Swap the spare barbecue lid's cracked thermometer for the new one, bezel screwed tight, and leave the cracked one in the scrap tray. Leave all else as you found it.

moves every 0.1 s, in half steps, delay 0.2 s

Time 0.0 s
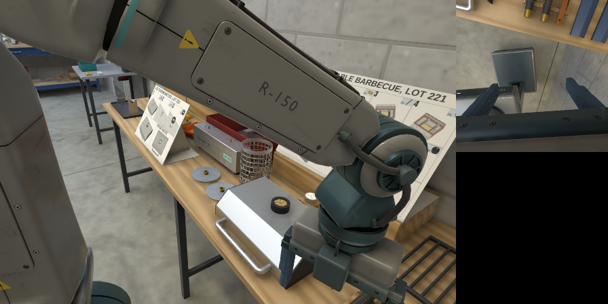C527 R533589304500600500579500438110e454495287

hold
R500494500
R500482500e500482500
R500464500e500464500
R500450500e498454499
R500448500e496456499
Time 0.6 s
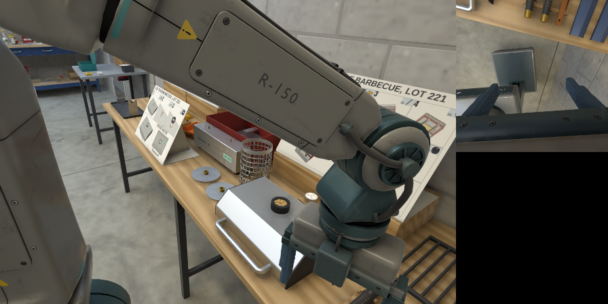C527 R533586304501600500579500438110e454494287

R500450500e498458499
R500458500e500458500
R500464500e502458501
R500474500e507460504
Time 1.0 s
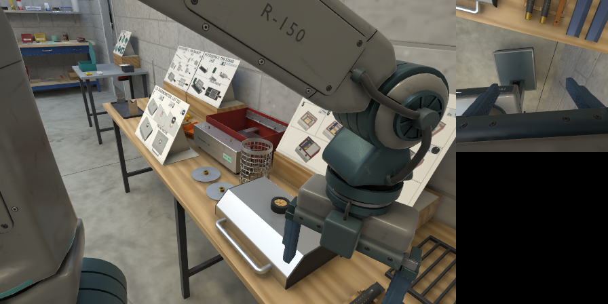C527 R533576304501600500579500438110e453485287

hold
hold
hold
hold
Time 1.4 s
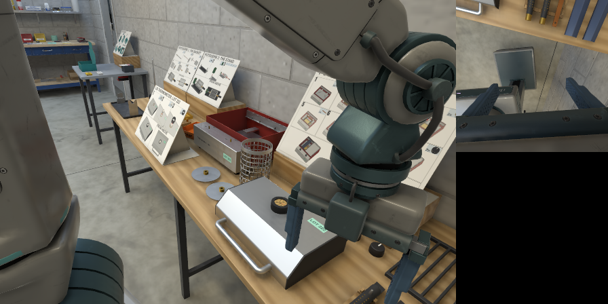C527 R533572304500600500579500438110e454477288

hold
B500500501
B502500506
B505500514
B508500524
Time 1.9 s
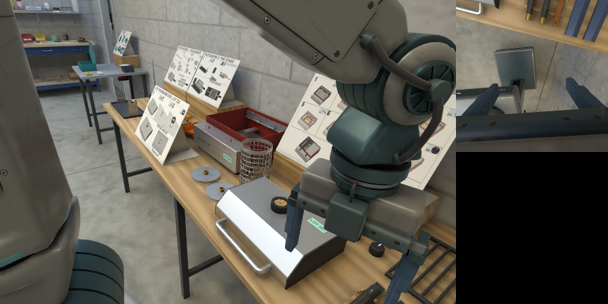C527 R533572304500600500579500438110e454477288

B511500533
B514501541
B517501549
R500500503 B519501555
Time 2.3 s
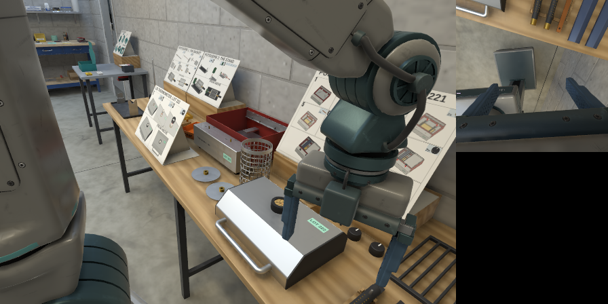C527 R533572311500600500582500443110e455477290

B521501560
B523501567
B525502573
B526502578
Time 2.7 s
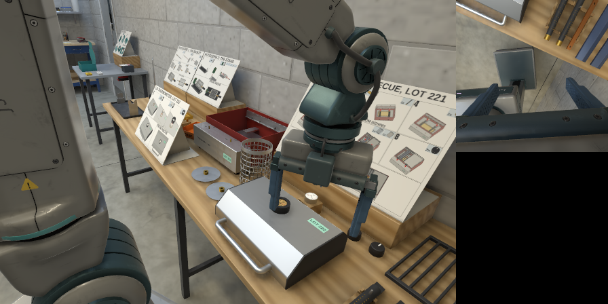C527 R531572330500600500590500456110e457477298

B528502581
B529502582
B530503586
B530503588
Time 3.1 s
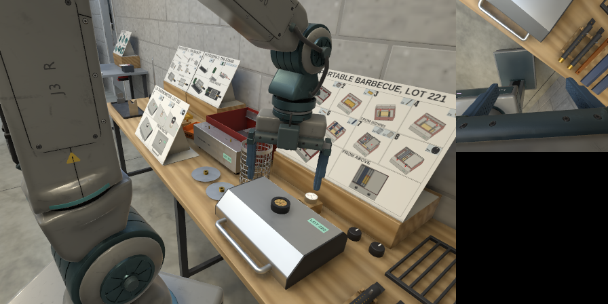C527 R523572357500600500597500477110e459477308

R498500501 B530503587
B529503584
B529503583
B528503581
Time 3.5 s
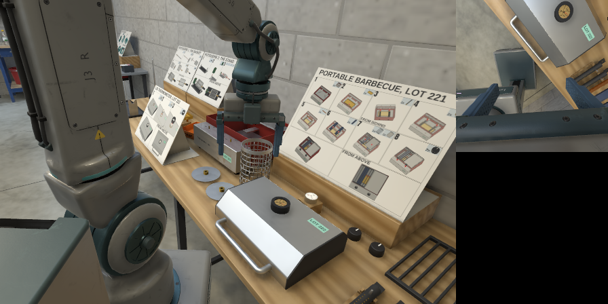C527 R508572384500600500600500502110e457477321

B528502577
B526502573
B524502569
B522502566
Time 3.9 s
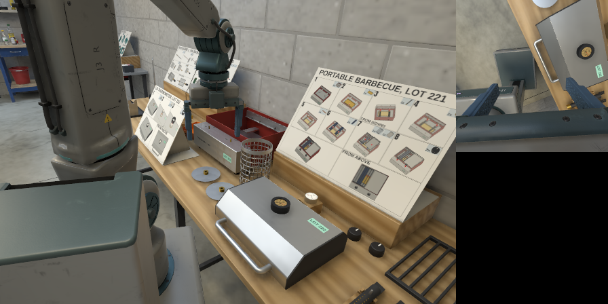C527 R487572405500600500597500526110e453477332

B520502558
B518502551
R502500499 B515501543
B512501536
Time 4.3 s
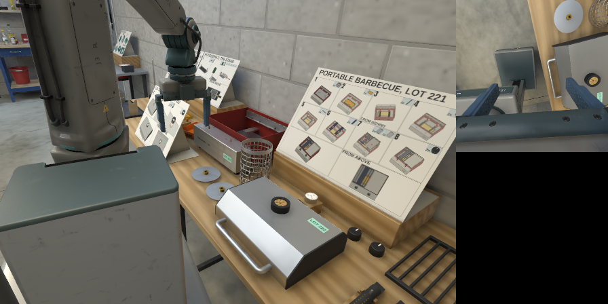C527 R467572419500600500590500544110e448477340

B509501528
B507501521
B504501512
R502500501
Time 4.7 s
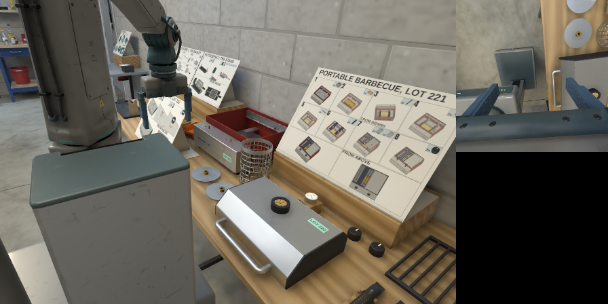C527 R455572424500600500585500553110e444477344

hold
hold
hold
R513508499500522500472 B500500500
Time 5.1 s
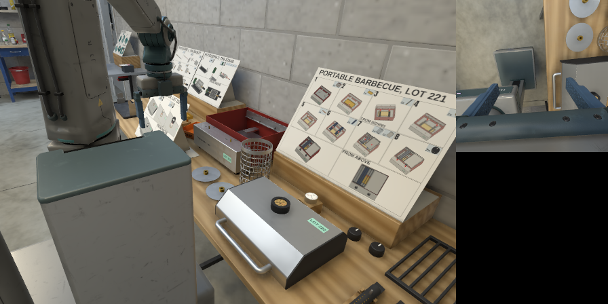C527 R453572425500600500584500555110e443477345

R529516496500546500500
R547526494500574500500
R558534494500594500500
R565538492500606500500
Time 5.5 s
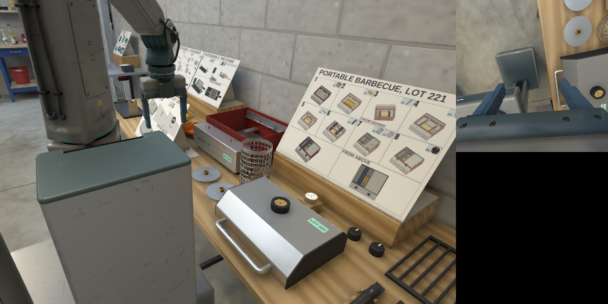C527 R456573425500600500591500541082e443477346

R569540492500612500500
R570540490500614500500
R569540492500614500500
R569538492500612500500
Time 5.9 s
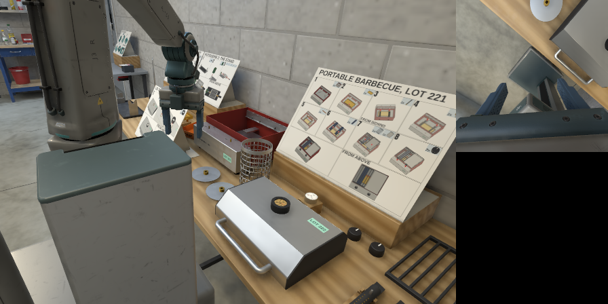C527 R469581424500600500595500470082e444477352

R569538492500612500500
R569540492501614498500
R569540492499614497500
R569540492498614499500
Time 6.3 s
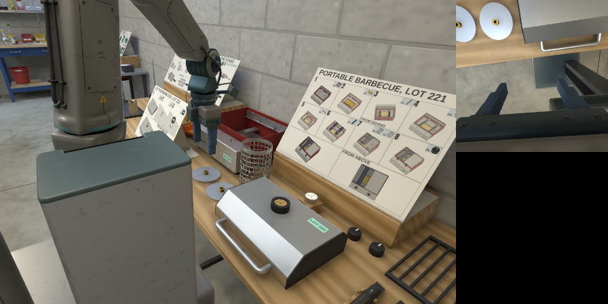C527 R484589422499600500544500410082e448478361

R569540492500612500500
R569540492501612498500
R569538492501614498500
R569538492500614500500
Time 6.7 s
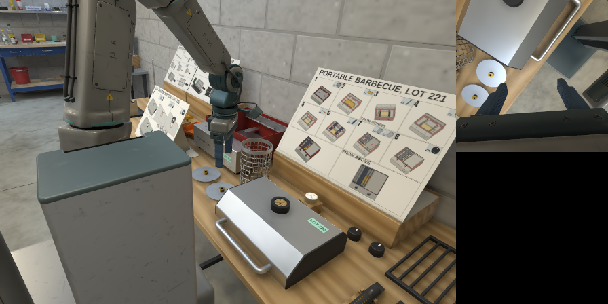C527 R498598420500600500464500407082e453481372

R569540492500612500500
R569540492500612500500e535534560
R569540492499614497500e535536560
R570540490499614497500
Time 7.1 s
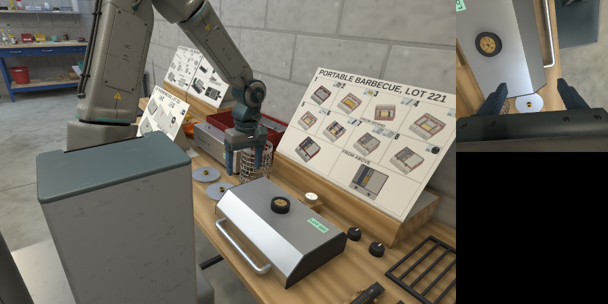C527 R513606418499600500407499463082e458486386

R569540492501612498500
R567538493500610500500
R563536491500602500500
R551530494501584498500
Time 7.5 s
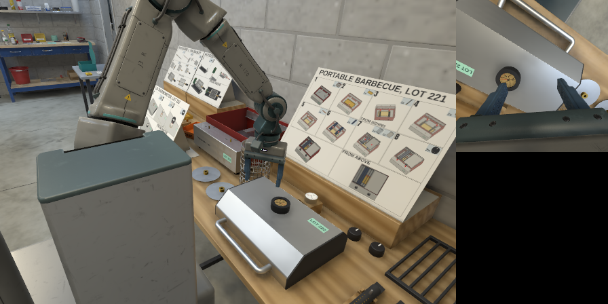C527 R527614416500600500409500542082e466495399

R538522495501562498500
R520510497500534500500
hold
hold
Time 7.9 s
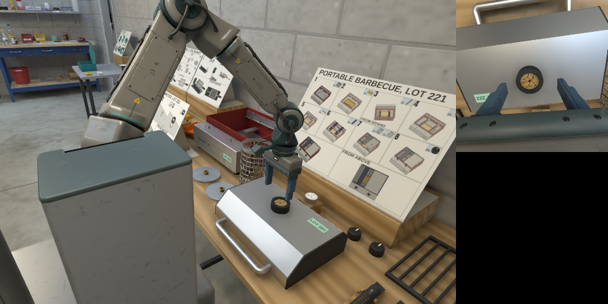C527 R538621415500600500451500587082e472505408

hold
hold
R504518501
R506536502
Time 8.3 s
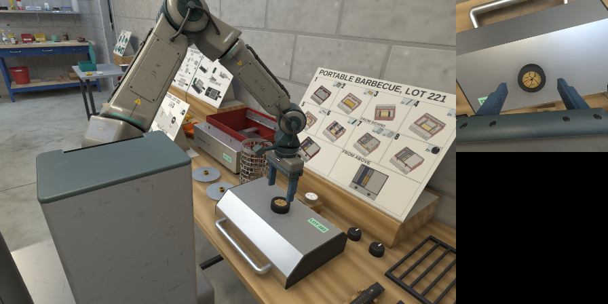C527 R539621415500600500455500590082e472506409

R507550503
R507552503
R506546502
R502534501
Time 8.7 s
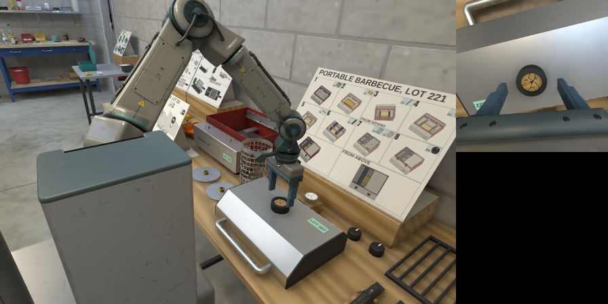C527 R540627416499600500455500589082e476509411

R500518500
hold
R500500500
hold
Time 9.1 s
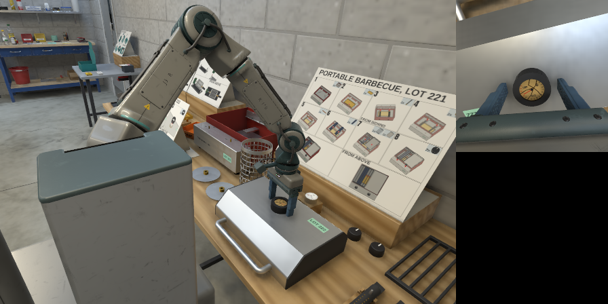C527 R541635416499600500455500589082e479513414

R500500500500500500460
R500500500500500500460
R500500500500500500460
hold
R500500500500500500460
R500500500500500500460
R500500500500496500490
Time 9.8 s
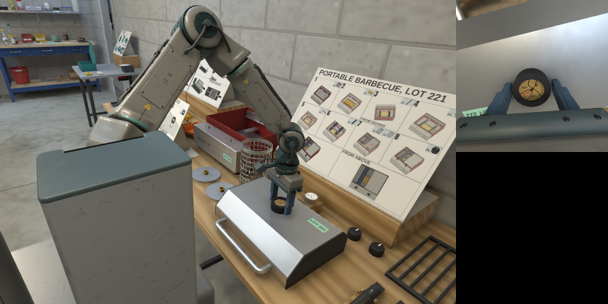C527 R541635416500600500455500589057e479514414

R500498500500468500490e508490484
R500498500500432500490
R500498500500402500500
R500498500500384500500
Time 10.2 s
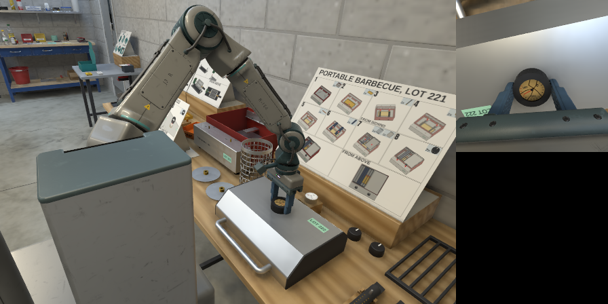C527 R541635416500600500448500586057e480513412

R500498500500376500500
R500498500502374501500
R500498500502376501500e532482454
R500498500502376501500
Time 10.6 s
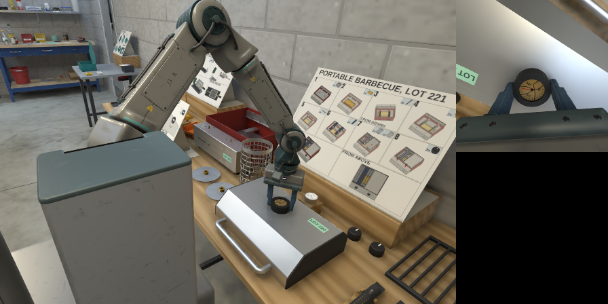C527 R541635416500600499403500525057e484509406

R500498500502376501500
R500498500502376501500
R502498501502376501500
R502498501501376503500
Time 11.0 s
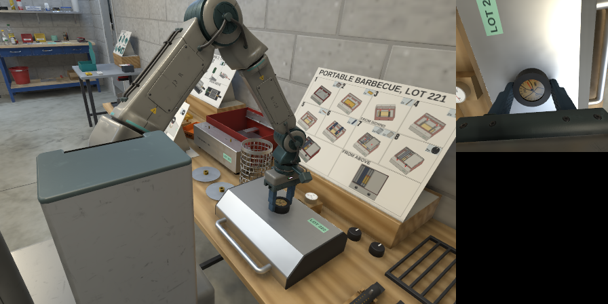C527 R541635416500600499420500440057e490506397

R502498501501376503500e532496454
R502498501501376503500
R502498501501376503500
R501498503502376501500
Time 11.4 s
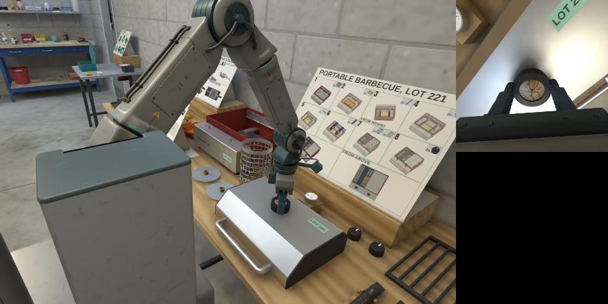C527 R541635416500600500497500400057e496505389

R501498503502374501500
R501498503502374501500
R501498503501376503500e532508454
R501498503501376503500
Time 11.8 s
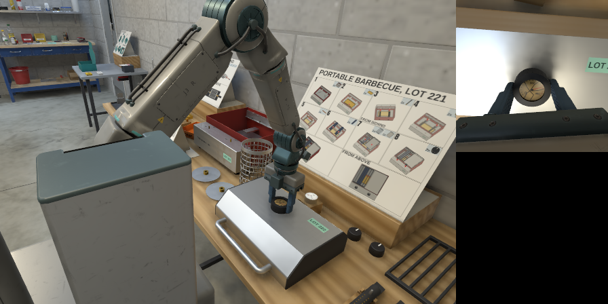C527 R541635415501600500576499436057e501505381

R501498503501376503500
R499498502501376503500
R499498502501376503500e531518452
R499498502501376503500
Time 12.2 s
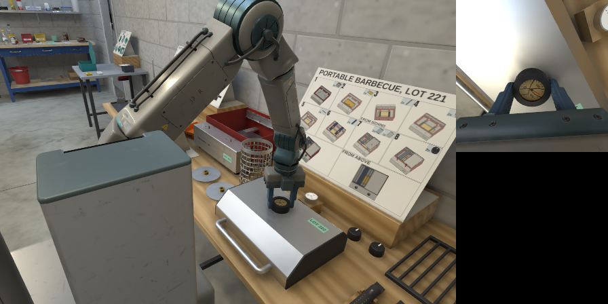C527 R541635415501600500598499519057e506507373

R499498502499376502500
R499498502499376502500
R499498502499376502500
R499498502499378502500e531528456
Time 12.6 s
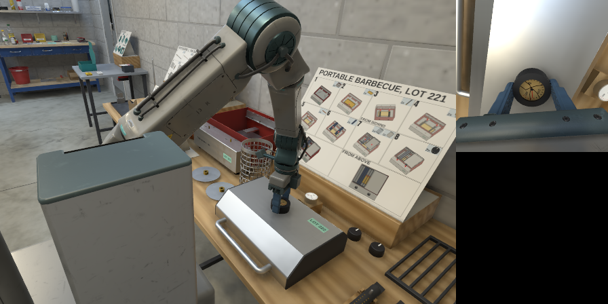C527 R541635415501600500547500589057e512510364

R499498502499390502500
R499498502500412500500
R499498502500448500500
hold
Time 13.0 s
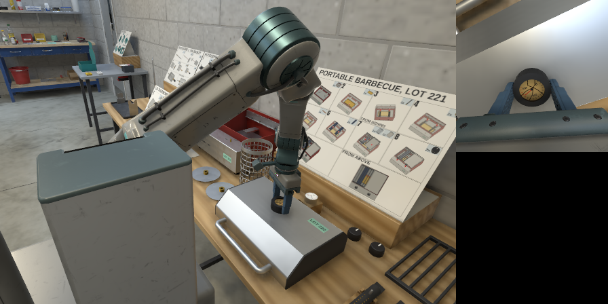C527 R541635415500600500464500593057e518515356

hold
hold
R499498502500502500513
hold
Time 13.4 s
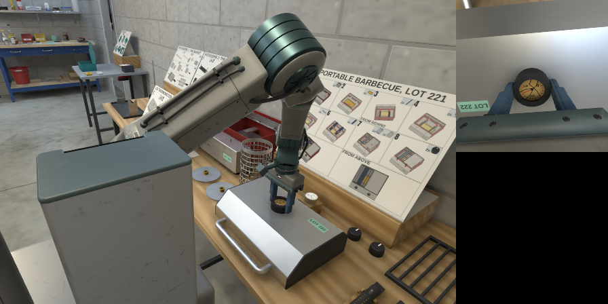C527 R541635415500600500443500582057e519517354

hold
hold
R498502499499518502500
R498502499499550502500
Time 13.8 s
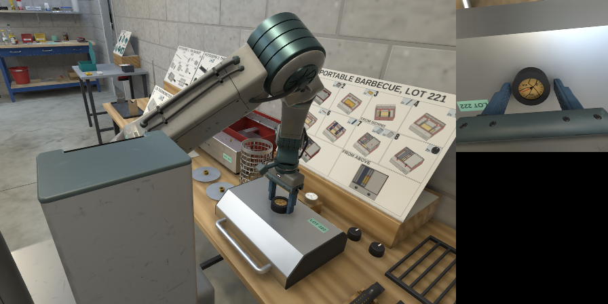C527 R541634416500600500444500583070e519516354

R501500498500582500500
R501500498498606499500e478478530
R500500500498620499500
R500500500500624500500
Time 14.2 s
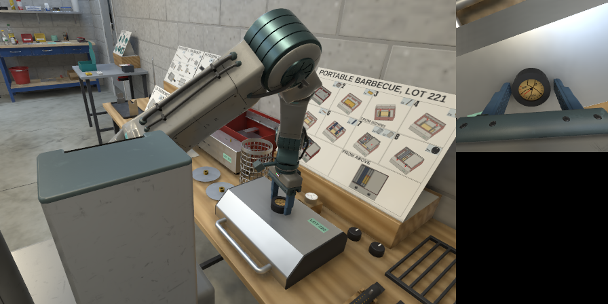C527 R541635416500600500472500596070e517514357

R500498500500626500500
R498498499498626499500
R500500500498624499500e475484540
R500500500500624500500
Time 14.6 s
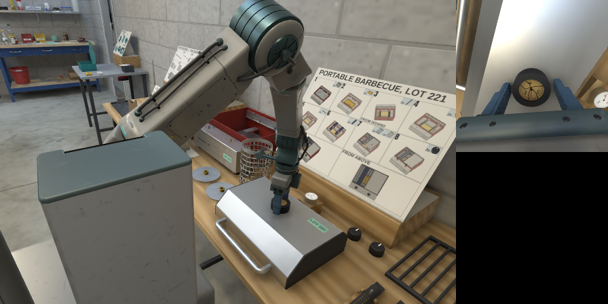C527 R541634415500600500556500583070e512510365

R501500498500624500500
R500500500498624499500
R499500502498624499500
R500500500500624500500
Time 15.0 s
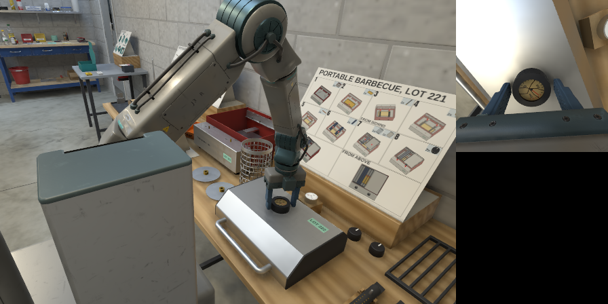C527 R541634415500600500600500508070e506507373

R500498500500624500500e477494532
R500498500500624500500
R500500500500624500500
R498500499500624500500
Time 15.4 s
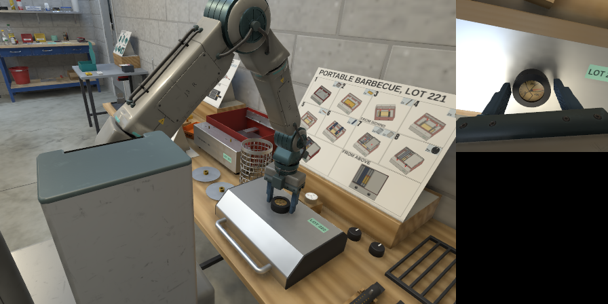C527 R541634416500600500568500427070e501505382

R498500499500624500500
R500500500498624499500
R500500500497624501500
R500500500500624500500e477506534
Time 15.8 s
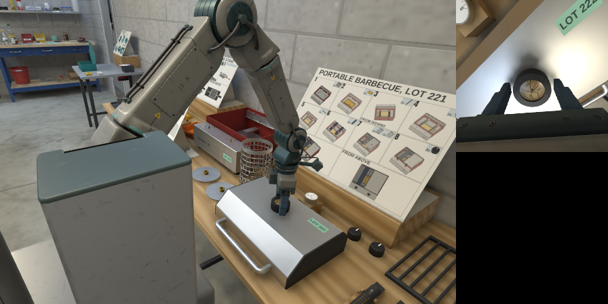C527 R541634416500600500486501401070e495505390

R500500500500624500500
R501500498500624500500
R499500502498624499500
R500500500498624499500
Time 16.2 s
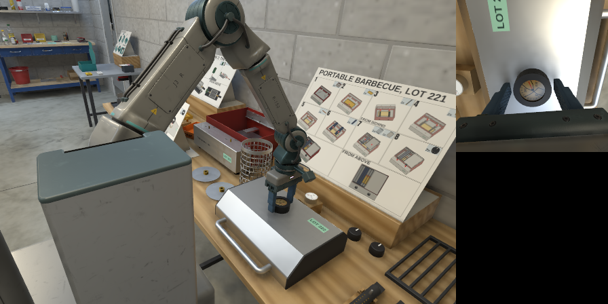C527 R541634415500600500414500449070e490506398

R500500500500624500500e474514535
R501500498500624500500
R500500500498616499500
R499500502498600499500
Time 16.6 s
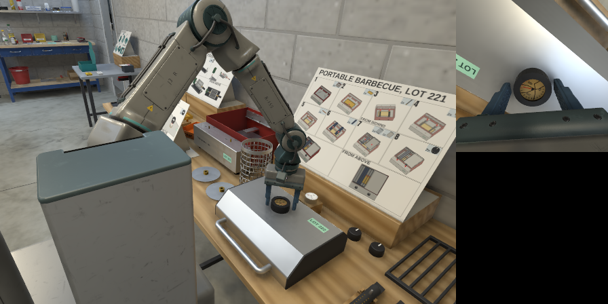C527 R541634416500600500407500536070e484509406

R499500502501570498500
R501500498500534500500
hold
R500500500
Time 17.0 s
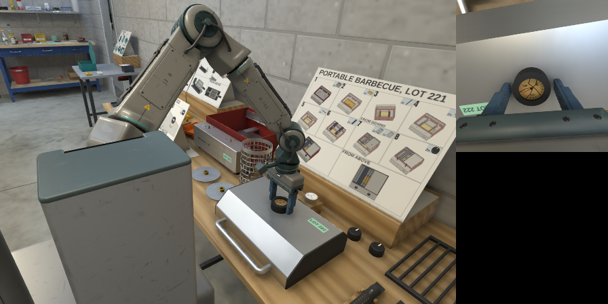C527 R541634416500600500452500588070e479513413

hold
R498500499500498500460
R500500500500498500460
R500500500500500500460
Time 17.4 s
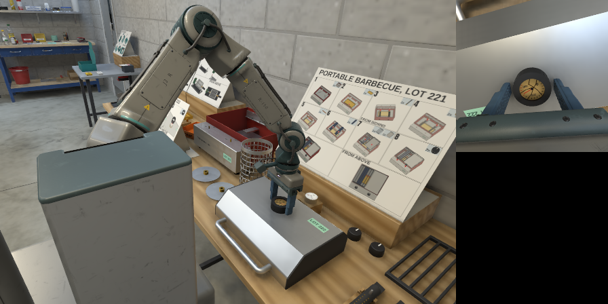C527 R541634416500600500456500590070e479513413

R500500500500500500490
R500500500500482500490
R500500500500450500490
R500500500500418500500e520480469
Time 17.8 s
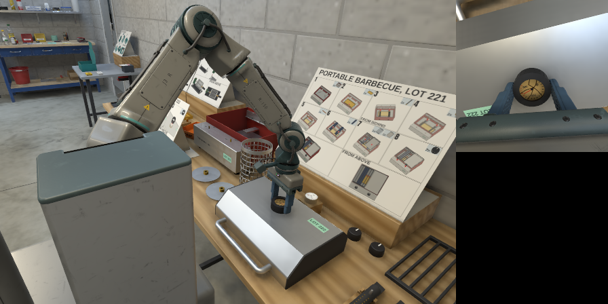C527 R541634416500600500455500589057e479513413

R498500499500394500500
R498500499500380500500
R498500499502376501500
R500500500502376501500
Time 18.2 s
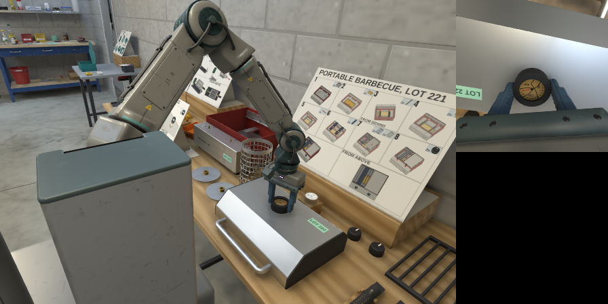C527 R541634416500600500416500555057e483510408

R500500500502376501500
R500500500502374501500
R500500500502374501500e532488454
R500500500502376501500
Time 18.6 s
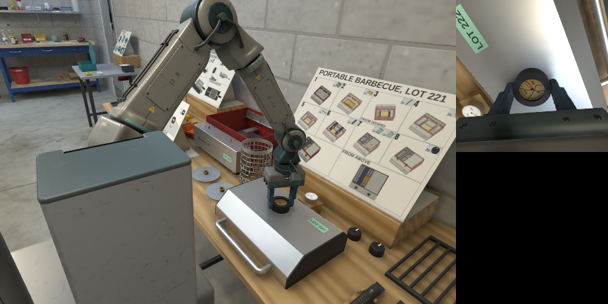C527 R541634416500600500405500469057e488507400

R500500500502376501500
R500500500500376500500
R500500500499376502500
R500500500501376503500e531500456
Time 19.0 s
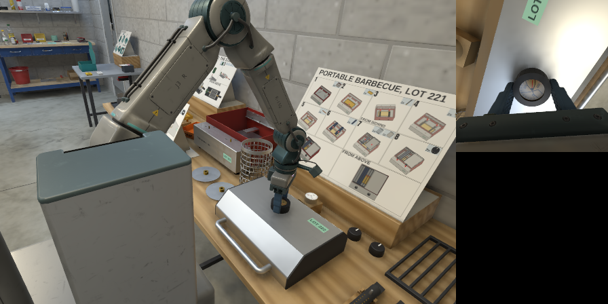C527 R541634416500600500465500406057e493505392

R500500500502376501500
R500500500500376500500
R499500502500376500500
R499500502502376501500
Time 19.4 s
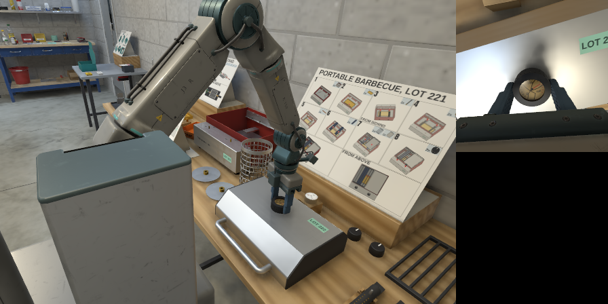C527 R541634415500600500551500414057e499505384

R499500502501376503500e532510454
R499500502502376501500
R499500502501374503500
R499500502501374503500
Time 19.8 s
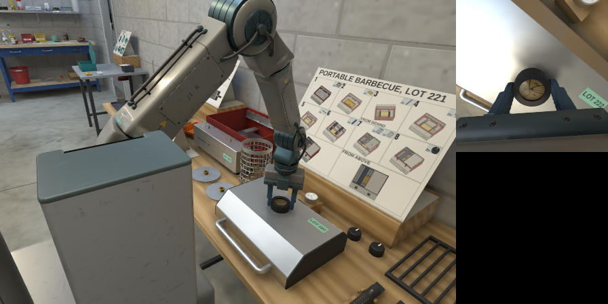C527 R541634415501600500599499486057e504506376

R499500502501376503500
R499500502499376502500e532520454
R499500502499376502500
R497500501499376502500
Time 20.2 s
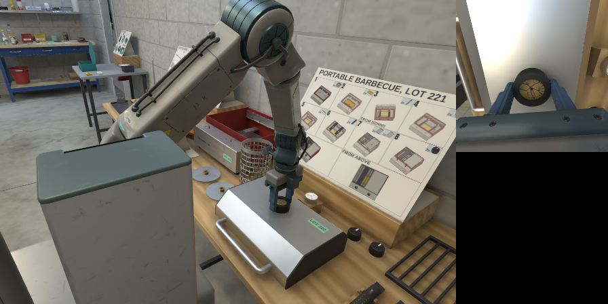C527 R541634415501600500573500569057e510508368

R497500501499376502500
R497500501499384502500
R498500499499400502500
R498500499500430500500e517520472
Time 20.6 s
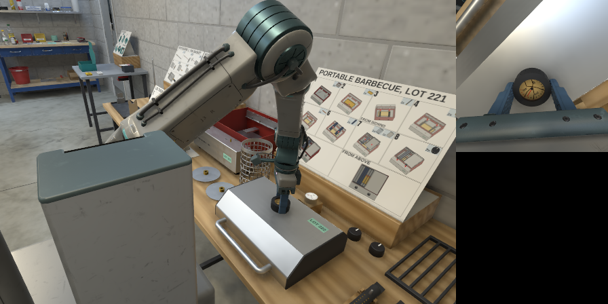C527 R541634415501600500492500600057e515513359

R498500499500466500500
hold
hold
R498500499499500502513
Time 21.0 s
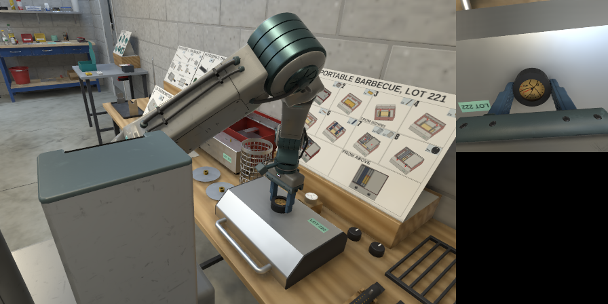C527 R541634415500600500444500583057e519517353

hold
hold
hold
R500500500500506500500
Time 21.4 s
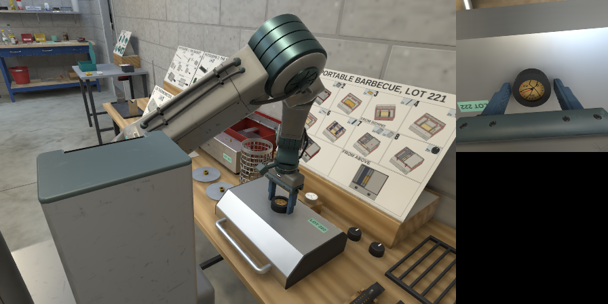C527 R541634415500600500443500582070e519517353

R502500501500534500500
R501500503500568500500
R499500502500596500500
R500498500498614499500
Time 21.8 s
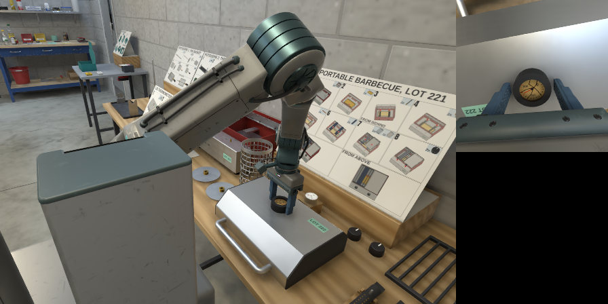C527 R541634415500600500457500590070e519516354

R501498498498624499500
R500498500498626499500e473478537
R498500499500624500500
R500500500500624500500
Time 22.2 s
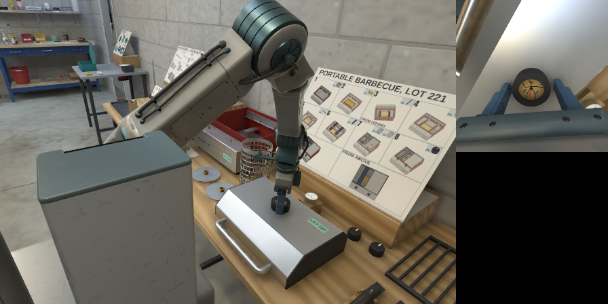C527 R541634416500600500537500593070e513511362

R500500500498624499500
R500500500498624499500
R500500500498624499500
R500500500500624500500
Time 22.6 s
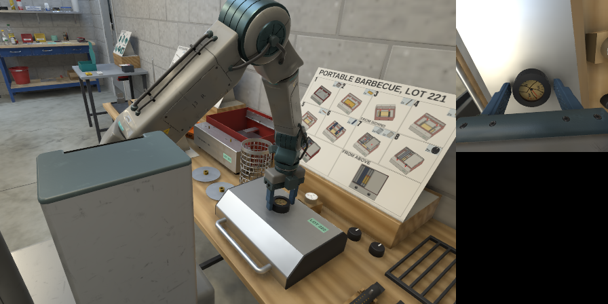C527 R541634416500600500596500530070e508507370

R500500500500624500500e479492535
R500500500500624500500
R500498500498624499500
R497500501498624499500
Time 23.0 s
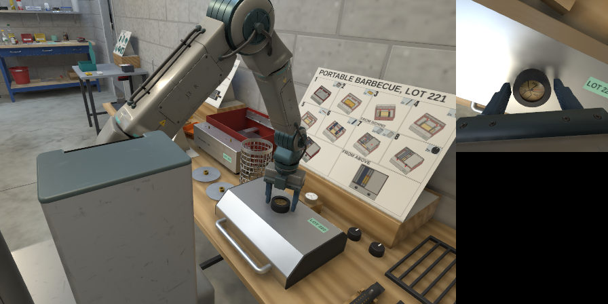C527 R541634416500600500583500444070e503505378

R497500501500624500500
R501500498500624500500e477502532
R501500498500624500500
R500500500500624500500
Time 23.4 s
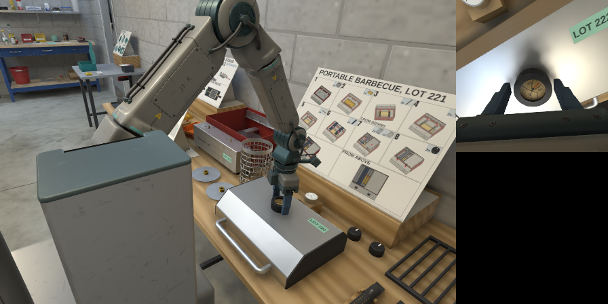C527 R541634416500600500508500400070e497505387

R497500501500624500500
R500500500498624499500
R500500500498624499500e475508538
R500500500500624500500
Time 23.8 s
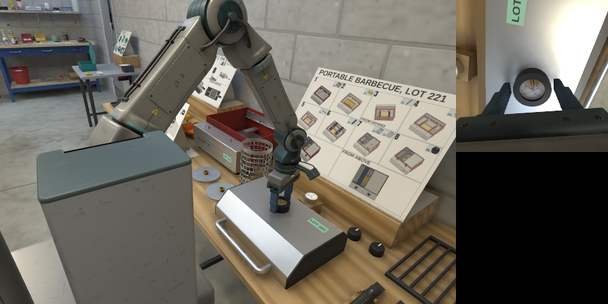C527 R541634416500600500427500431070e492505394

R501500498500624500500
R500500500500624500500
R499500502500624500500
R500500500498622499500
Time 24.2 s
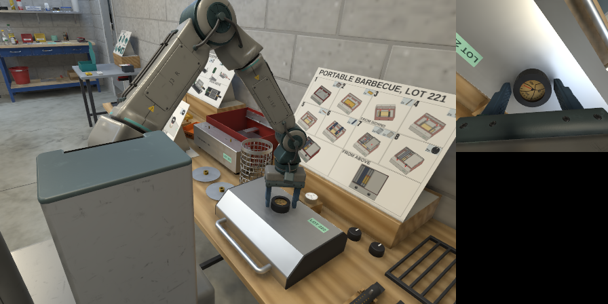C527 R541634416500600500401500514070e486508402

R500500500498608499500
R498500499500586500500
R499500497500552500500
R501500498
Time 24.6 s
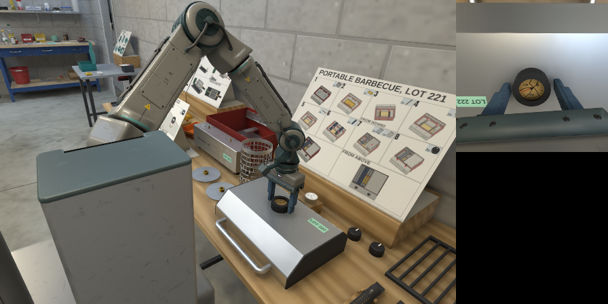C527 R541634416500600500442500582070e480512411

hold
hold
R500500500500500500460
R500500500500500500460
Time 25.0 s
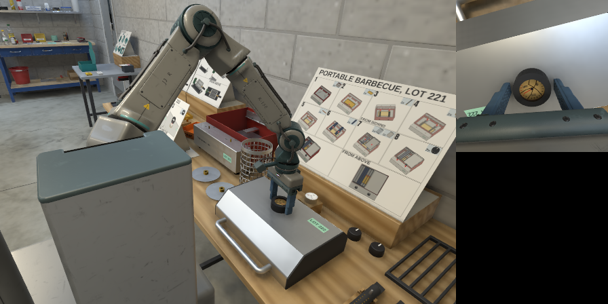C527 R541634416500600500456500590070e479513413

R500500500500500500460
R500500500500498500490
R500500500500494500490
R499500502500466500490e510490485
R499500502500434500500
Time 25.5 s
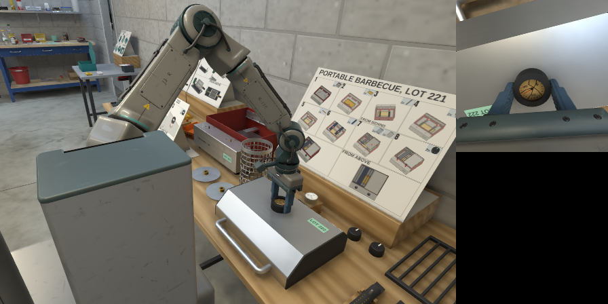C527 R541634416500600500455500590057e479513413

R499500502500406500500
R499500502500390500500
R499500502502384501500
R500500500502382501500
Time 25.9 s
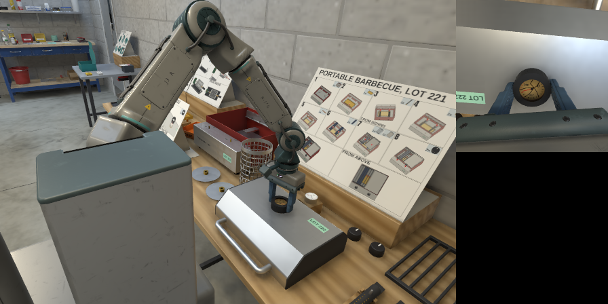C527 R541634416500600500423500564057e482510409

R500500500502382501500e529484457
R500500500502382501500
R499500502502382501500
R499500502501382503500
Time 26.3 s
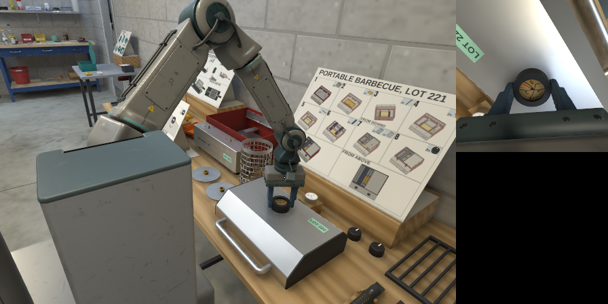C527 R541634416500600500401500486057e487507402

R499500502501382503500e531492458
R499500502501384503500
R499500502501384503500
R501498503499382502500
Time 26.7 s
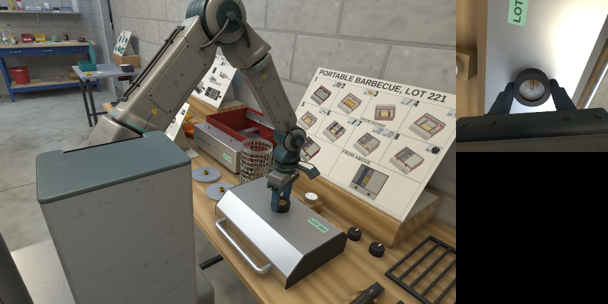C527 R541634416501600500446500416057e492505394

R501498503499382502500
R501498503499382502500
R501498503500382500500e527502457
R501498503500382500500
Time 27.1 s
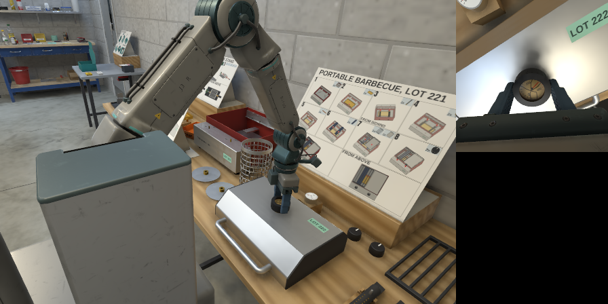C527 R541634416500600500526500404057e497504386

R501496503500384500500
R501496503500384500500
R501496503500382500500
R501496503500382500500
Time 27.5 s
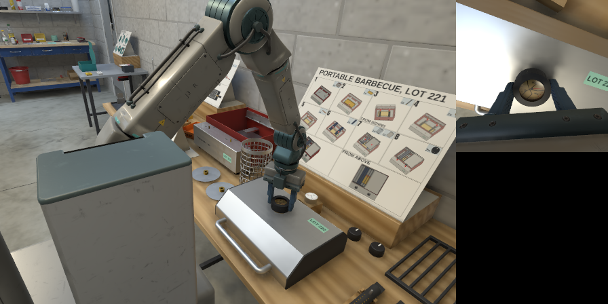C527 R541634415500600500590500456057e502505378

R499496502500382500500
R499494502500382500500
R499494502501382503500e529516455
R499494502501382503500
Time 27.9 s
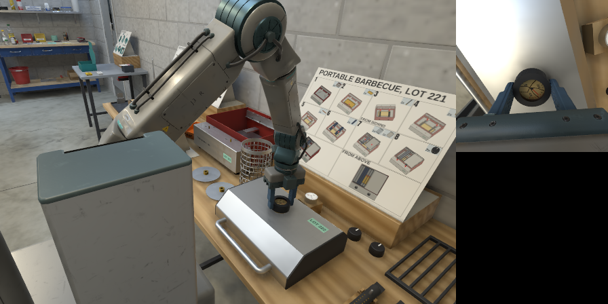C527 R541634415501600500593500538057e507507371

R499494502500384500500
R499494502500384500500e527522457
R499494502499382502500
R499494502499384502500
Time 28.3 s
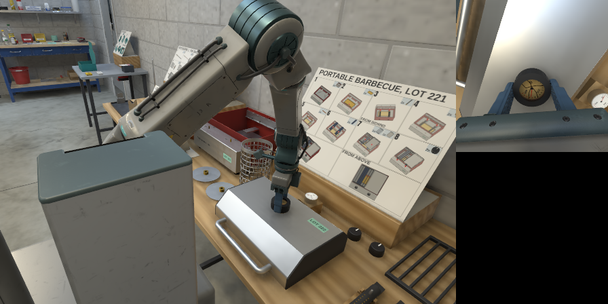C527 R541634415501600500533500594057e512510363

R499494502500396500500
R500498500502414501500
R501502498502448501500
hold
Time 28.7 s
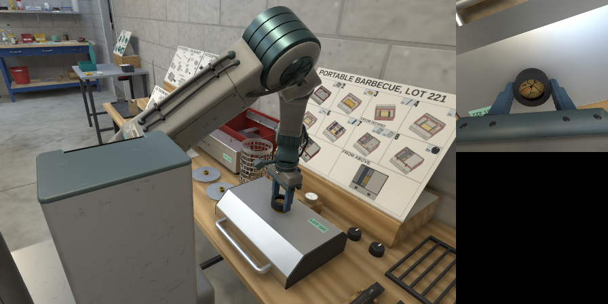C527 R541633416501600500454500589057e517515355

hold
R498500499
R498496499498504499500
R501476498498520499500
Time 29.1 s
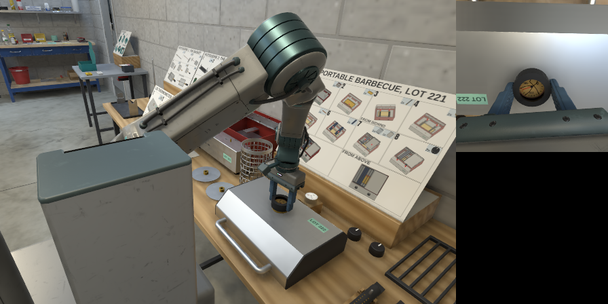C527 R541633416500600501435500576057e519516353

R504458495500540500500
R515464476500568500500
R529482455499594502500e481476487
R538496444499610502500e484482486
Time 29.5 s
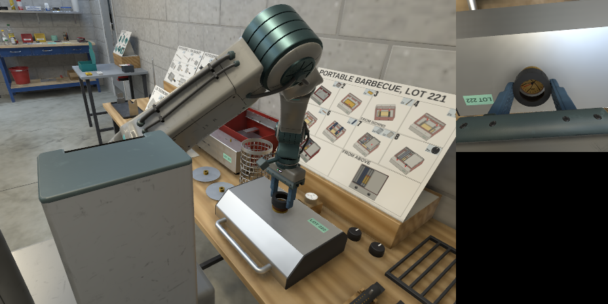C527 R541629415501600500447500585057e516513353

R542498439500614500500e484482492
R540500438500614500500e484482498
R539504442498612499500e489488502
R529524455498592499500
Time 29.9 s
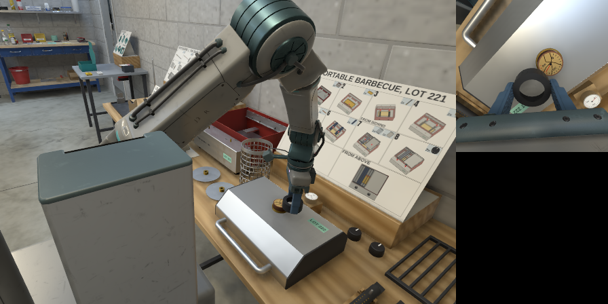C527 R548626405500600500518500598057e512508350

R518542475498568499500
R508542490500540500500
R503532497500516500500
R499516497
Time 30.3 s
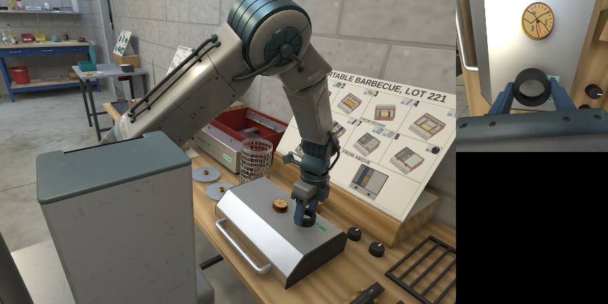C527 R555631395500600500575500566057e512508352

hold
R497502501500500500500
hold
R500502500500500500515
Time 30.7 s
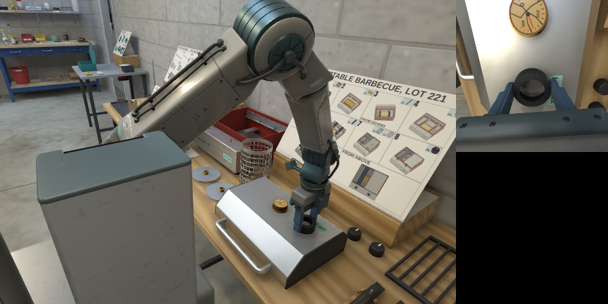C527 R555635395500600500580500561057e514510354

hold
hold
hold
R497496501
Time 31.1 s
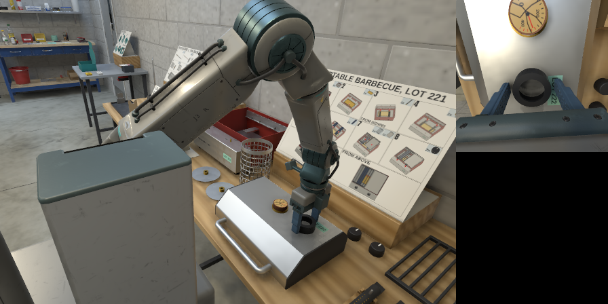C527 R555635395500600500580500560072e514510354

R499476502
R499458504500506500500
R490456515500536500500
R478470530499570502500
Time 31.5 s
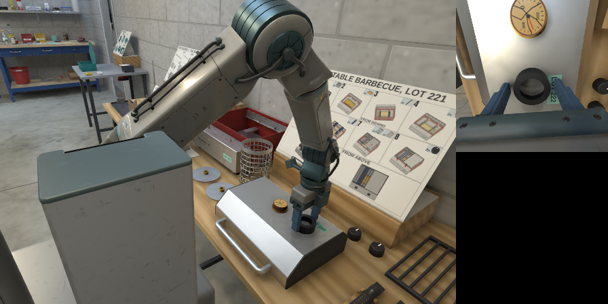C527 R555632395500600500580500560072e513509353

R471486543499592502500
R470496546498602499500
R468498546498606499500e473488560
R467498548500608500500
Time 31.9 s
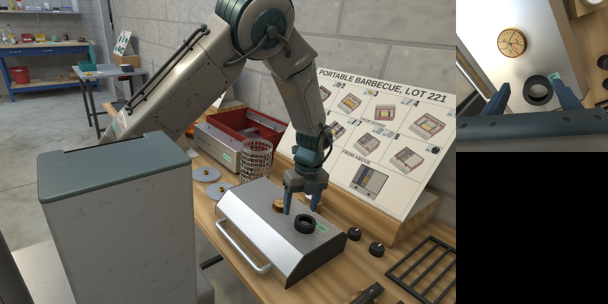C527 R551627402500600500599500513072e507504360

R468500546500604500500
R469500542500596500500
R476498536500578500500
R485498524500558500500
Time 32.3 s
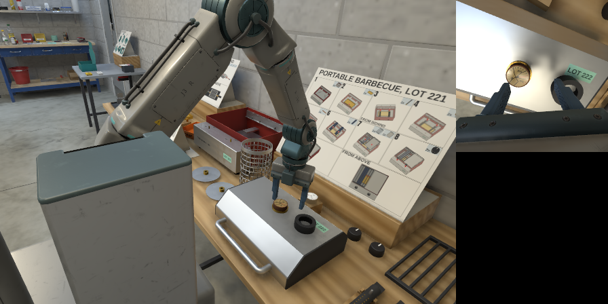C527 R544627411500600500581500442072e501502372

R491500514500532500500
hold
hold
hold
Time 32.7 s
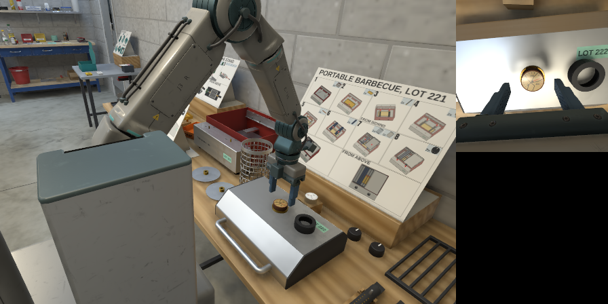C527 R541627416500600500556500417072e496501380

R501516498500500500490
R501530496
R501536496
R500530500
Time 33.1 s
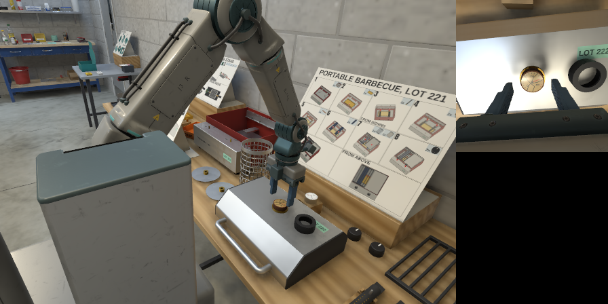C527 R541629415500600500556500417062e497501380

R498518499
R500506500
R500500500
hold
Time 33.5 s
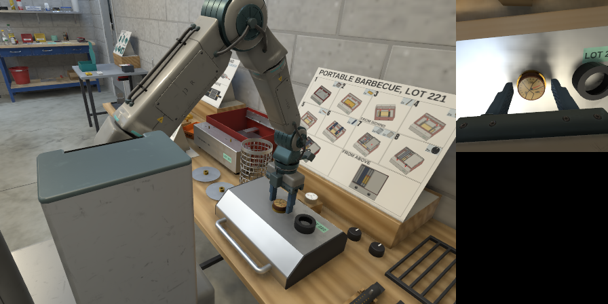C527 R541634415500600500556500417062e500505382

R499500502500500500460
R500500500500500500460
R500500500500500500460
R500500500500500500490
R500496500500500500490
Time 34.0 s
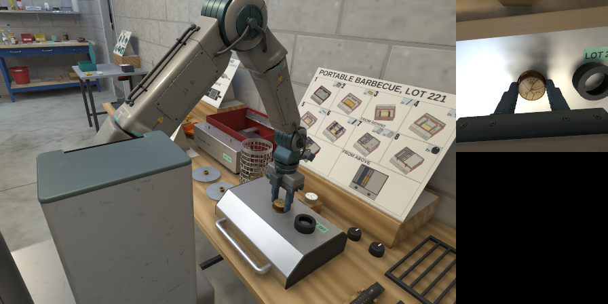C527 R541634415500600500556500417043e500505382

R500480500500500500490
R500458500
R498442499
R500436500498502499500
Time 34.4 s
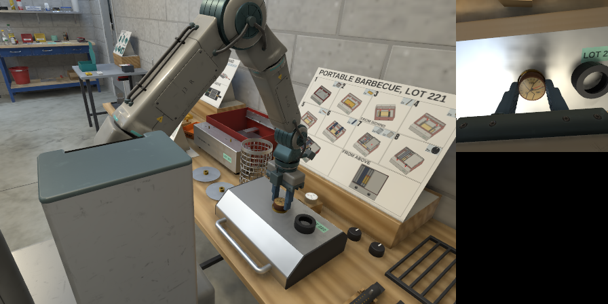C527 R541631415500600500556500417043e499504382

R512434502496514499500e473474488
R525434507493530495500e474482501
R544442512487556489500e476494525
R559448518484578481500
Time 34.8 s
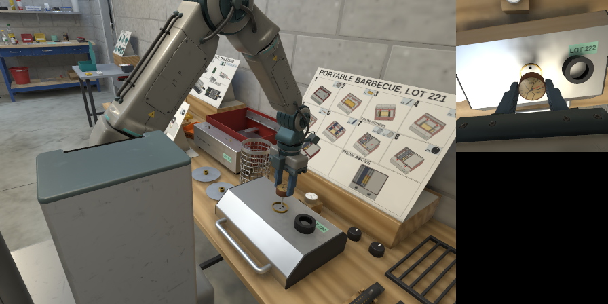C527 R542618416501600499550498414043e493498378

R570450520485588477500
R572448518487590472500
R572448518488590468500
R569450521492588465500
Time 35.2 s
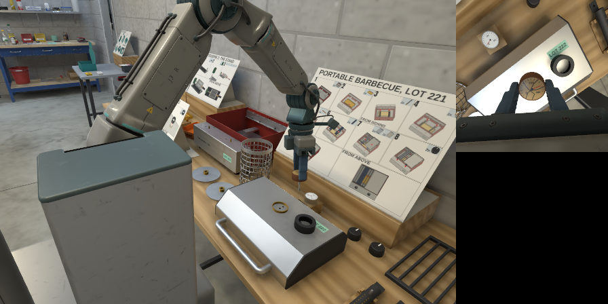C527 R555607419510598486497486401043e489498386

R567452521494584464500
R562454517497576463500
R551462513497562467500
R537472510498544476500
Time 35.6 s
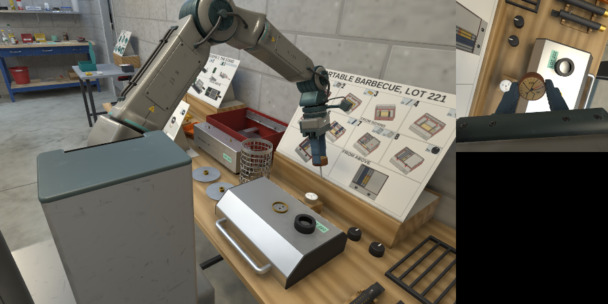C527 R569596423520594471437490423043e487505399

R519486505499524487500
hold
hold
hold
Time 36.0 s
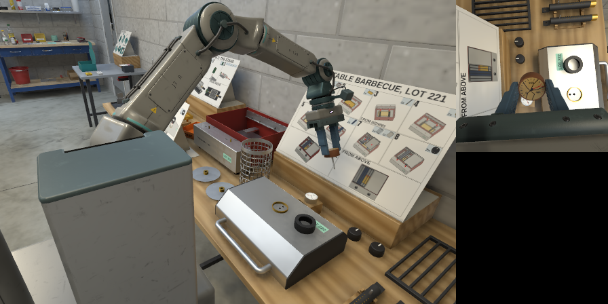C527 R575592425524590464418500443043e488511406

hold
B503500500
B508500500
B514500500
B519500500
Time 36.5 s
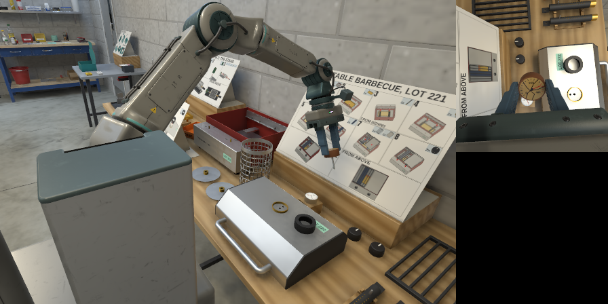C527 R575592425525590464418500443043e487511406

B525500500
B531500500
B536500500
B541500501
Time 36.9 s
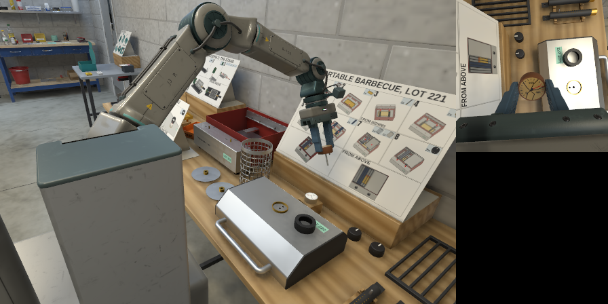C527 R571592431524590464418500443043e483511412

B546500500
B551500500
B555500500
B559500500
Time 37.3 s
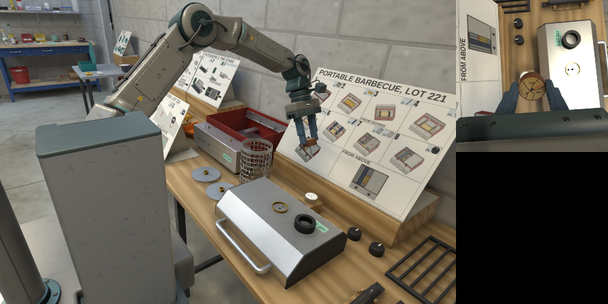C527 R562592445524590464418500443043e474511426

B563500500
B566500500
B569500500
B571500499
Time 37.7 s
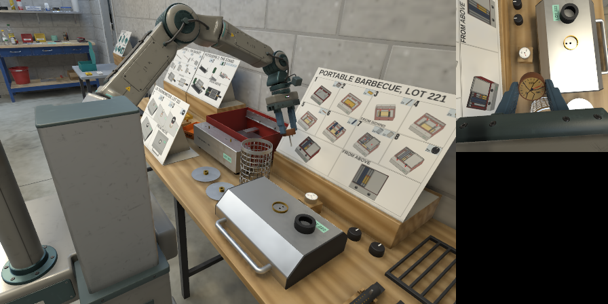C527 R549592465524590464418500443043e461511447

B574500499
B575500499
B577500500
B577500500
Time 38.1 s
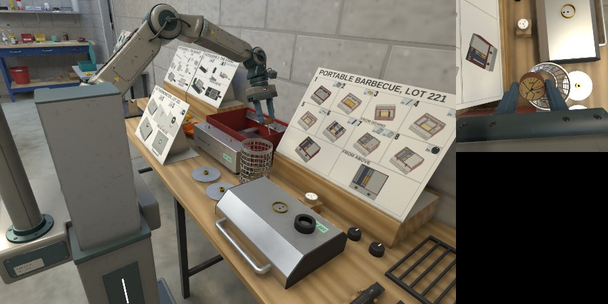C527 R533592490524590464418500443043e445511471

B578500499
B578500499
B578500499
B577500500
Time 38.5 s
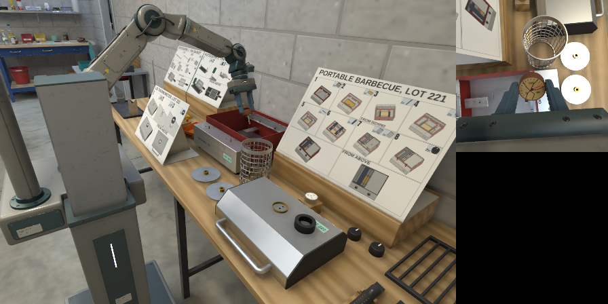C527 R516592517524590464418500443043e428511498

B575500500
B573500500
B571500499
B569500499
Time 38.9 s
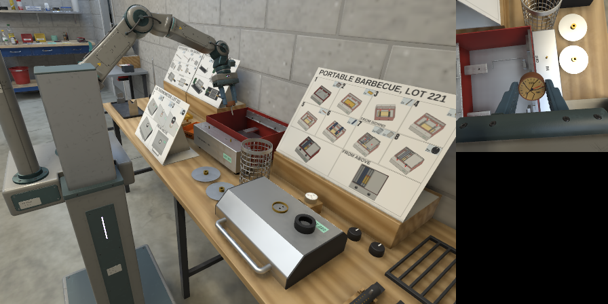C527 R499592544524590464418500443043e411511525

B566500499
B562500500
B558500500
B555500500
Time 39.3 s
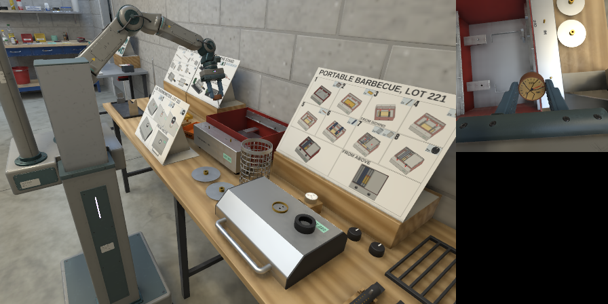C527 R483592568524590464417500444043e396511549

B551500500
B546500500
B540500500
B535500499
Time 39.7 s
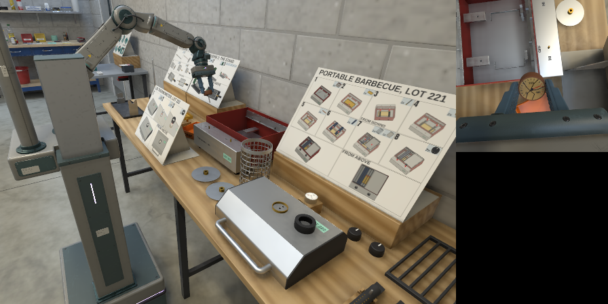C527 R471592587524590464417500444043e383511569

B530500499
B525500500
B519500500
B513500500
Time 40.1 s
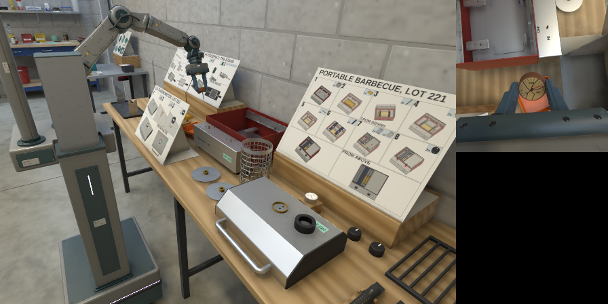C527 R463592600524590464417500444043e375511581

B507500500
hold
hold
hold
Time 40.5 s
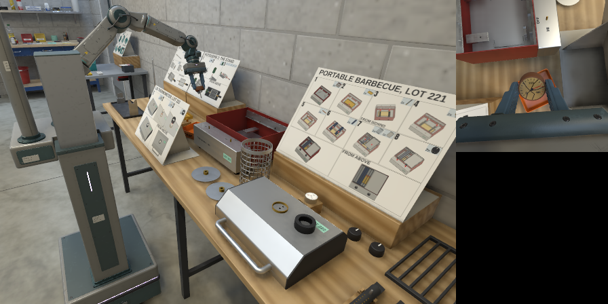C527 R460592605524590464417500444043e372511586

hold
hold
R495520502
R490546505
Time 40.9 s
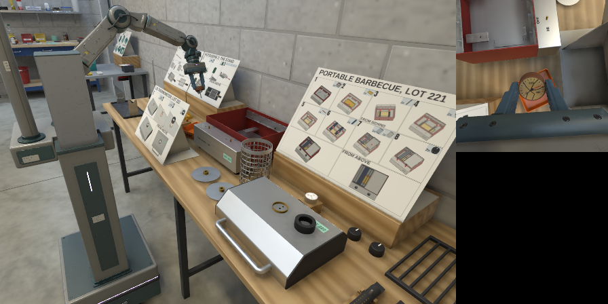C527 R460592605524590464417500444043e372511586

R486574510500498500500
R485592512
R486604508
R490608505500498500500
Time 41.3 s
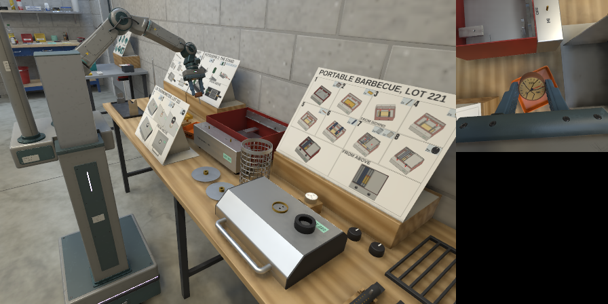C527 R458603606524590464418500443043e372514589

R495600502
R497590501
R500572500
R500556500
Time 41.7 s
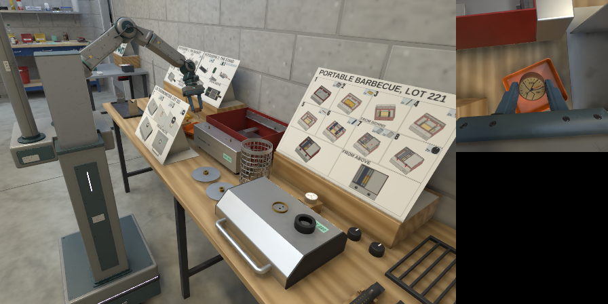C527 R456624607525590464418500442043e374523595

R500532500
hold
hold
hold
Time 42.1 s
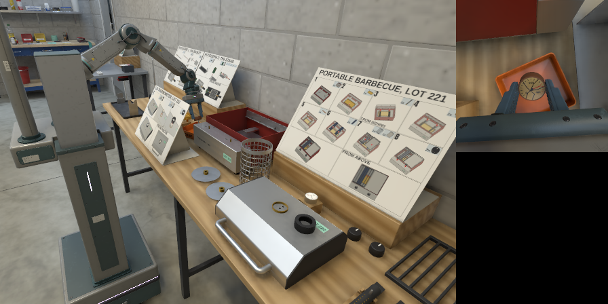C527 R456634607525590464418500442043e377530598

hold
R499518497e507506498
R498538495500498500500
R498552493
R499550497
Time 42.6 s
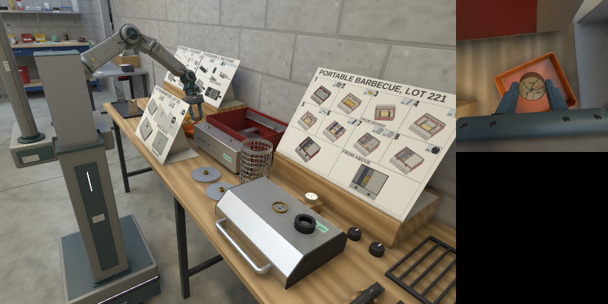C527 R456636607525590464418500442043e377530598

R497542503
R492532510
R488524515
R485524518
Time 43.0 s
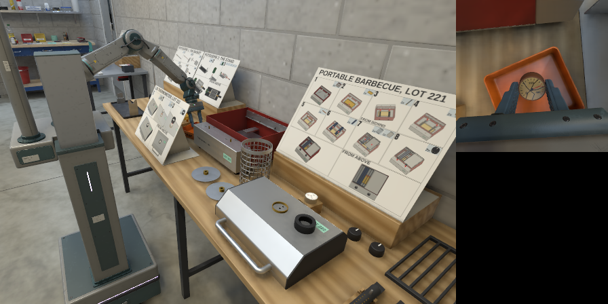C527 R456646607525590465419500442043e379536600

R487528519
R489526513
R494518506
hold
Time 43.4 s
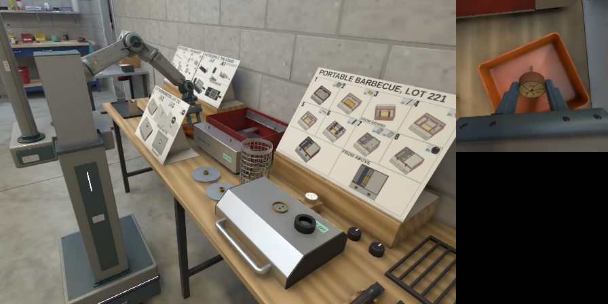C527 R453650611526590464419500442043e378540603

hold
hold
R500502500500500500520
hold
hold
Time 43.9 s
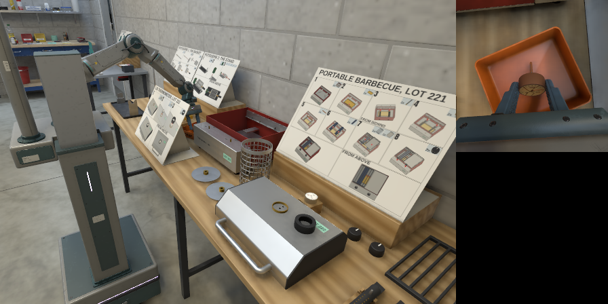C527 R452652611526590465419500442042e378541603

hold
R497488501
R496470505
R492442510501496503500
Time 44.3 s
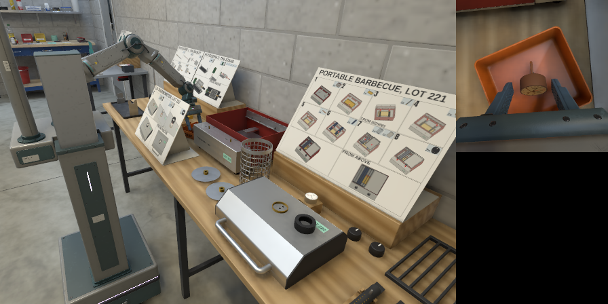C527 R452652611526590464419500442062e378542603

R491418514502490507500
R493404512503474516500
R500400513505452527500
R508406514506432536500e536430419
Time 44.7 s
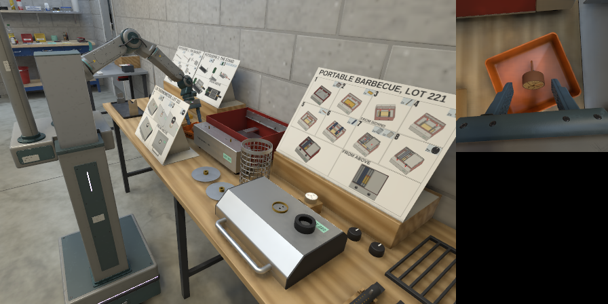C527 R451641613525591466421499439062e375534601

R513420516506420536500e545450418
R518430519509414535500
R518436521510412531500
R518436519513414528500
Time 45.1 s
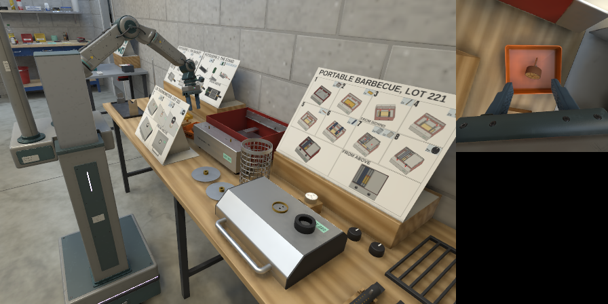C527 R452622616517596478456487411062e381520587

R517440519515416524500
R515448516515426518500
R510460512512444513500
R507474509508464507500
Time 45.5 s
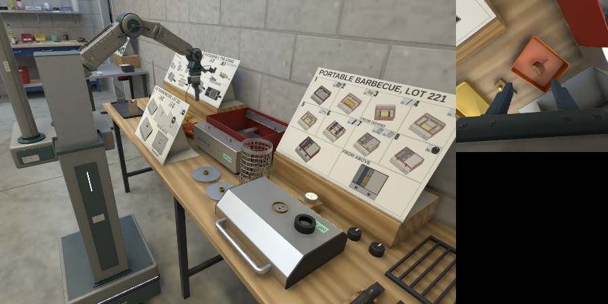C527 R456609620505600493518492402062e388517574

hold
R500498500502496501500
hold
R500500500500500500500
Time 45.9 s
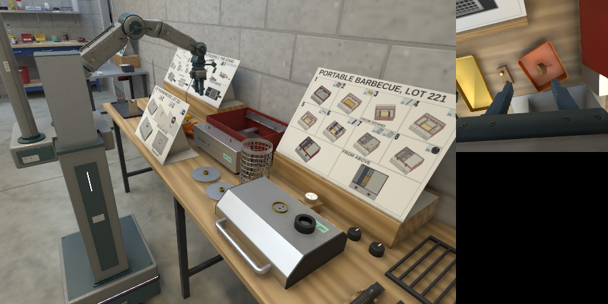C527 R458603622500600500546500411062e392517570

B499500500
B495500500
B489500500
B483500500
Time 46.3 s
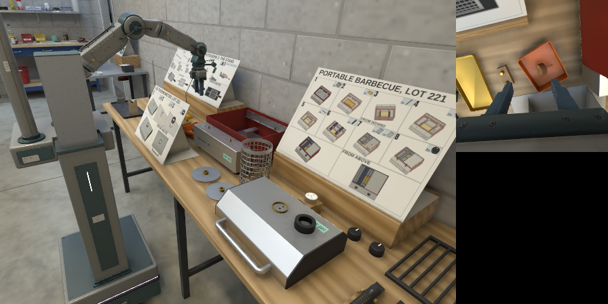C527 R458603622500600500546500411062e392517570

B478500500
B472500500
B467500500
B461500500
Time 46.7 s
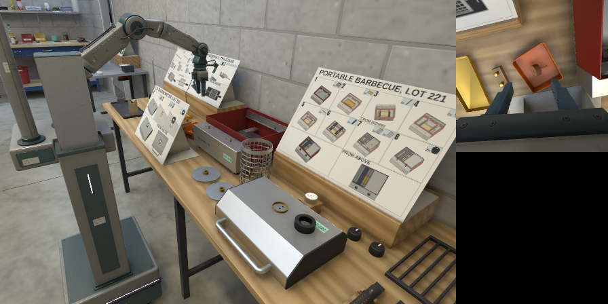C527 R461603617500600500546500411062e395517565

B457500500
B452500500
B447500500
B443500500
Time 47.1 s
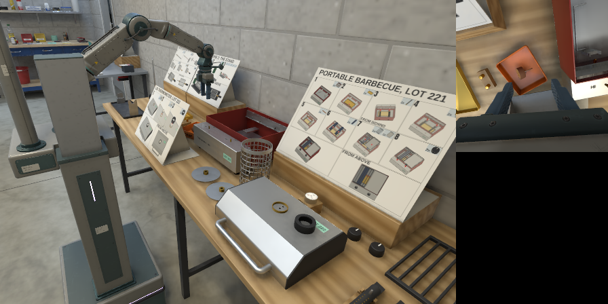C527 R469603604500600500546500411062e403517552

B439500500
B436500500
B432500500
B430500500
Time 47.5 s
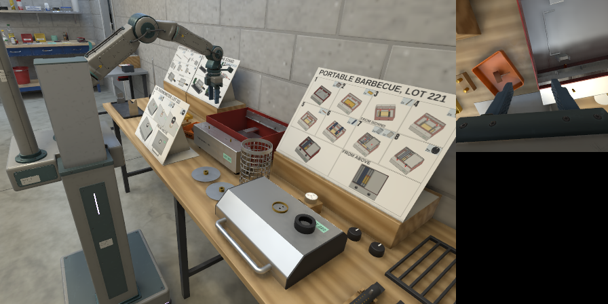C527 R482603584500600500546500411062e416517532

B427500500
B426500500
B424500500
B423500500
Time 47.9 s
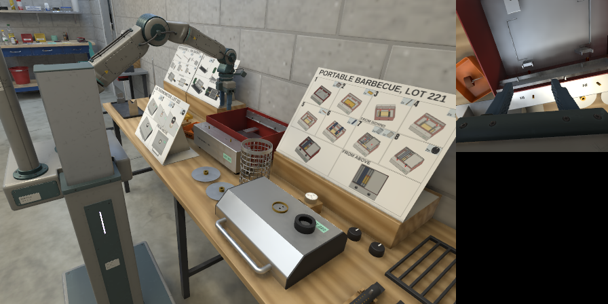C527 R497603560500600500546500411062e431517508

B422500500
B422500500
B422500500
B423500500
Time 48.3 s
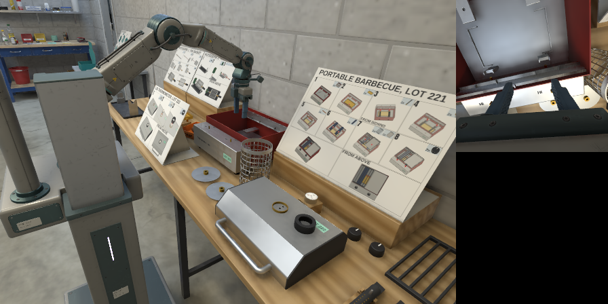C527 R514603533500600500546500411062e449517481

B424500500
B425500500
B427500500
B430500500
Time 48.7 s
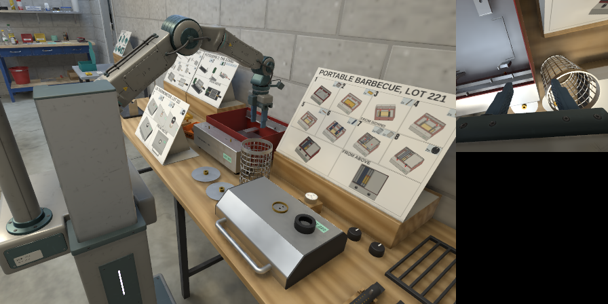C527 R532603506500600500546500411062e466517454

B433500500
B436500501
B439500501
B443500500
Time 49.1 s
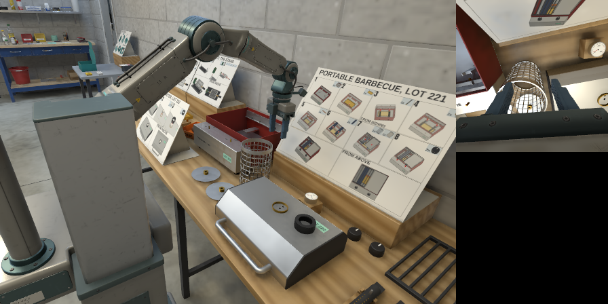C527 R547603481500600500546500411062e482517429

B447500500
B452500500
B456500500
B461500500
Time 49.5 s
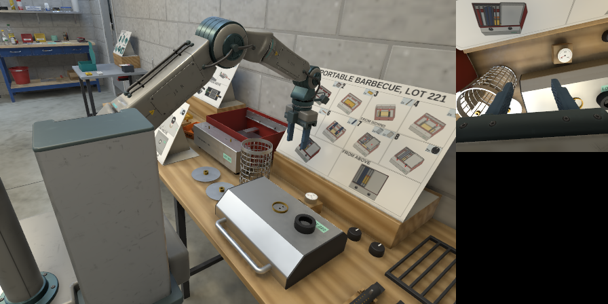C527 R560603461500600500546500411062e495517409

B466500500
B472500500
B478500500
B484500500
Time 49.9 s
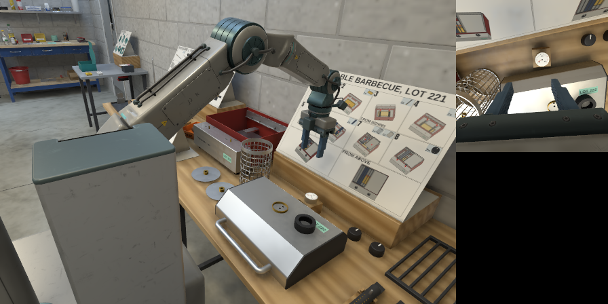C527 R569603447500600500546500411062e503517395

B489500500
hold
hold
hold
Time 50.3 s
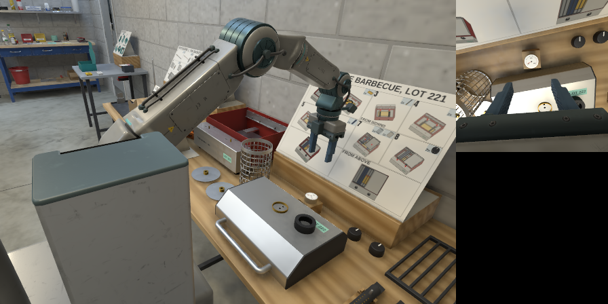C527 R573603440500600500546500411062e507517388

hold
hold
hold
hold
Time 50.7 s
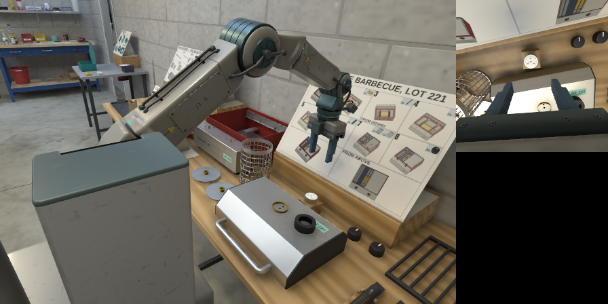C527 R573603440500600500546500411062e508517388

R499520502
R499544502
R499574504
R498592506
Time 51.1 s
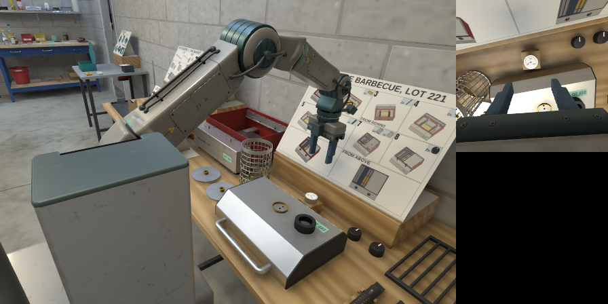C527 R573606441500600500546500411062e508517389

R498602506
R501598504
R500582500
R500558500
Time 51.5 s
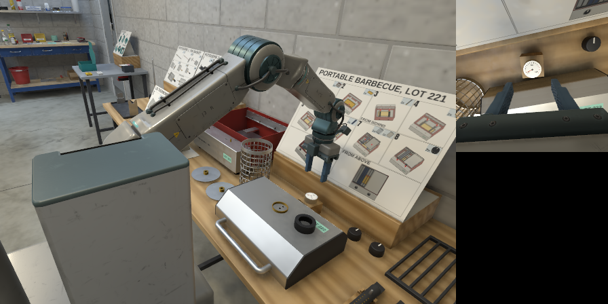C527 R573625442500600500546500411062e511525392

R498530499
R500510500
hold
R500500500
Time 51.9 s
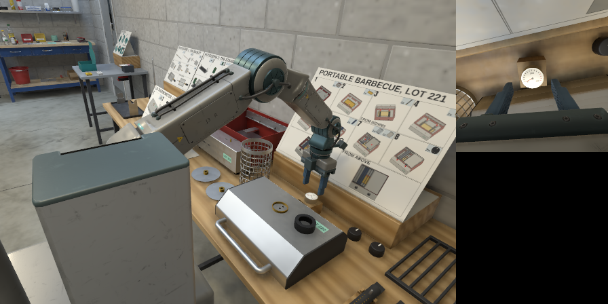C527 R573635442500600500546500411062e514531394

R500502500
R498522499
R498542499500498500500
R500550500
R500540500
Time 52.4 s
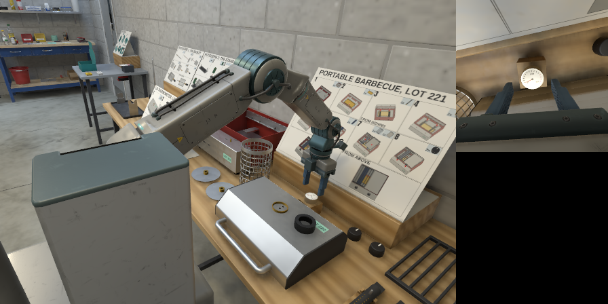C527 R573637442500600500546500411062e514532394

R500524500
hold
R500500500
hold
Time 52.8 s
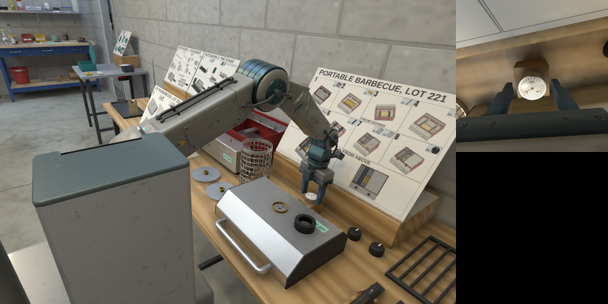C527 R573645442500600500547500412062e516537396

hold
hold
R500500500500500500460
R500500500500500500460
R500500500500500500460
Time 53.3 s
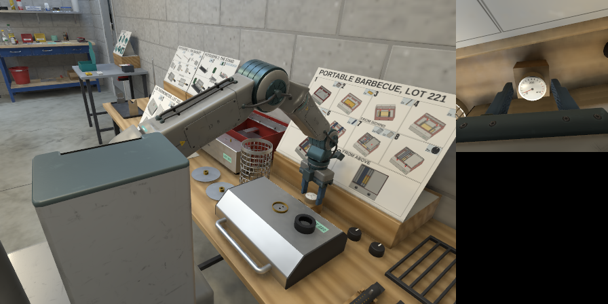C527 R573645442500600500547500412062e516537396

R500500500500500500490
R500488500500500500490
R500468500500500500490
R500450500e492470486
R498440499e490466486
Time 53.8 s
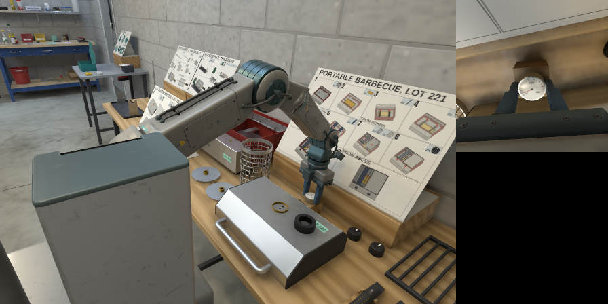C527 R573645442500600500547500412043e516537396

R498434499e488464487
R498432499e487464489
R489432490
R469432474500498500500
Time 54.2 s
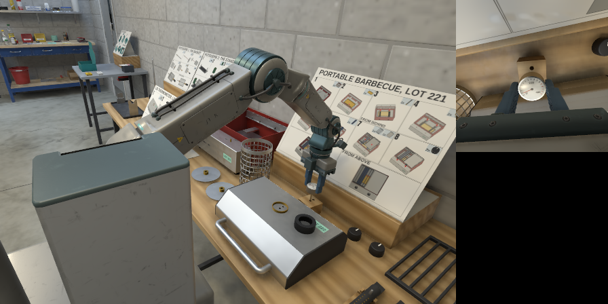C527 R573633442500600500547500412043e514530393

R444438454500494500500
R424450440500492500500
R412464432499492502500
R409474428499492502500
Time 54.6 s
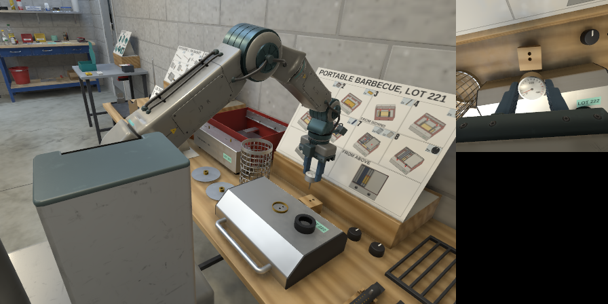C527 R567620437501600500548500413043e508517388

R413484430499492502500
R420498434497492501500
R439516450497492501500e476472472
R467536473
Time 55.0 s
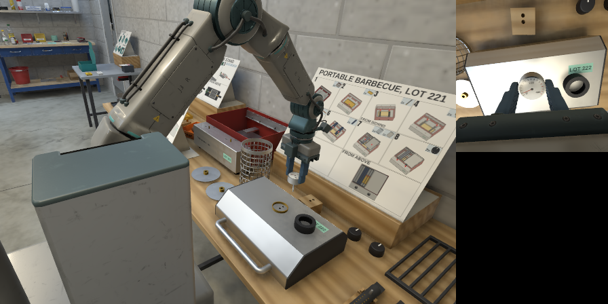C527 R549614422500600501553500415043e496500378

R489538490
R498522499
R499504502
hold
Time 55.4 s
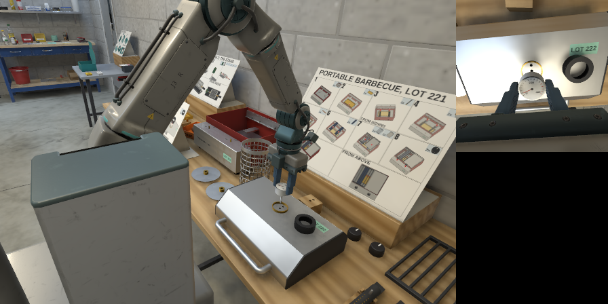C527 R541619415500600499556500417043e494498376

hold
R502514501
R500528500503500499500
R500536500
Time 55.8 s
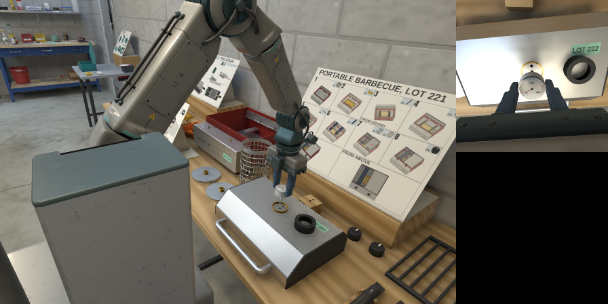C527 R541620416500600499556500417043e494498376

R500534500
R500536500
R500540500
R500534500
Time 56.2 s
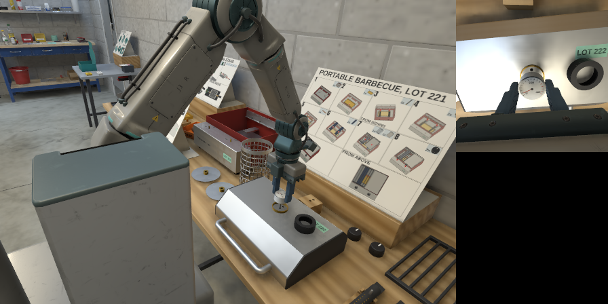C527 R541627416500600501556500417043e497501378

R500526500
R500512500
R500504500
hold
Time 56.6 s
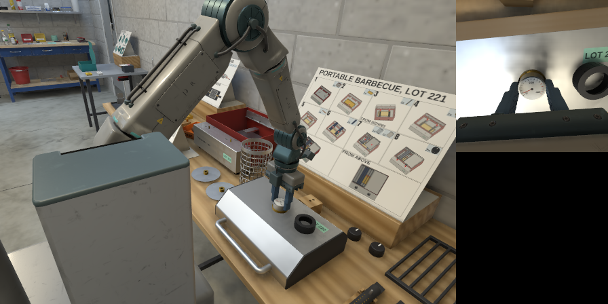C527 R541634416500600501556500417043e500505380

hold
R500502500500500500535
hold
hold
hold
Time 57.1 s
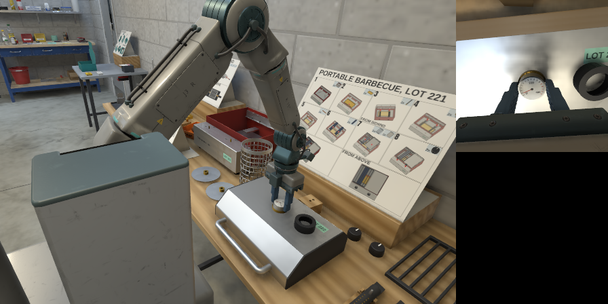C527 R541634416500600500556500417058e500505381

R500488500
R500468500
R506458489500480500500
R516466474499446502500
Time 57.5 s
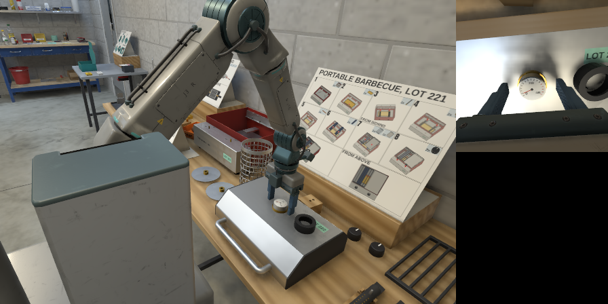C527 R541634416500600500556500417078e500505380

R527480461499416502500
R531490456500400500500
R530496453500394500500e530508434
R531498452500394500500e531512433
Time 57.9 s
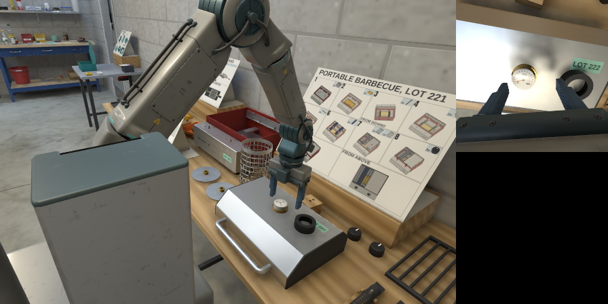C527 R544627411500600500581500441078e500502373

R532498452500396500500e528512434
R531498456500400500500
R526498463500412500500
R521500472502432501500
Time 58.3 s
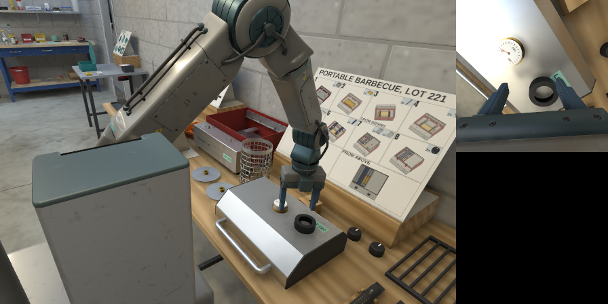C527 R550626401500600500599500512078e506504359

R513498481500456500500
R505500491500480500500
hold
hold
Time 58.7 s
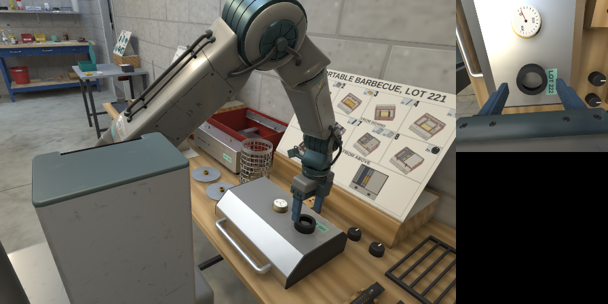C527 R555626395500600500581500559078e510506351

hold
R498518499
R498538499
R500546500
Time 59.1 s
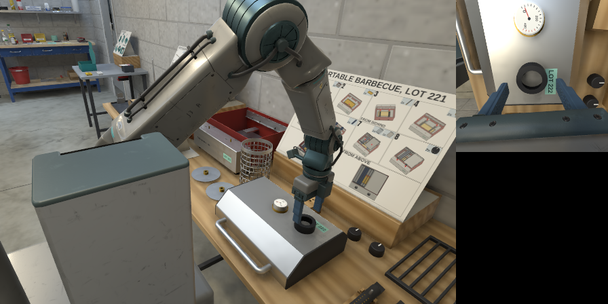C527 R555626395500600500580500560078e510506350

R500538500
R500522500
hold
hold
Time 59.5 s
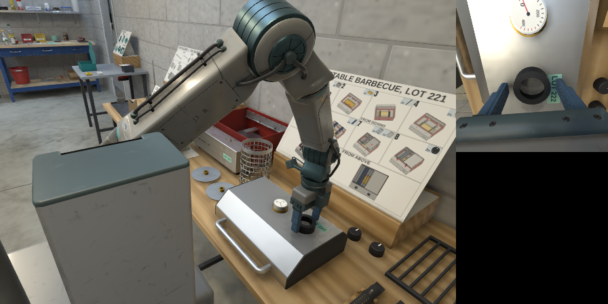C527 R555634395500600500580500560078e513510352

hold
R500500500500500500460
R500500500500500500460
R500500500500500500460
R500500500500500500490
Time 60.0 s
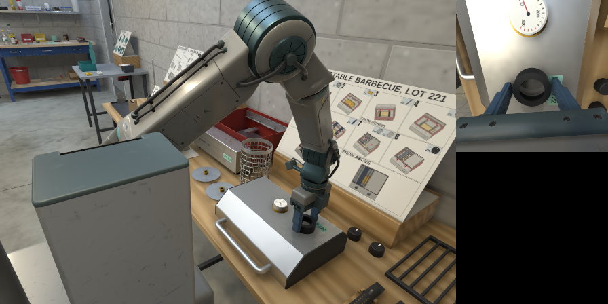C527 R555635395500600500580500560057e514511353

R500488500500494500490
R500466500500480500490
R493456506500458500500
R485464518500434500500
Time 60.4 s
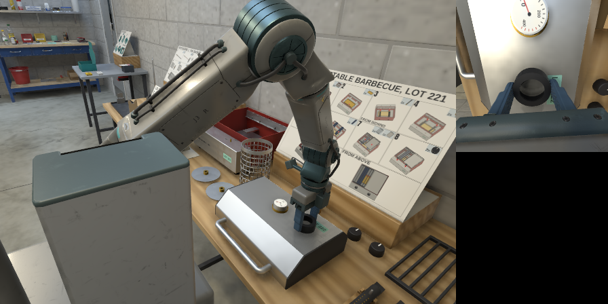C527 R555633395500600500578500563057e514510352

R478480532500414500500e502502482
R472494543500398500500e512514485
R468502548502392501500
R467504550502390501500
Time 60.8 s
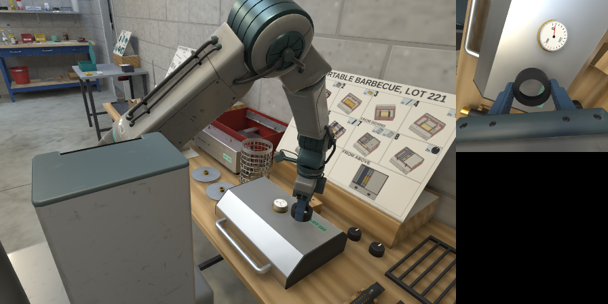C527 R552627399500600499537501593057e512508349

R467504550502392501500
R468504548500394500500
R470504540500408500500e521524501
R478502532500428500500
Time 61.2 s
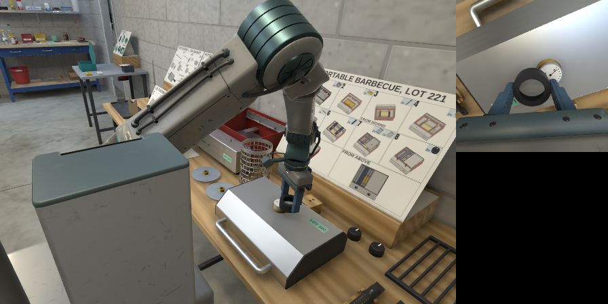C527 R545628410500600500460500592057e515512348

R487500519502454501500
R495500509502478501500
hold
R500500500
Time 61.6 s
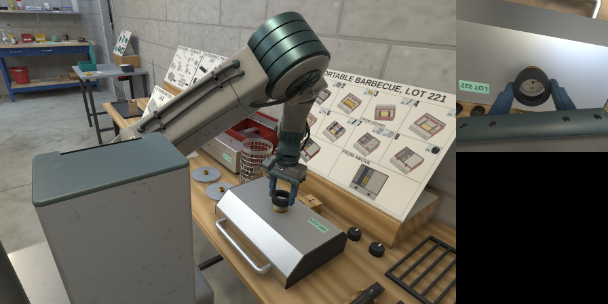C527 R541628415500600500424500565057e519516349

hold
R500506500
R500520500
R499528502
R499528502
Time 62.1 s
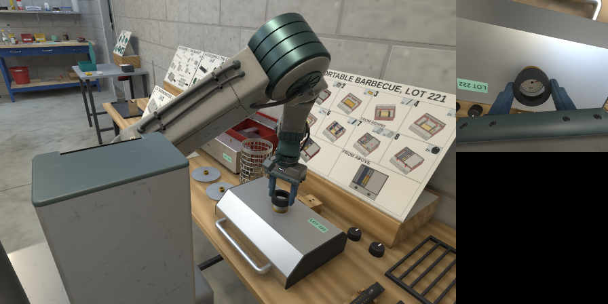C527 R541628415500600500423500564057e519517348

R500520500498516499500
R500510500500542500500
R498508499500572500500
R500504500500598500500e485482524
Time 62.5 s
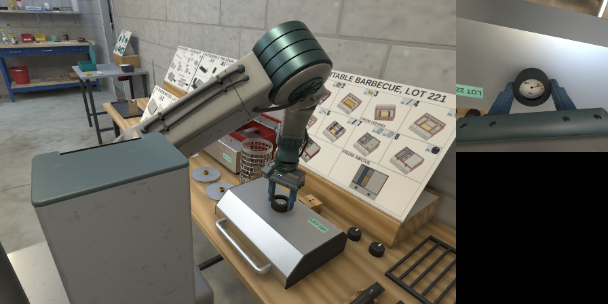C527 R541633416500600500426500567057e520519351

R499504502500612500500
R499504502500618500500
R499504502500618500500
R499504502500618500500
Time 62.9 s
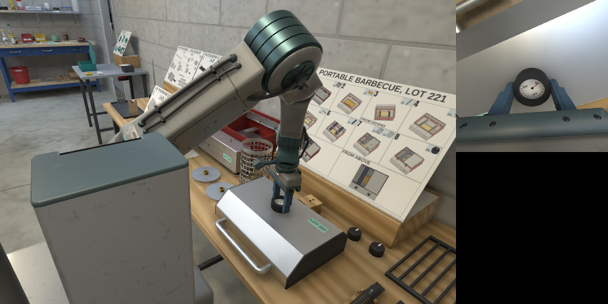C527 R541634415500600500480500598057e517515356

R499504502500620500500e478484537
R499504502498620499500
R499504502498618499500
R499504502498618499500
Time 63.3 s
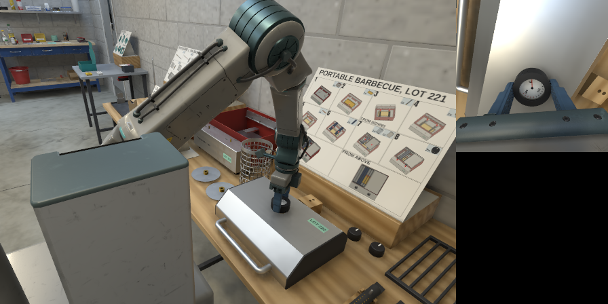C527 R541634415500600500560500580057e512510364

R499504502500620500500
R499504502500620500500
R499504502498618499500e477494539
R499504502499618502500
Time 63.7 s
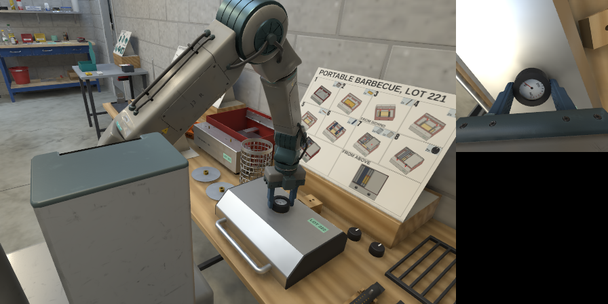C527 R541634415500600500600500508057e506507372

R501504503500620500500
R501504503498620499500
R501504503500618500500
R501504503500618500500
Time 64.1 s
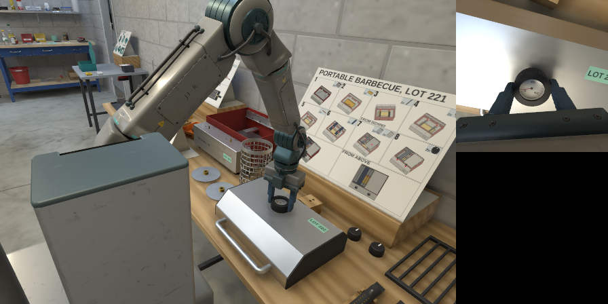C527 R541634415500600500572500431057e501505379

R501504503499620502500
R501504503499620502500e480506537
R501504503498618499500
R501504503498618499500
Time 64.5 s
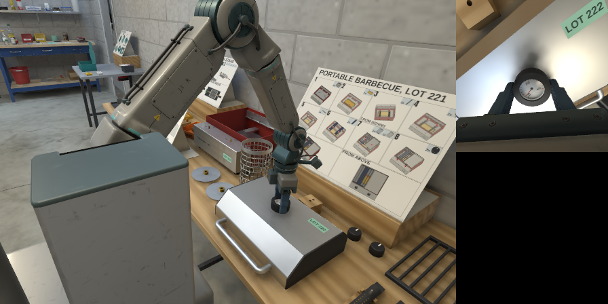C527 R541634416500600500496500400057e496505387

R501504503500620500500
R502504501498620499500e478510537
R502504501497618501500
R500504500499618502500
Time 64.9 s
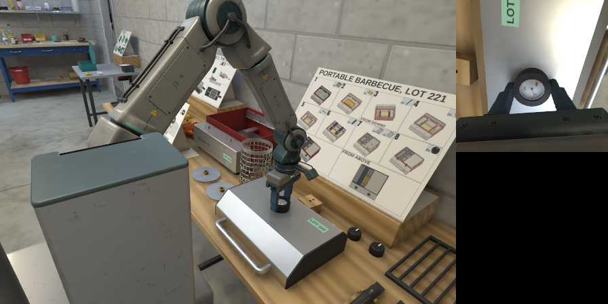C527 R541634416500600500423501437057e491506395

R500504500500618500500
R500504500500620500500
R500504500500612500500
R499504502500598500500
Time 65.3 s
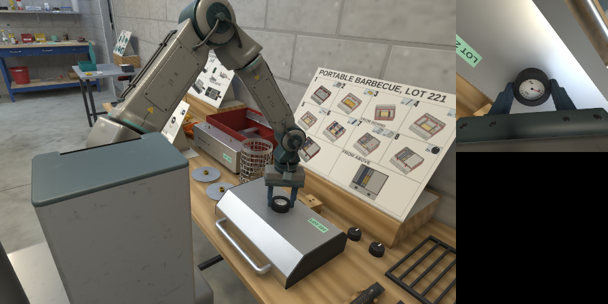C527 R541634416500600500401500515057e486508402

R499504502500570500500
R499504502500536500500
hold
hold
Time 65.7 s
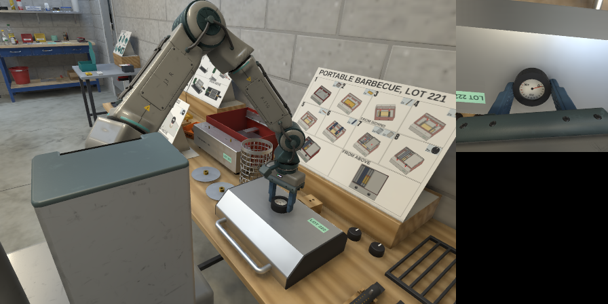C527 R541634416501600500433500574057e481511409

R499504502500500500513
hold
hold
hold
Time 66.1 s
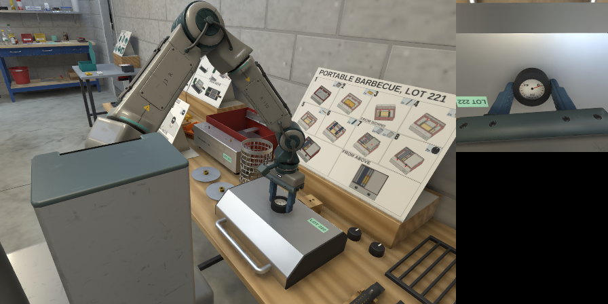C527 R541634416500600500437500577063e481511410

R501498498500494500500
R501498498499466502500e513490483
R500496500499434502500
R500496500502406501500
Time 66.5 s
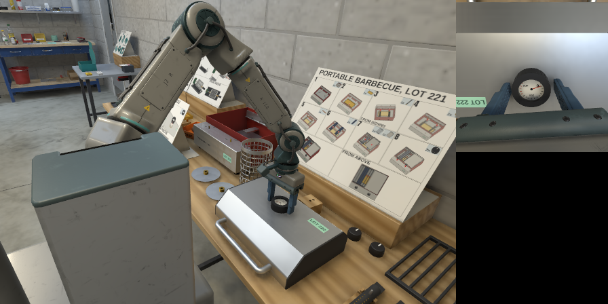C527 R541634416500600500436500576070e481512410

R498498499502392501500
R498500499500386500500
R500500500500384500500
R500500500500384500500
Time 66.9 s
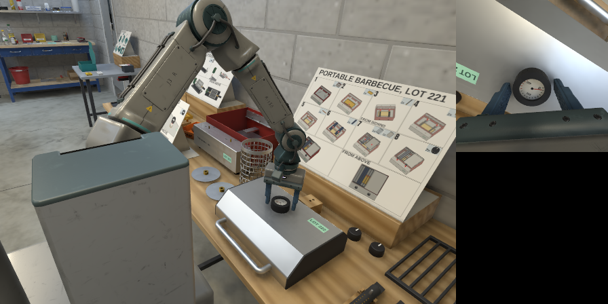C527 R541634416500600500404500526070e485508403

R500500500502384501500e528490457
R500500500502382501500
R500500500500384500500
R500498500500384500500
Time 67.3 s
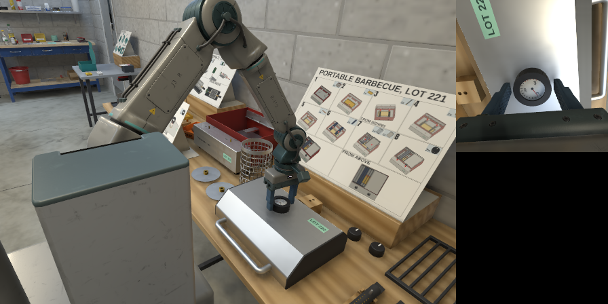C527 R541634416500600500416500446070e490506396

R500500500499384502500
R501500498499384502500e530498460
R500500500500384500500
R500500500502384501500
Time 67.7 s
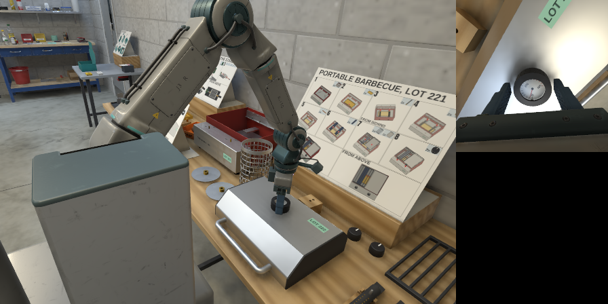C527 R541634416500600500484500401070e495505389

R498500499502384501500
R500500500500384500500
R500500500500384500500
R499500502500384500500
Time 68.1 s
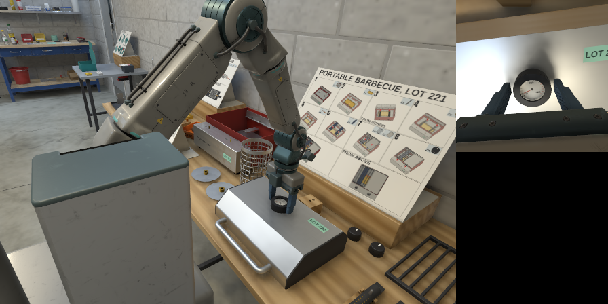C527 R541634416500600500563500422070e500505381

R500500500500384500500e528510457
R500500500500384500500
R500500500499384502500
R500500500499384502500
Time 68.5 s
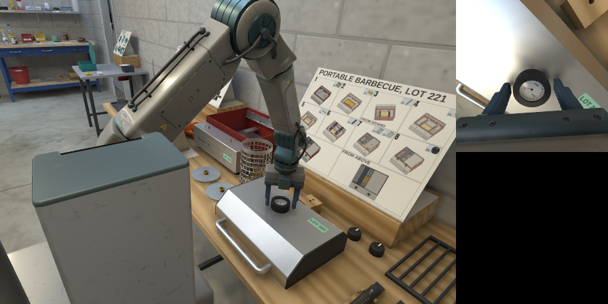C527 R541634416500600500600499495070e505507373

R500500500502384501500
R498500499502384501500
R498500499502384501500
R500502500500382500500e528524459
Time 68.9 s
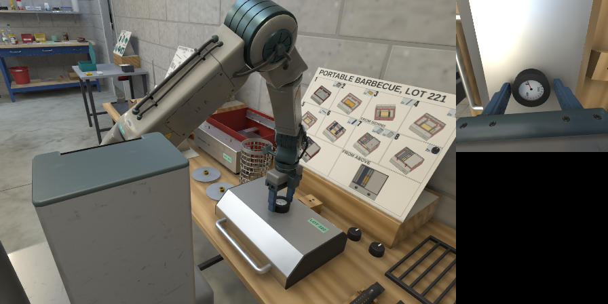C527 R541634416500600500571500571070e511510365

R502500501500384500500
R500500500500384500500
R500500500502386501500
R498500499502396501500
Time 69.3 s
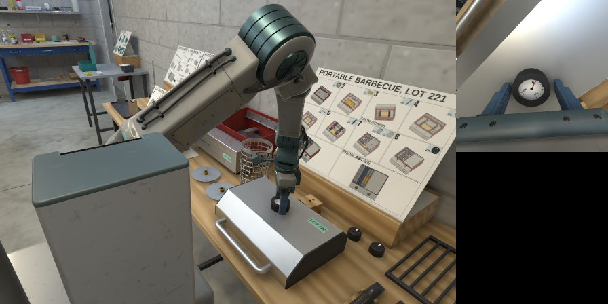C527 R541634416500600500495501600070e516514357

R500500500502414501500e519524471
R500500500500448500500
hold
hold
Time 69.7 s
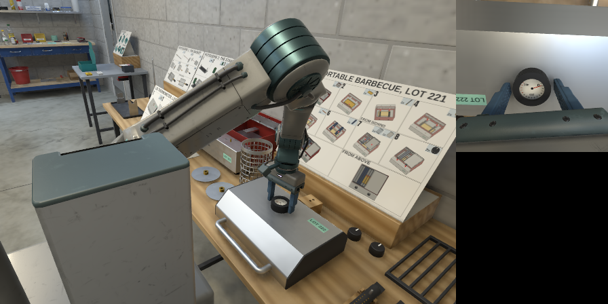C527 R541634416500600500429500570070e520519351

hold
R499500502500500500460
R499500502500500500460
R500500500500500500460
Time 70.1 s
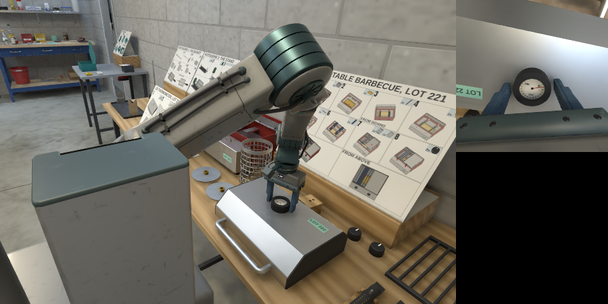C527 R541634416500600500423500564070e521520350

R500500500500500500490
R498500499500518500490
R497500501500550500490
R497500501500582500500
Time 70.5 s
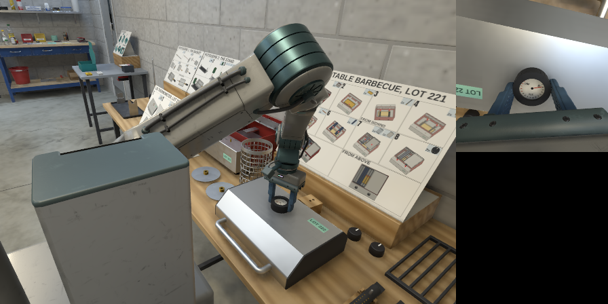C527 R541634416500600500423500564057e521520350

R497500501500604500500e481478529
R497500501500614500500
R497500501498616499500
R497500501498618499500
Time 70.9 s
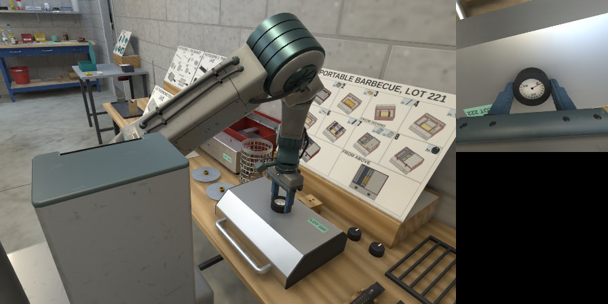C527 R541634416500600500464500593057e518516355

R497500501498618499500e476480536
R497500503498618499500
R497500503499618502500
R497500503499618502500
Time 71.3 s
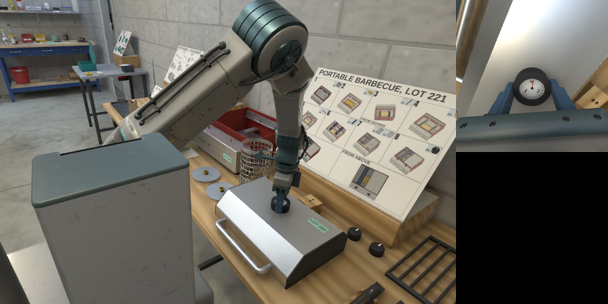C527 R541634415500600500545500589057e513511362

R499500504499618502500
R499500504497618501500
R499500504497618501500
R498500506500618500500e479492535
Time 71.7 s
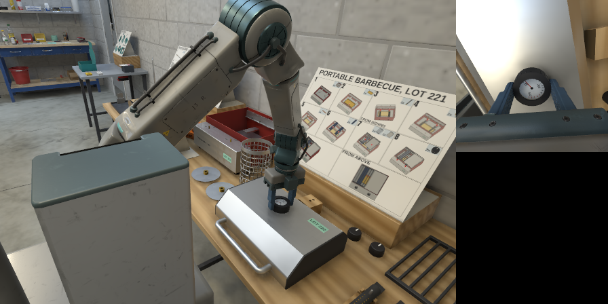C527 R541634415500600500597500526057e508508370

R500500506500618500500
R501500504500618500500
R501500504500618500500
R501500504500618500500
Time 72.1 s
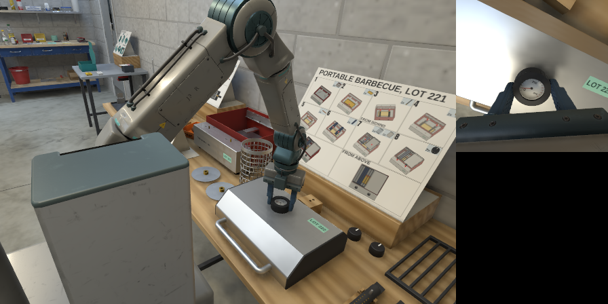C527 R541634415500600499584500445057e503506378

R501500504500618500500
R501500504500618500500
R501500503498618499500
R501500503498618499500e477504534
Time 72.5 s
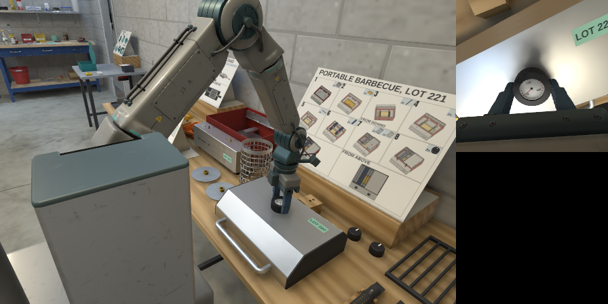C527 R540634415500600500516500401057e497505385

R501500503498618499500
R502500501498618499500
R502500501498618499500
R500500500498618499500
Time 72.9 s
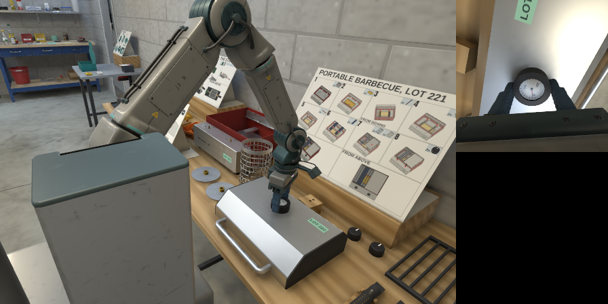C527 R540634416500600500437500423057e493506392

R500500500498616499500
R500500500498616499500e475512538
R500500500498616499500
R498500499500610500500
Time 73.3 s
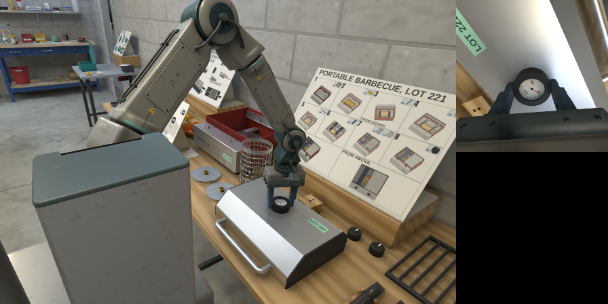C527 R541634416500600500400500496057e487507401

R498500499500596500500
R497500501499570502500
R497500501500534500500
hold
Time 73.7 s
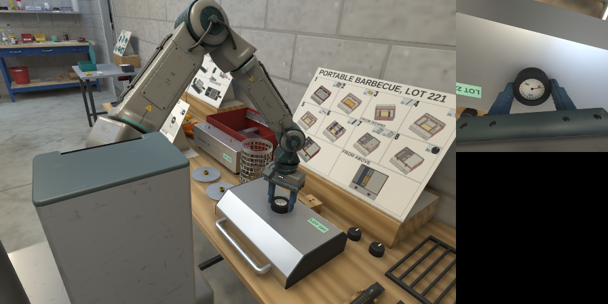C527 R541634416500600500426500567057e482510408

hold
R497500501500498500513
hold
hold
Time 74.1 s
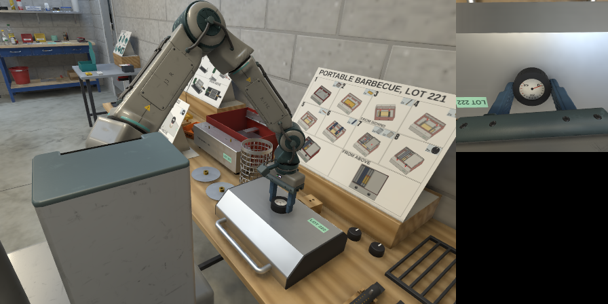C527 R541634416500600500437500578057e481511409

hold
R501500498500494500500
R501500498499466502500
R501500498499434502500
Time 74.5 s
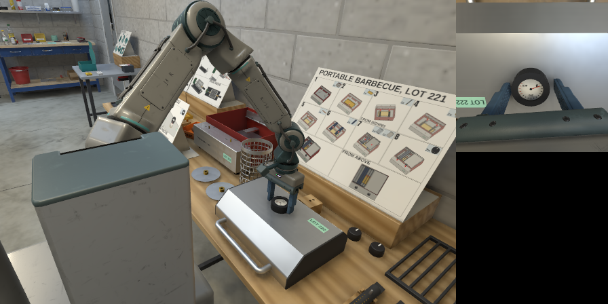C527 R541634416500600500437500577070e481511409

R501500498500406500500
R501500498500392500500e527482461
R500500500500386500500
R502498501502384501500
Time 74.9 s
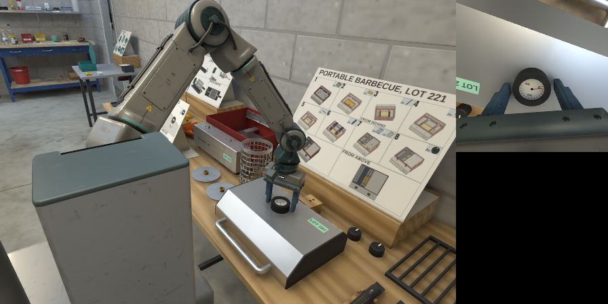C527 R541634416500600500411500545070e484510406

R498500499502382501500
R500500500500384500500
R500500500500384500500
R500500500499384502500
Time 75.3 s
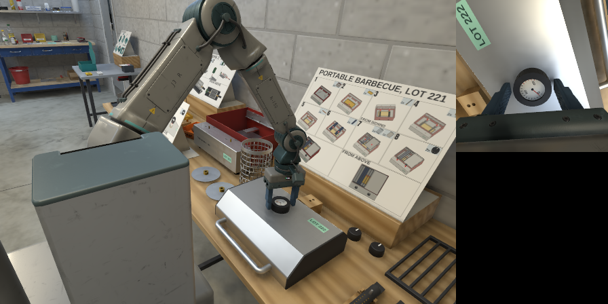C527 R541634416500600500407500464070e489507398

R500500500501384503500e528496457
R500500500502384501500
R500498500502384501500
R498498499500384500500
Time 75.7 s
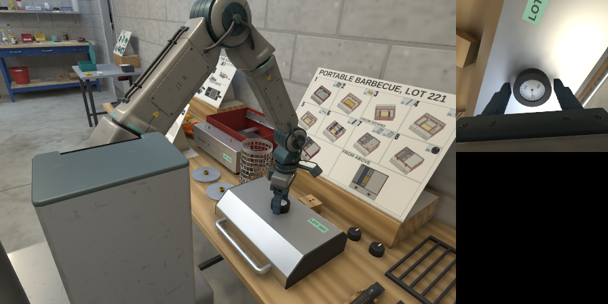C527 R541635416500600500464500407070e494506390

R500500500500384500500
R500500500500384500500e529504462
R500500500500384500500
R500500500502384501500
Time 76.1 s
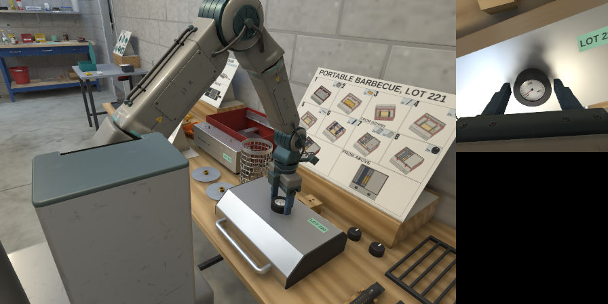C527 R541634416500600500545500411070e499505383

R498500499502384501500
R500500500500384500500
R498500499500384500500
R499500502500384500500
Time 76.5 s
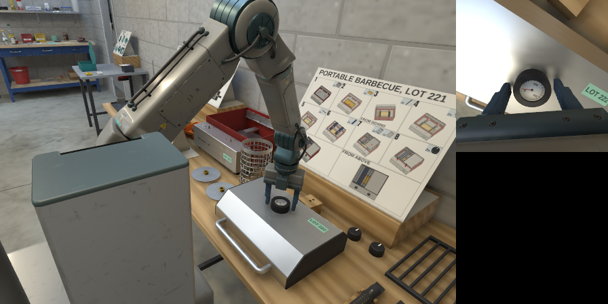C527 R541634416500600500597500474070e505506375

R500500500500384500500e528516457
R500500500500384500500
R500500500500384500500
R500500500502384501500
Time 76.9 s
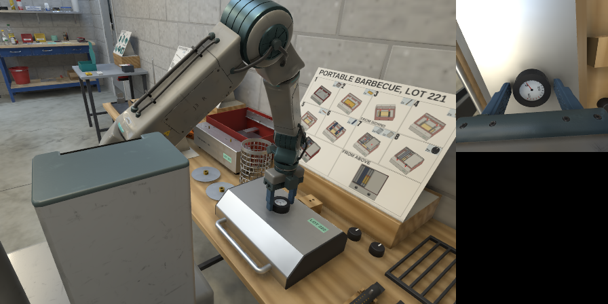C527 R541634416500600500584500554070e510509367

R500500500502384501500
R500500500500384500500
R500500500500382500500e526528463
R499500502500384500500
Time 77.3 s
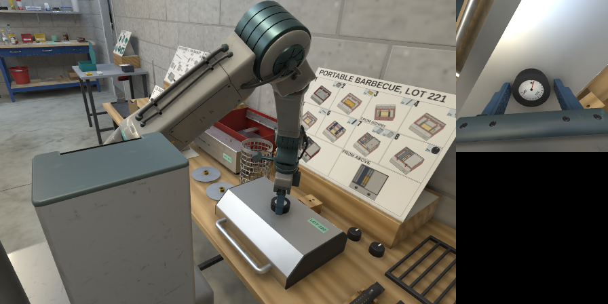C527 R541634416500600500516500599070e515513359

R501500498500398500500
R498500499500416500500
R497500501502448501500
hold
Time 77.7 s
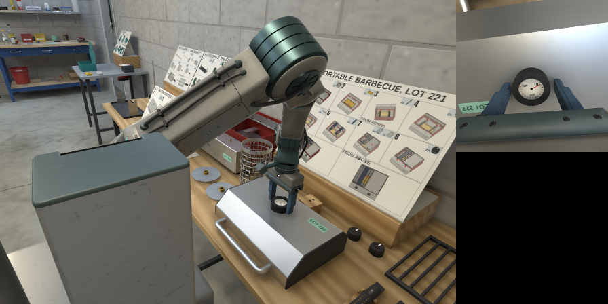C527 R541634416500600500440501580070e520518353

R501500498500498500500
R500500500
R500500500500500500460
R500500500500500500460
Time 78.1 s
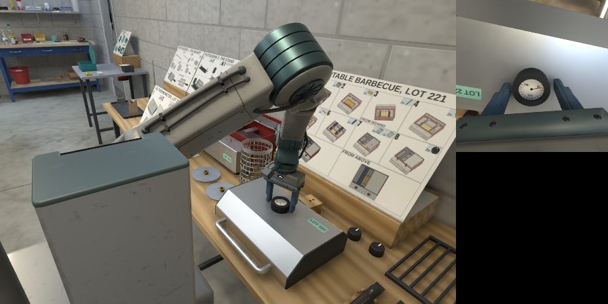C527 R541634416500600500423500564070e521519350

R500500500500500500460
R499500502500500500490
R499500502500506500490
R500500500500534500490e498496506
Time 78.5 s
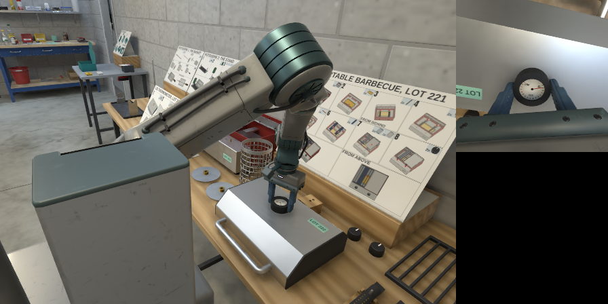C527 R541634416500600500423500564057e521519351

R500500500500566500500
R500500500500594500500
R500500500500610500500
R500500500500616500500e477478534
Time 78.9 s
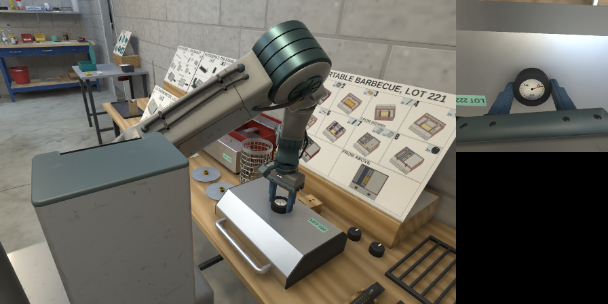C527 R541634416500600500440500580057e520518352

R500500500498618499500
R499500502498618499500
R499500502500618500500
R499500502500618500500
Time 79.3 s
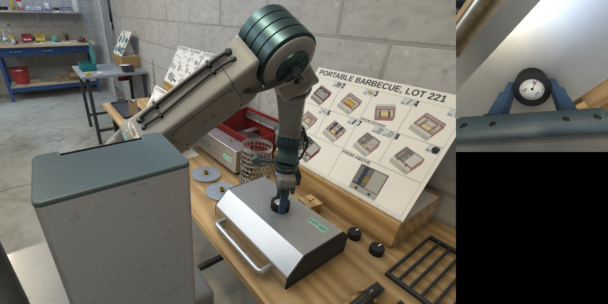C527 R541634415500600500517500599057e515513359

R499500502497618501500e478486537
R501500503499618502500
R501500503499618502500
R501500503497618501500
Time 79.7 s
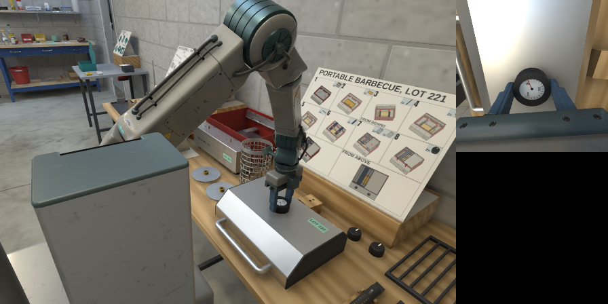C527 R541634415500600500585500553057e510509367

R501502503497618501500
R501502503500616500500
R501502503500616500500e482496532
R501502503500618500500
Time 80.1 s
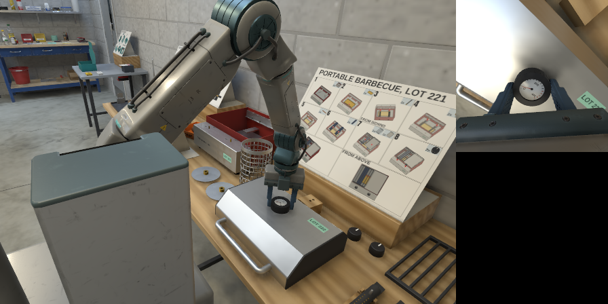C527 R541634415500600500596500471057e504506376

R501502503500618500500
R503504503500618500500
R504504501500618500500
R504504501498618499500
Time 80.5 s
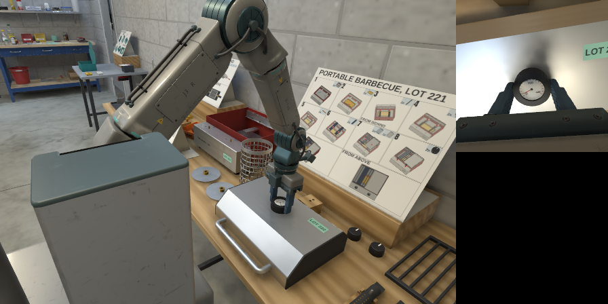C527 R541634416500600500542500409057e500505383

R504504501498618499500
R502504501498618499500e479506535
R502506501498618499500
R502506501498618499500
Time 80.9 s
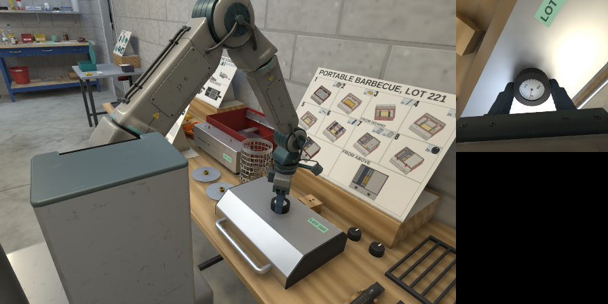C527 R541635416500600500460500408057e494506391

R502506501498616499500
R502506501498616499500
R503506499498616499500
R503506499498608499500
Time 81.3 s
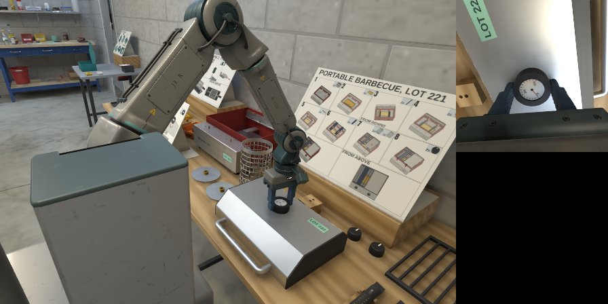C527 R541635416500600500405500469057e489507398

R502506501498596499500e485516531
R502506501500582500500
R502506501500568500500
R501506498498558499500
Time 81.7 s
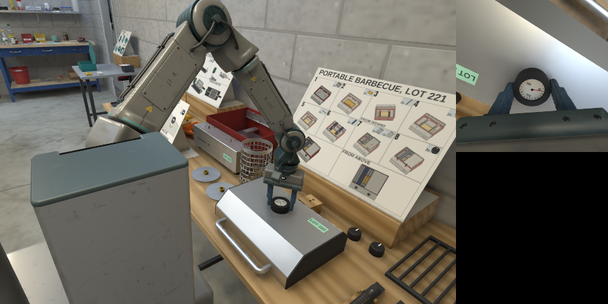C527 R541635416500600500410500543057e484509405

R499506497497546501500
R499504497499526502500
hold
hold
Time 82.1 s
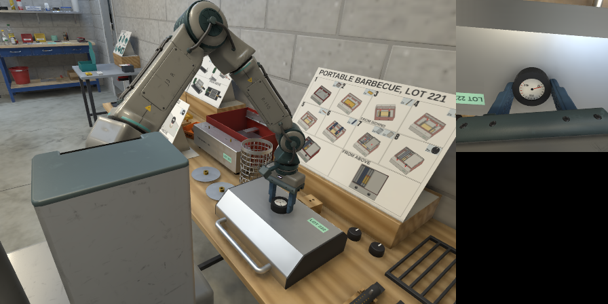C527 R541635416500600500433500574057e482511409

R497504497500506500525
hold
hold
hold
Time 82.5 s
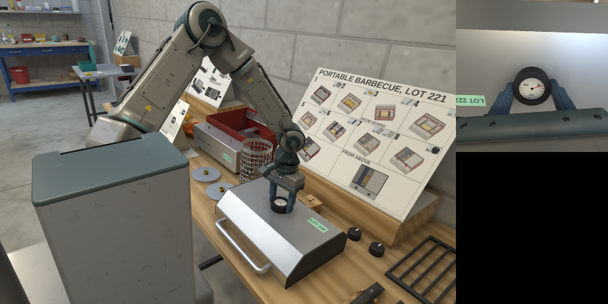C527 R541635416501600500435500576063e482511409

R500498500
R500482500
R498462499500498500500
R486440491500484500500
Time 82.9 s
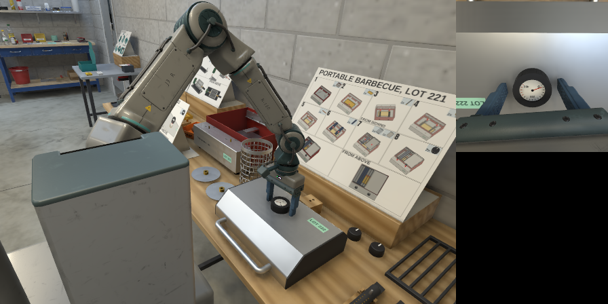C527 R541635416500600500436500577082e482512409

R475426482499466502500
R464420476499450502500
R459426472500442500500
R462442476500450500500
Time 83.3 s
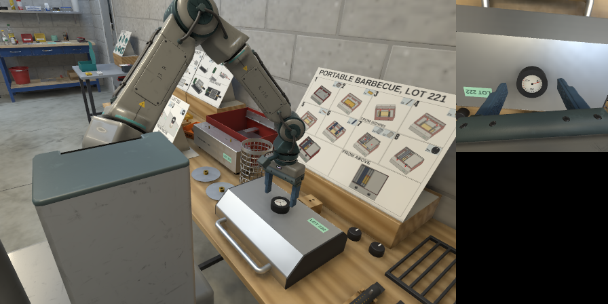C527 R538624414500600500428500569082e476504404

R473458481500462500500
R486478491499480502500
hold
hold
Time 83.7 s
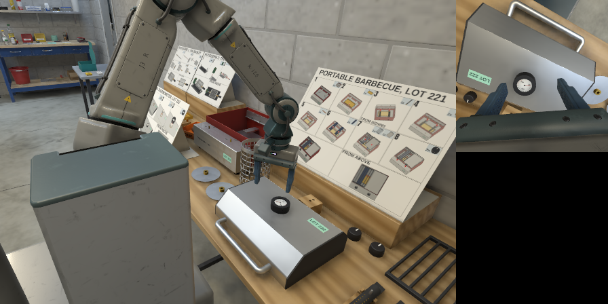C527 R531611409501600500408501540082e468493393

hold
hold
hold
hold
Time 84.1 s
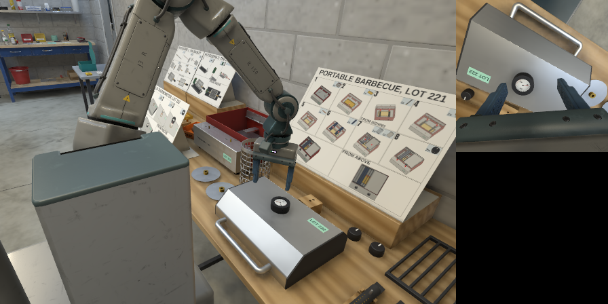C527 R531611409500600500407500537082e468492392

hold
hold
hold
hold
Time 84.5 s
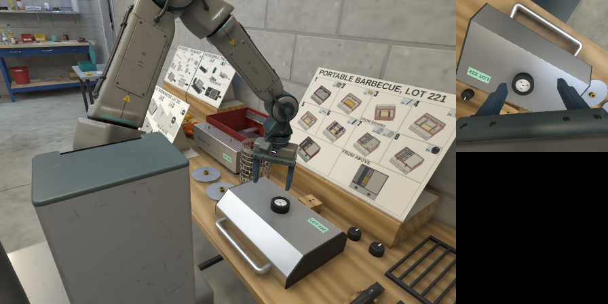C527 R531611409500600500407500538082e468492392

hold
hold
hold
hold
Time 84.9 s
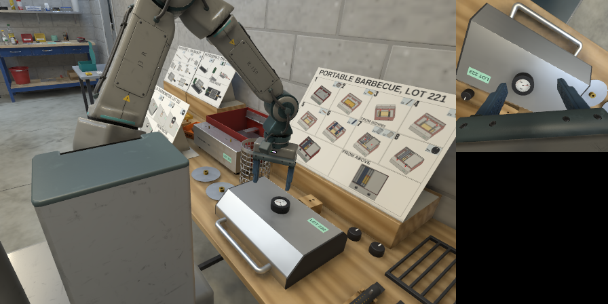C527 R531611409500600500407500538082e468492392

done
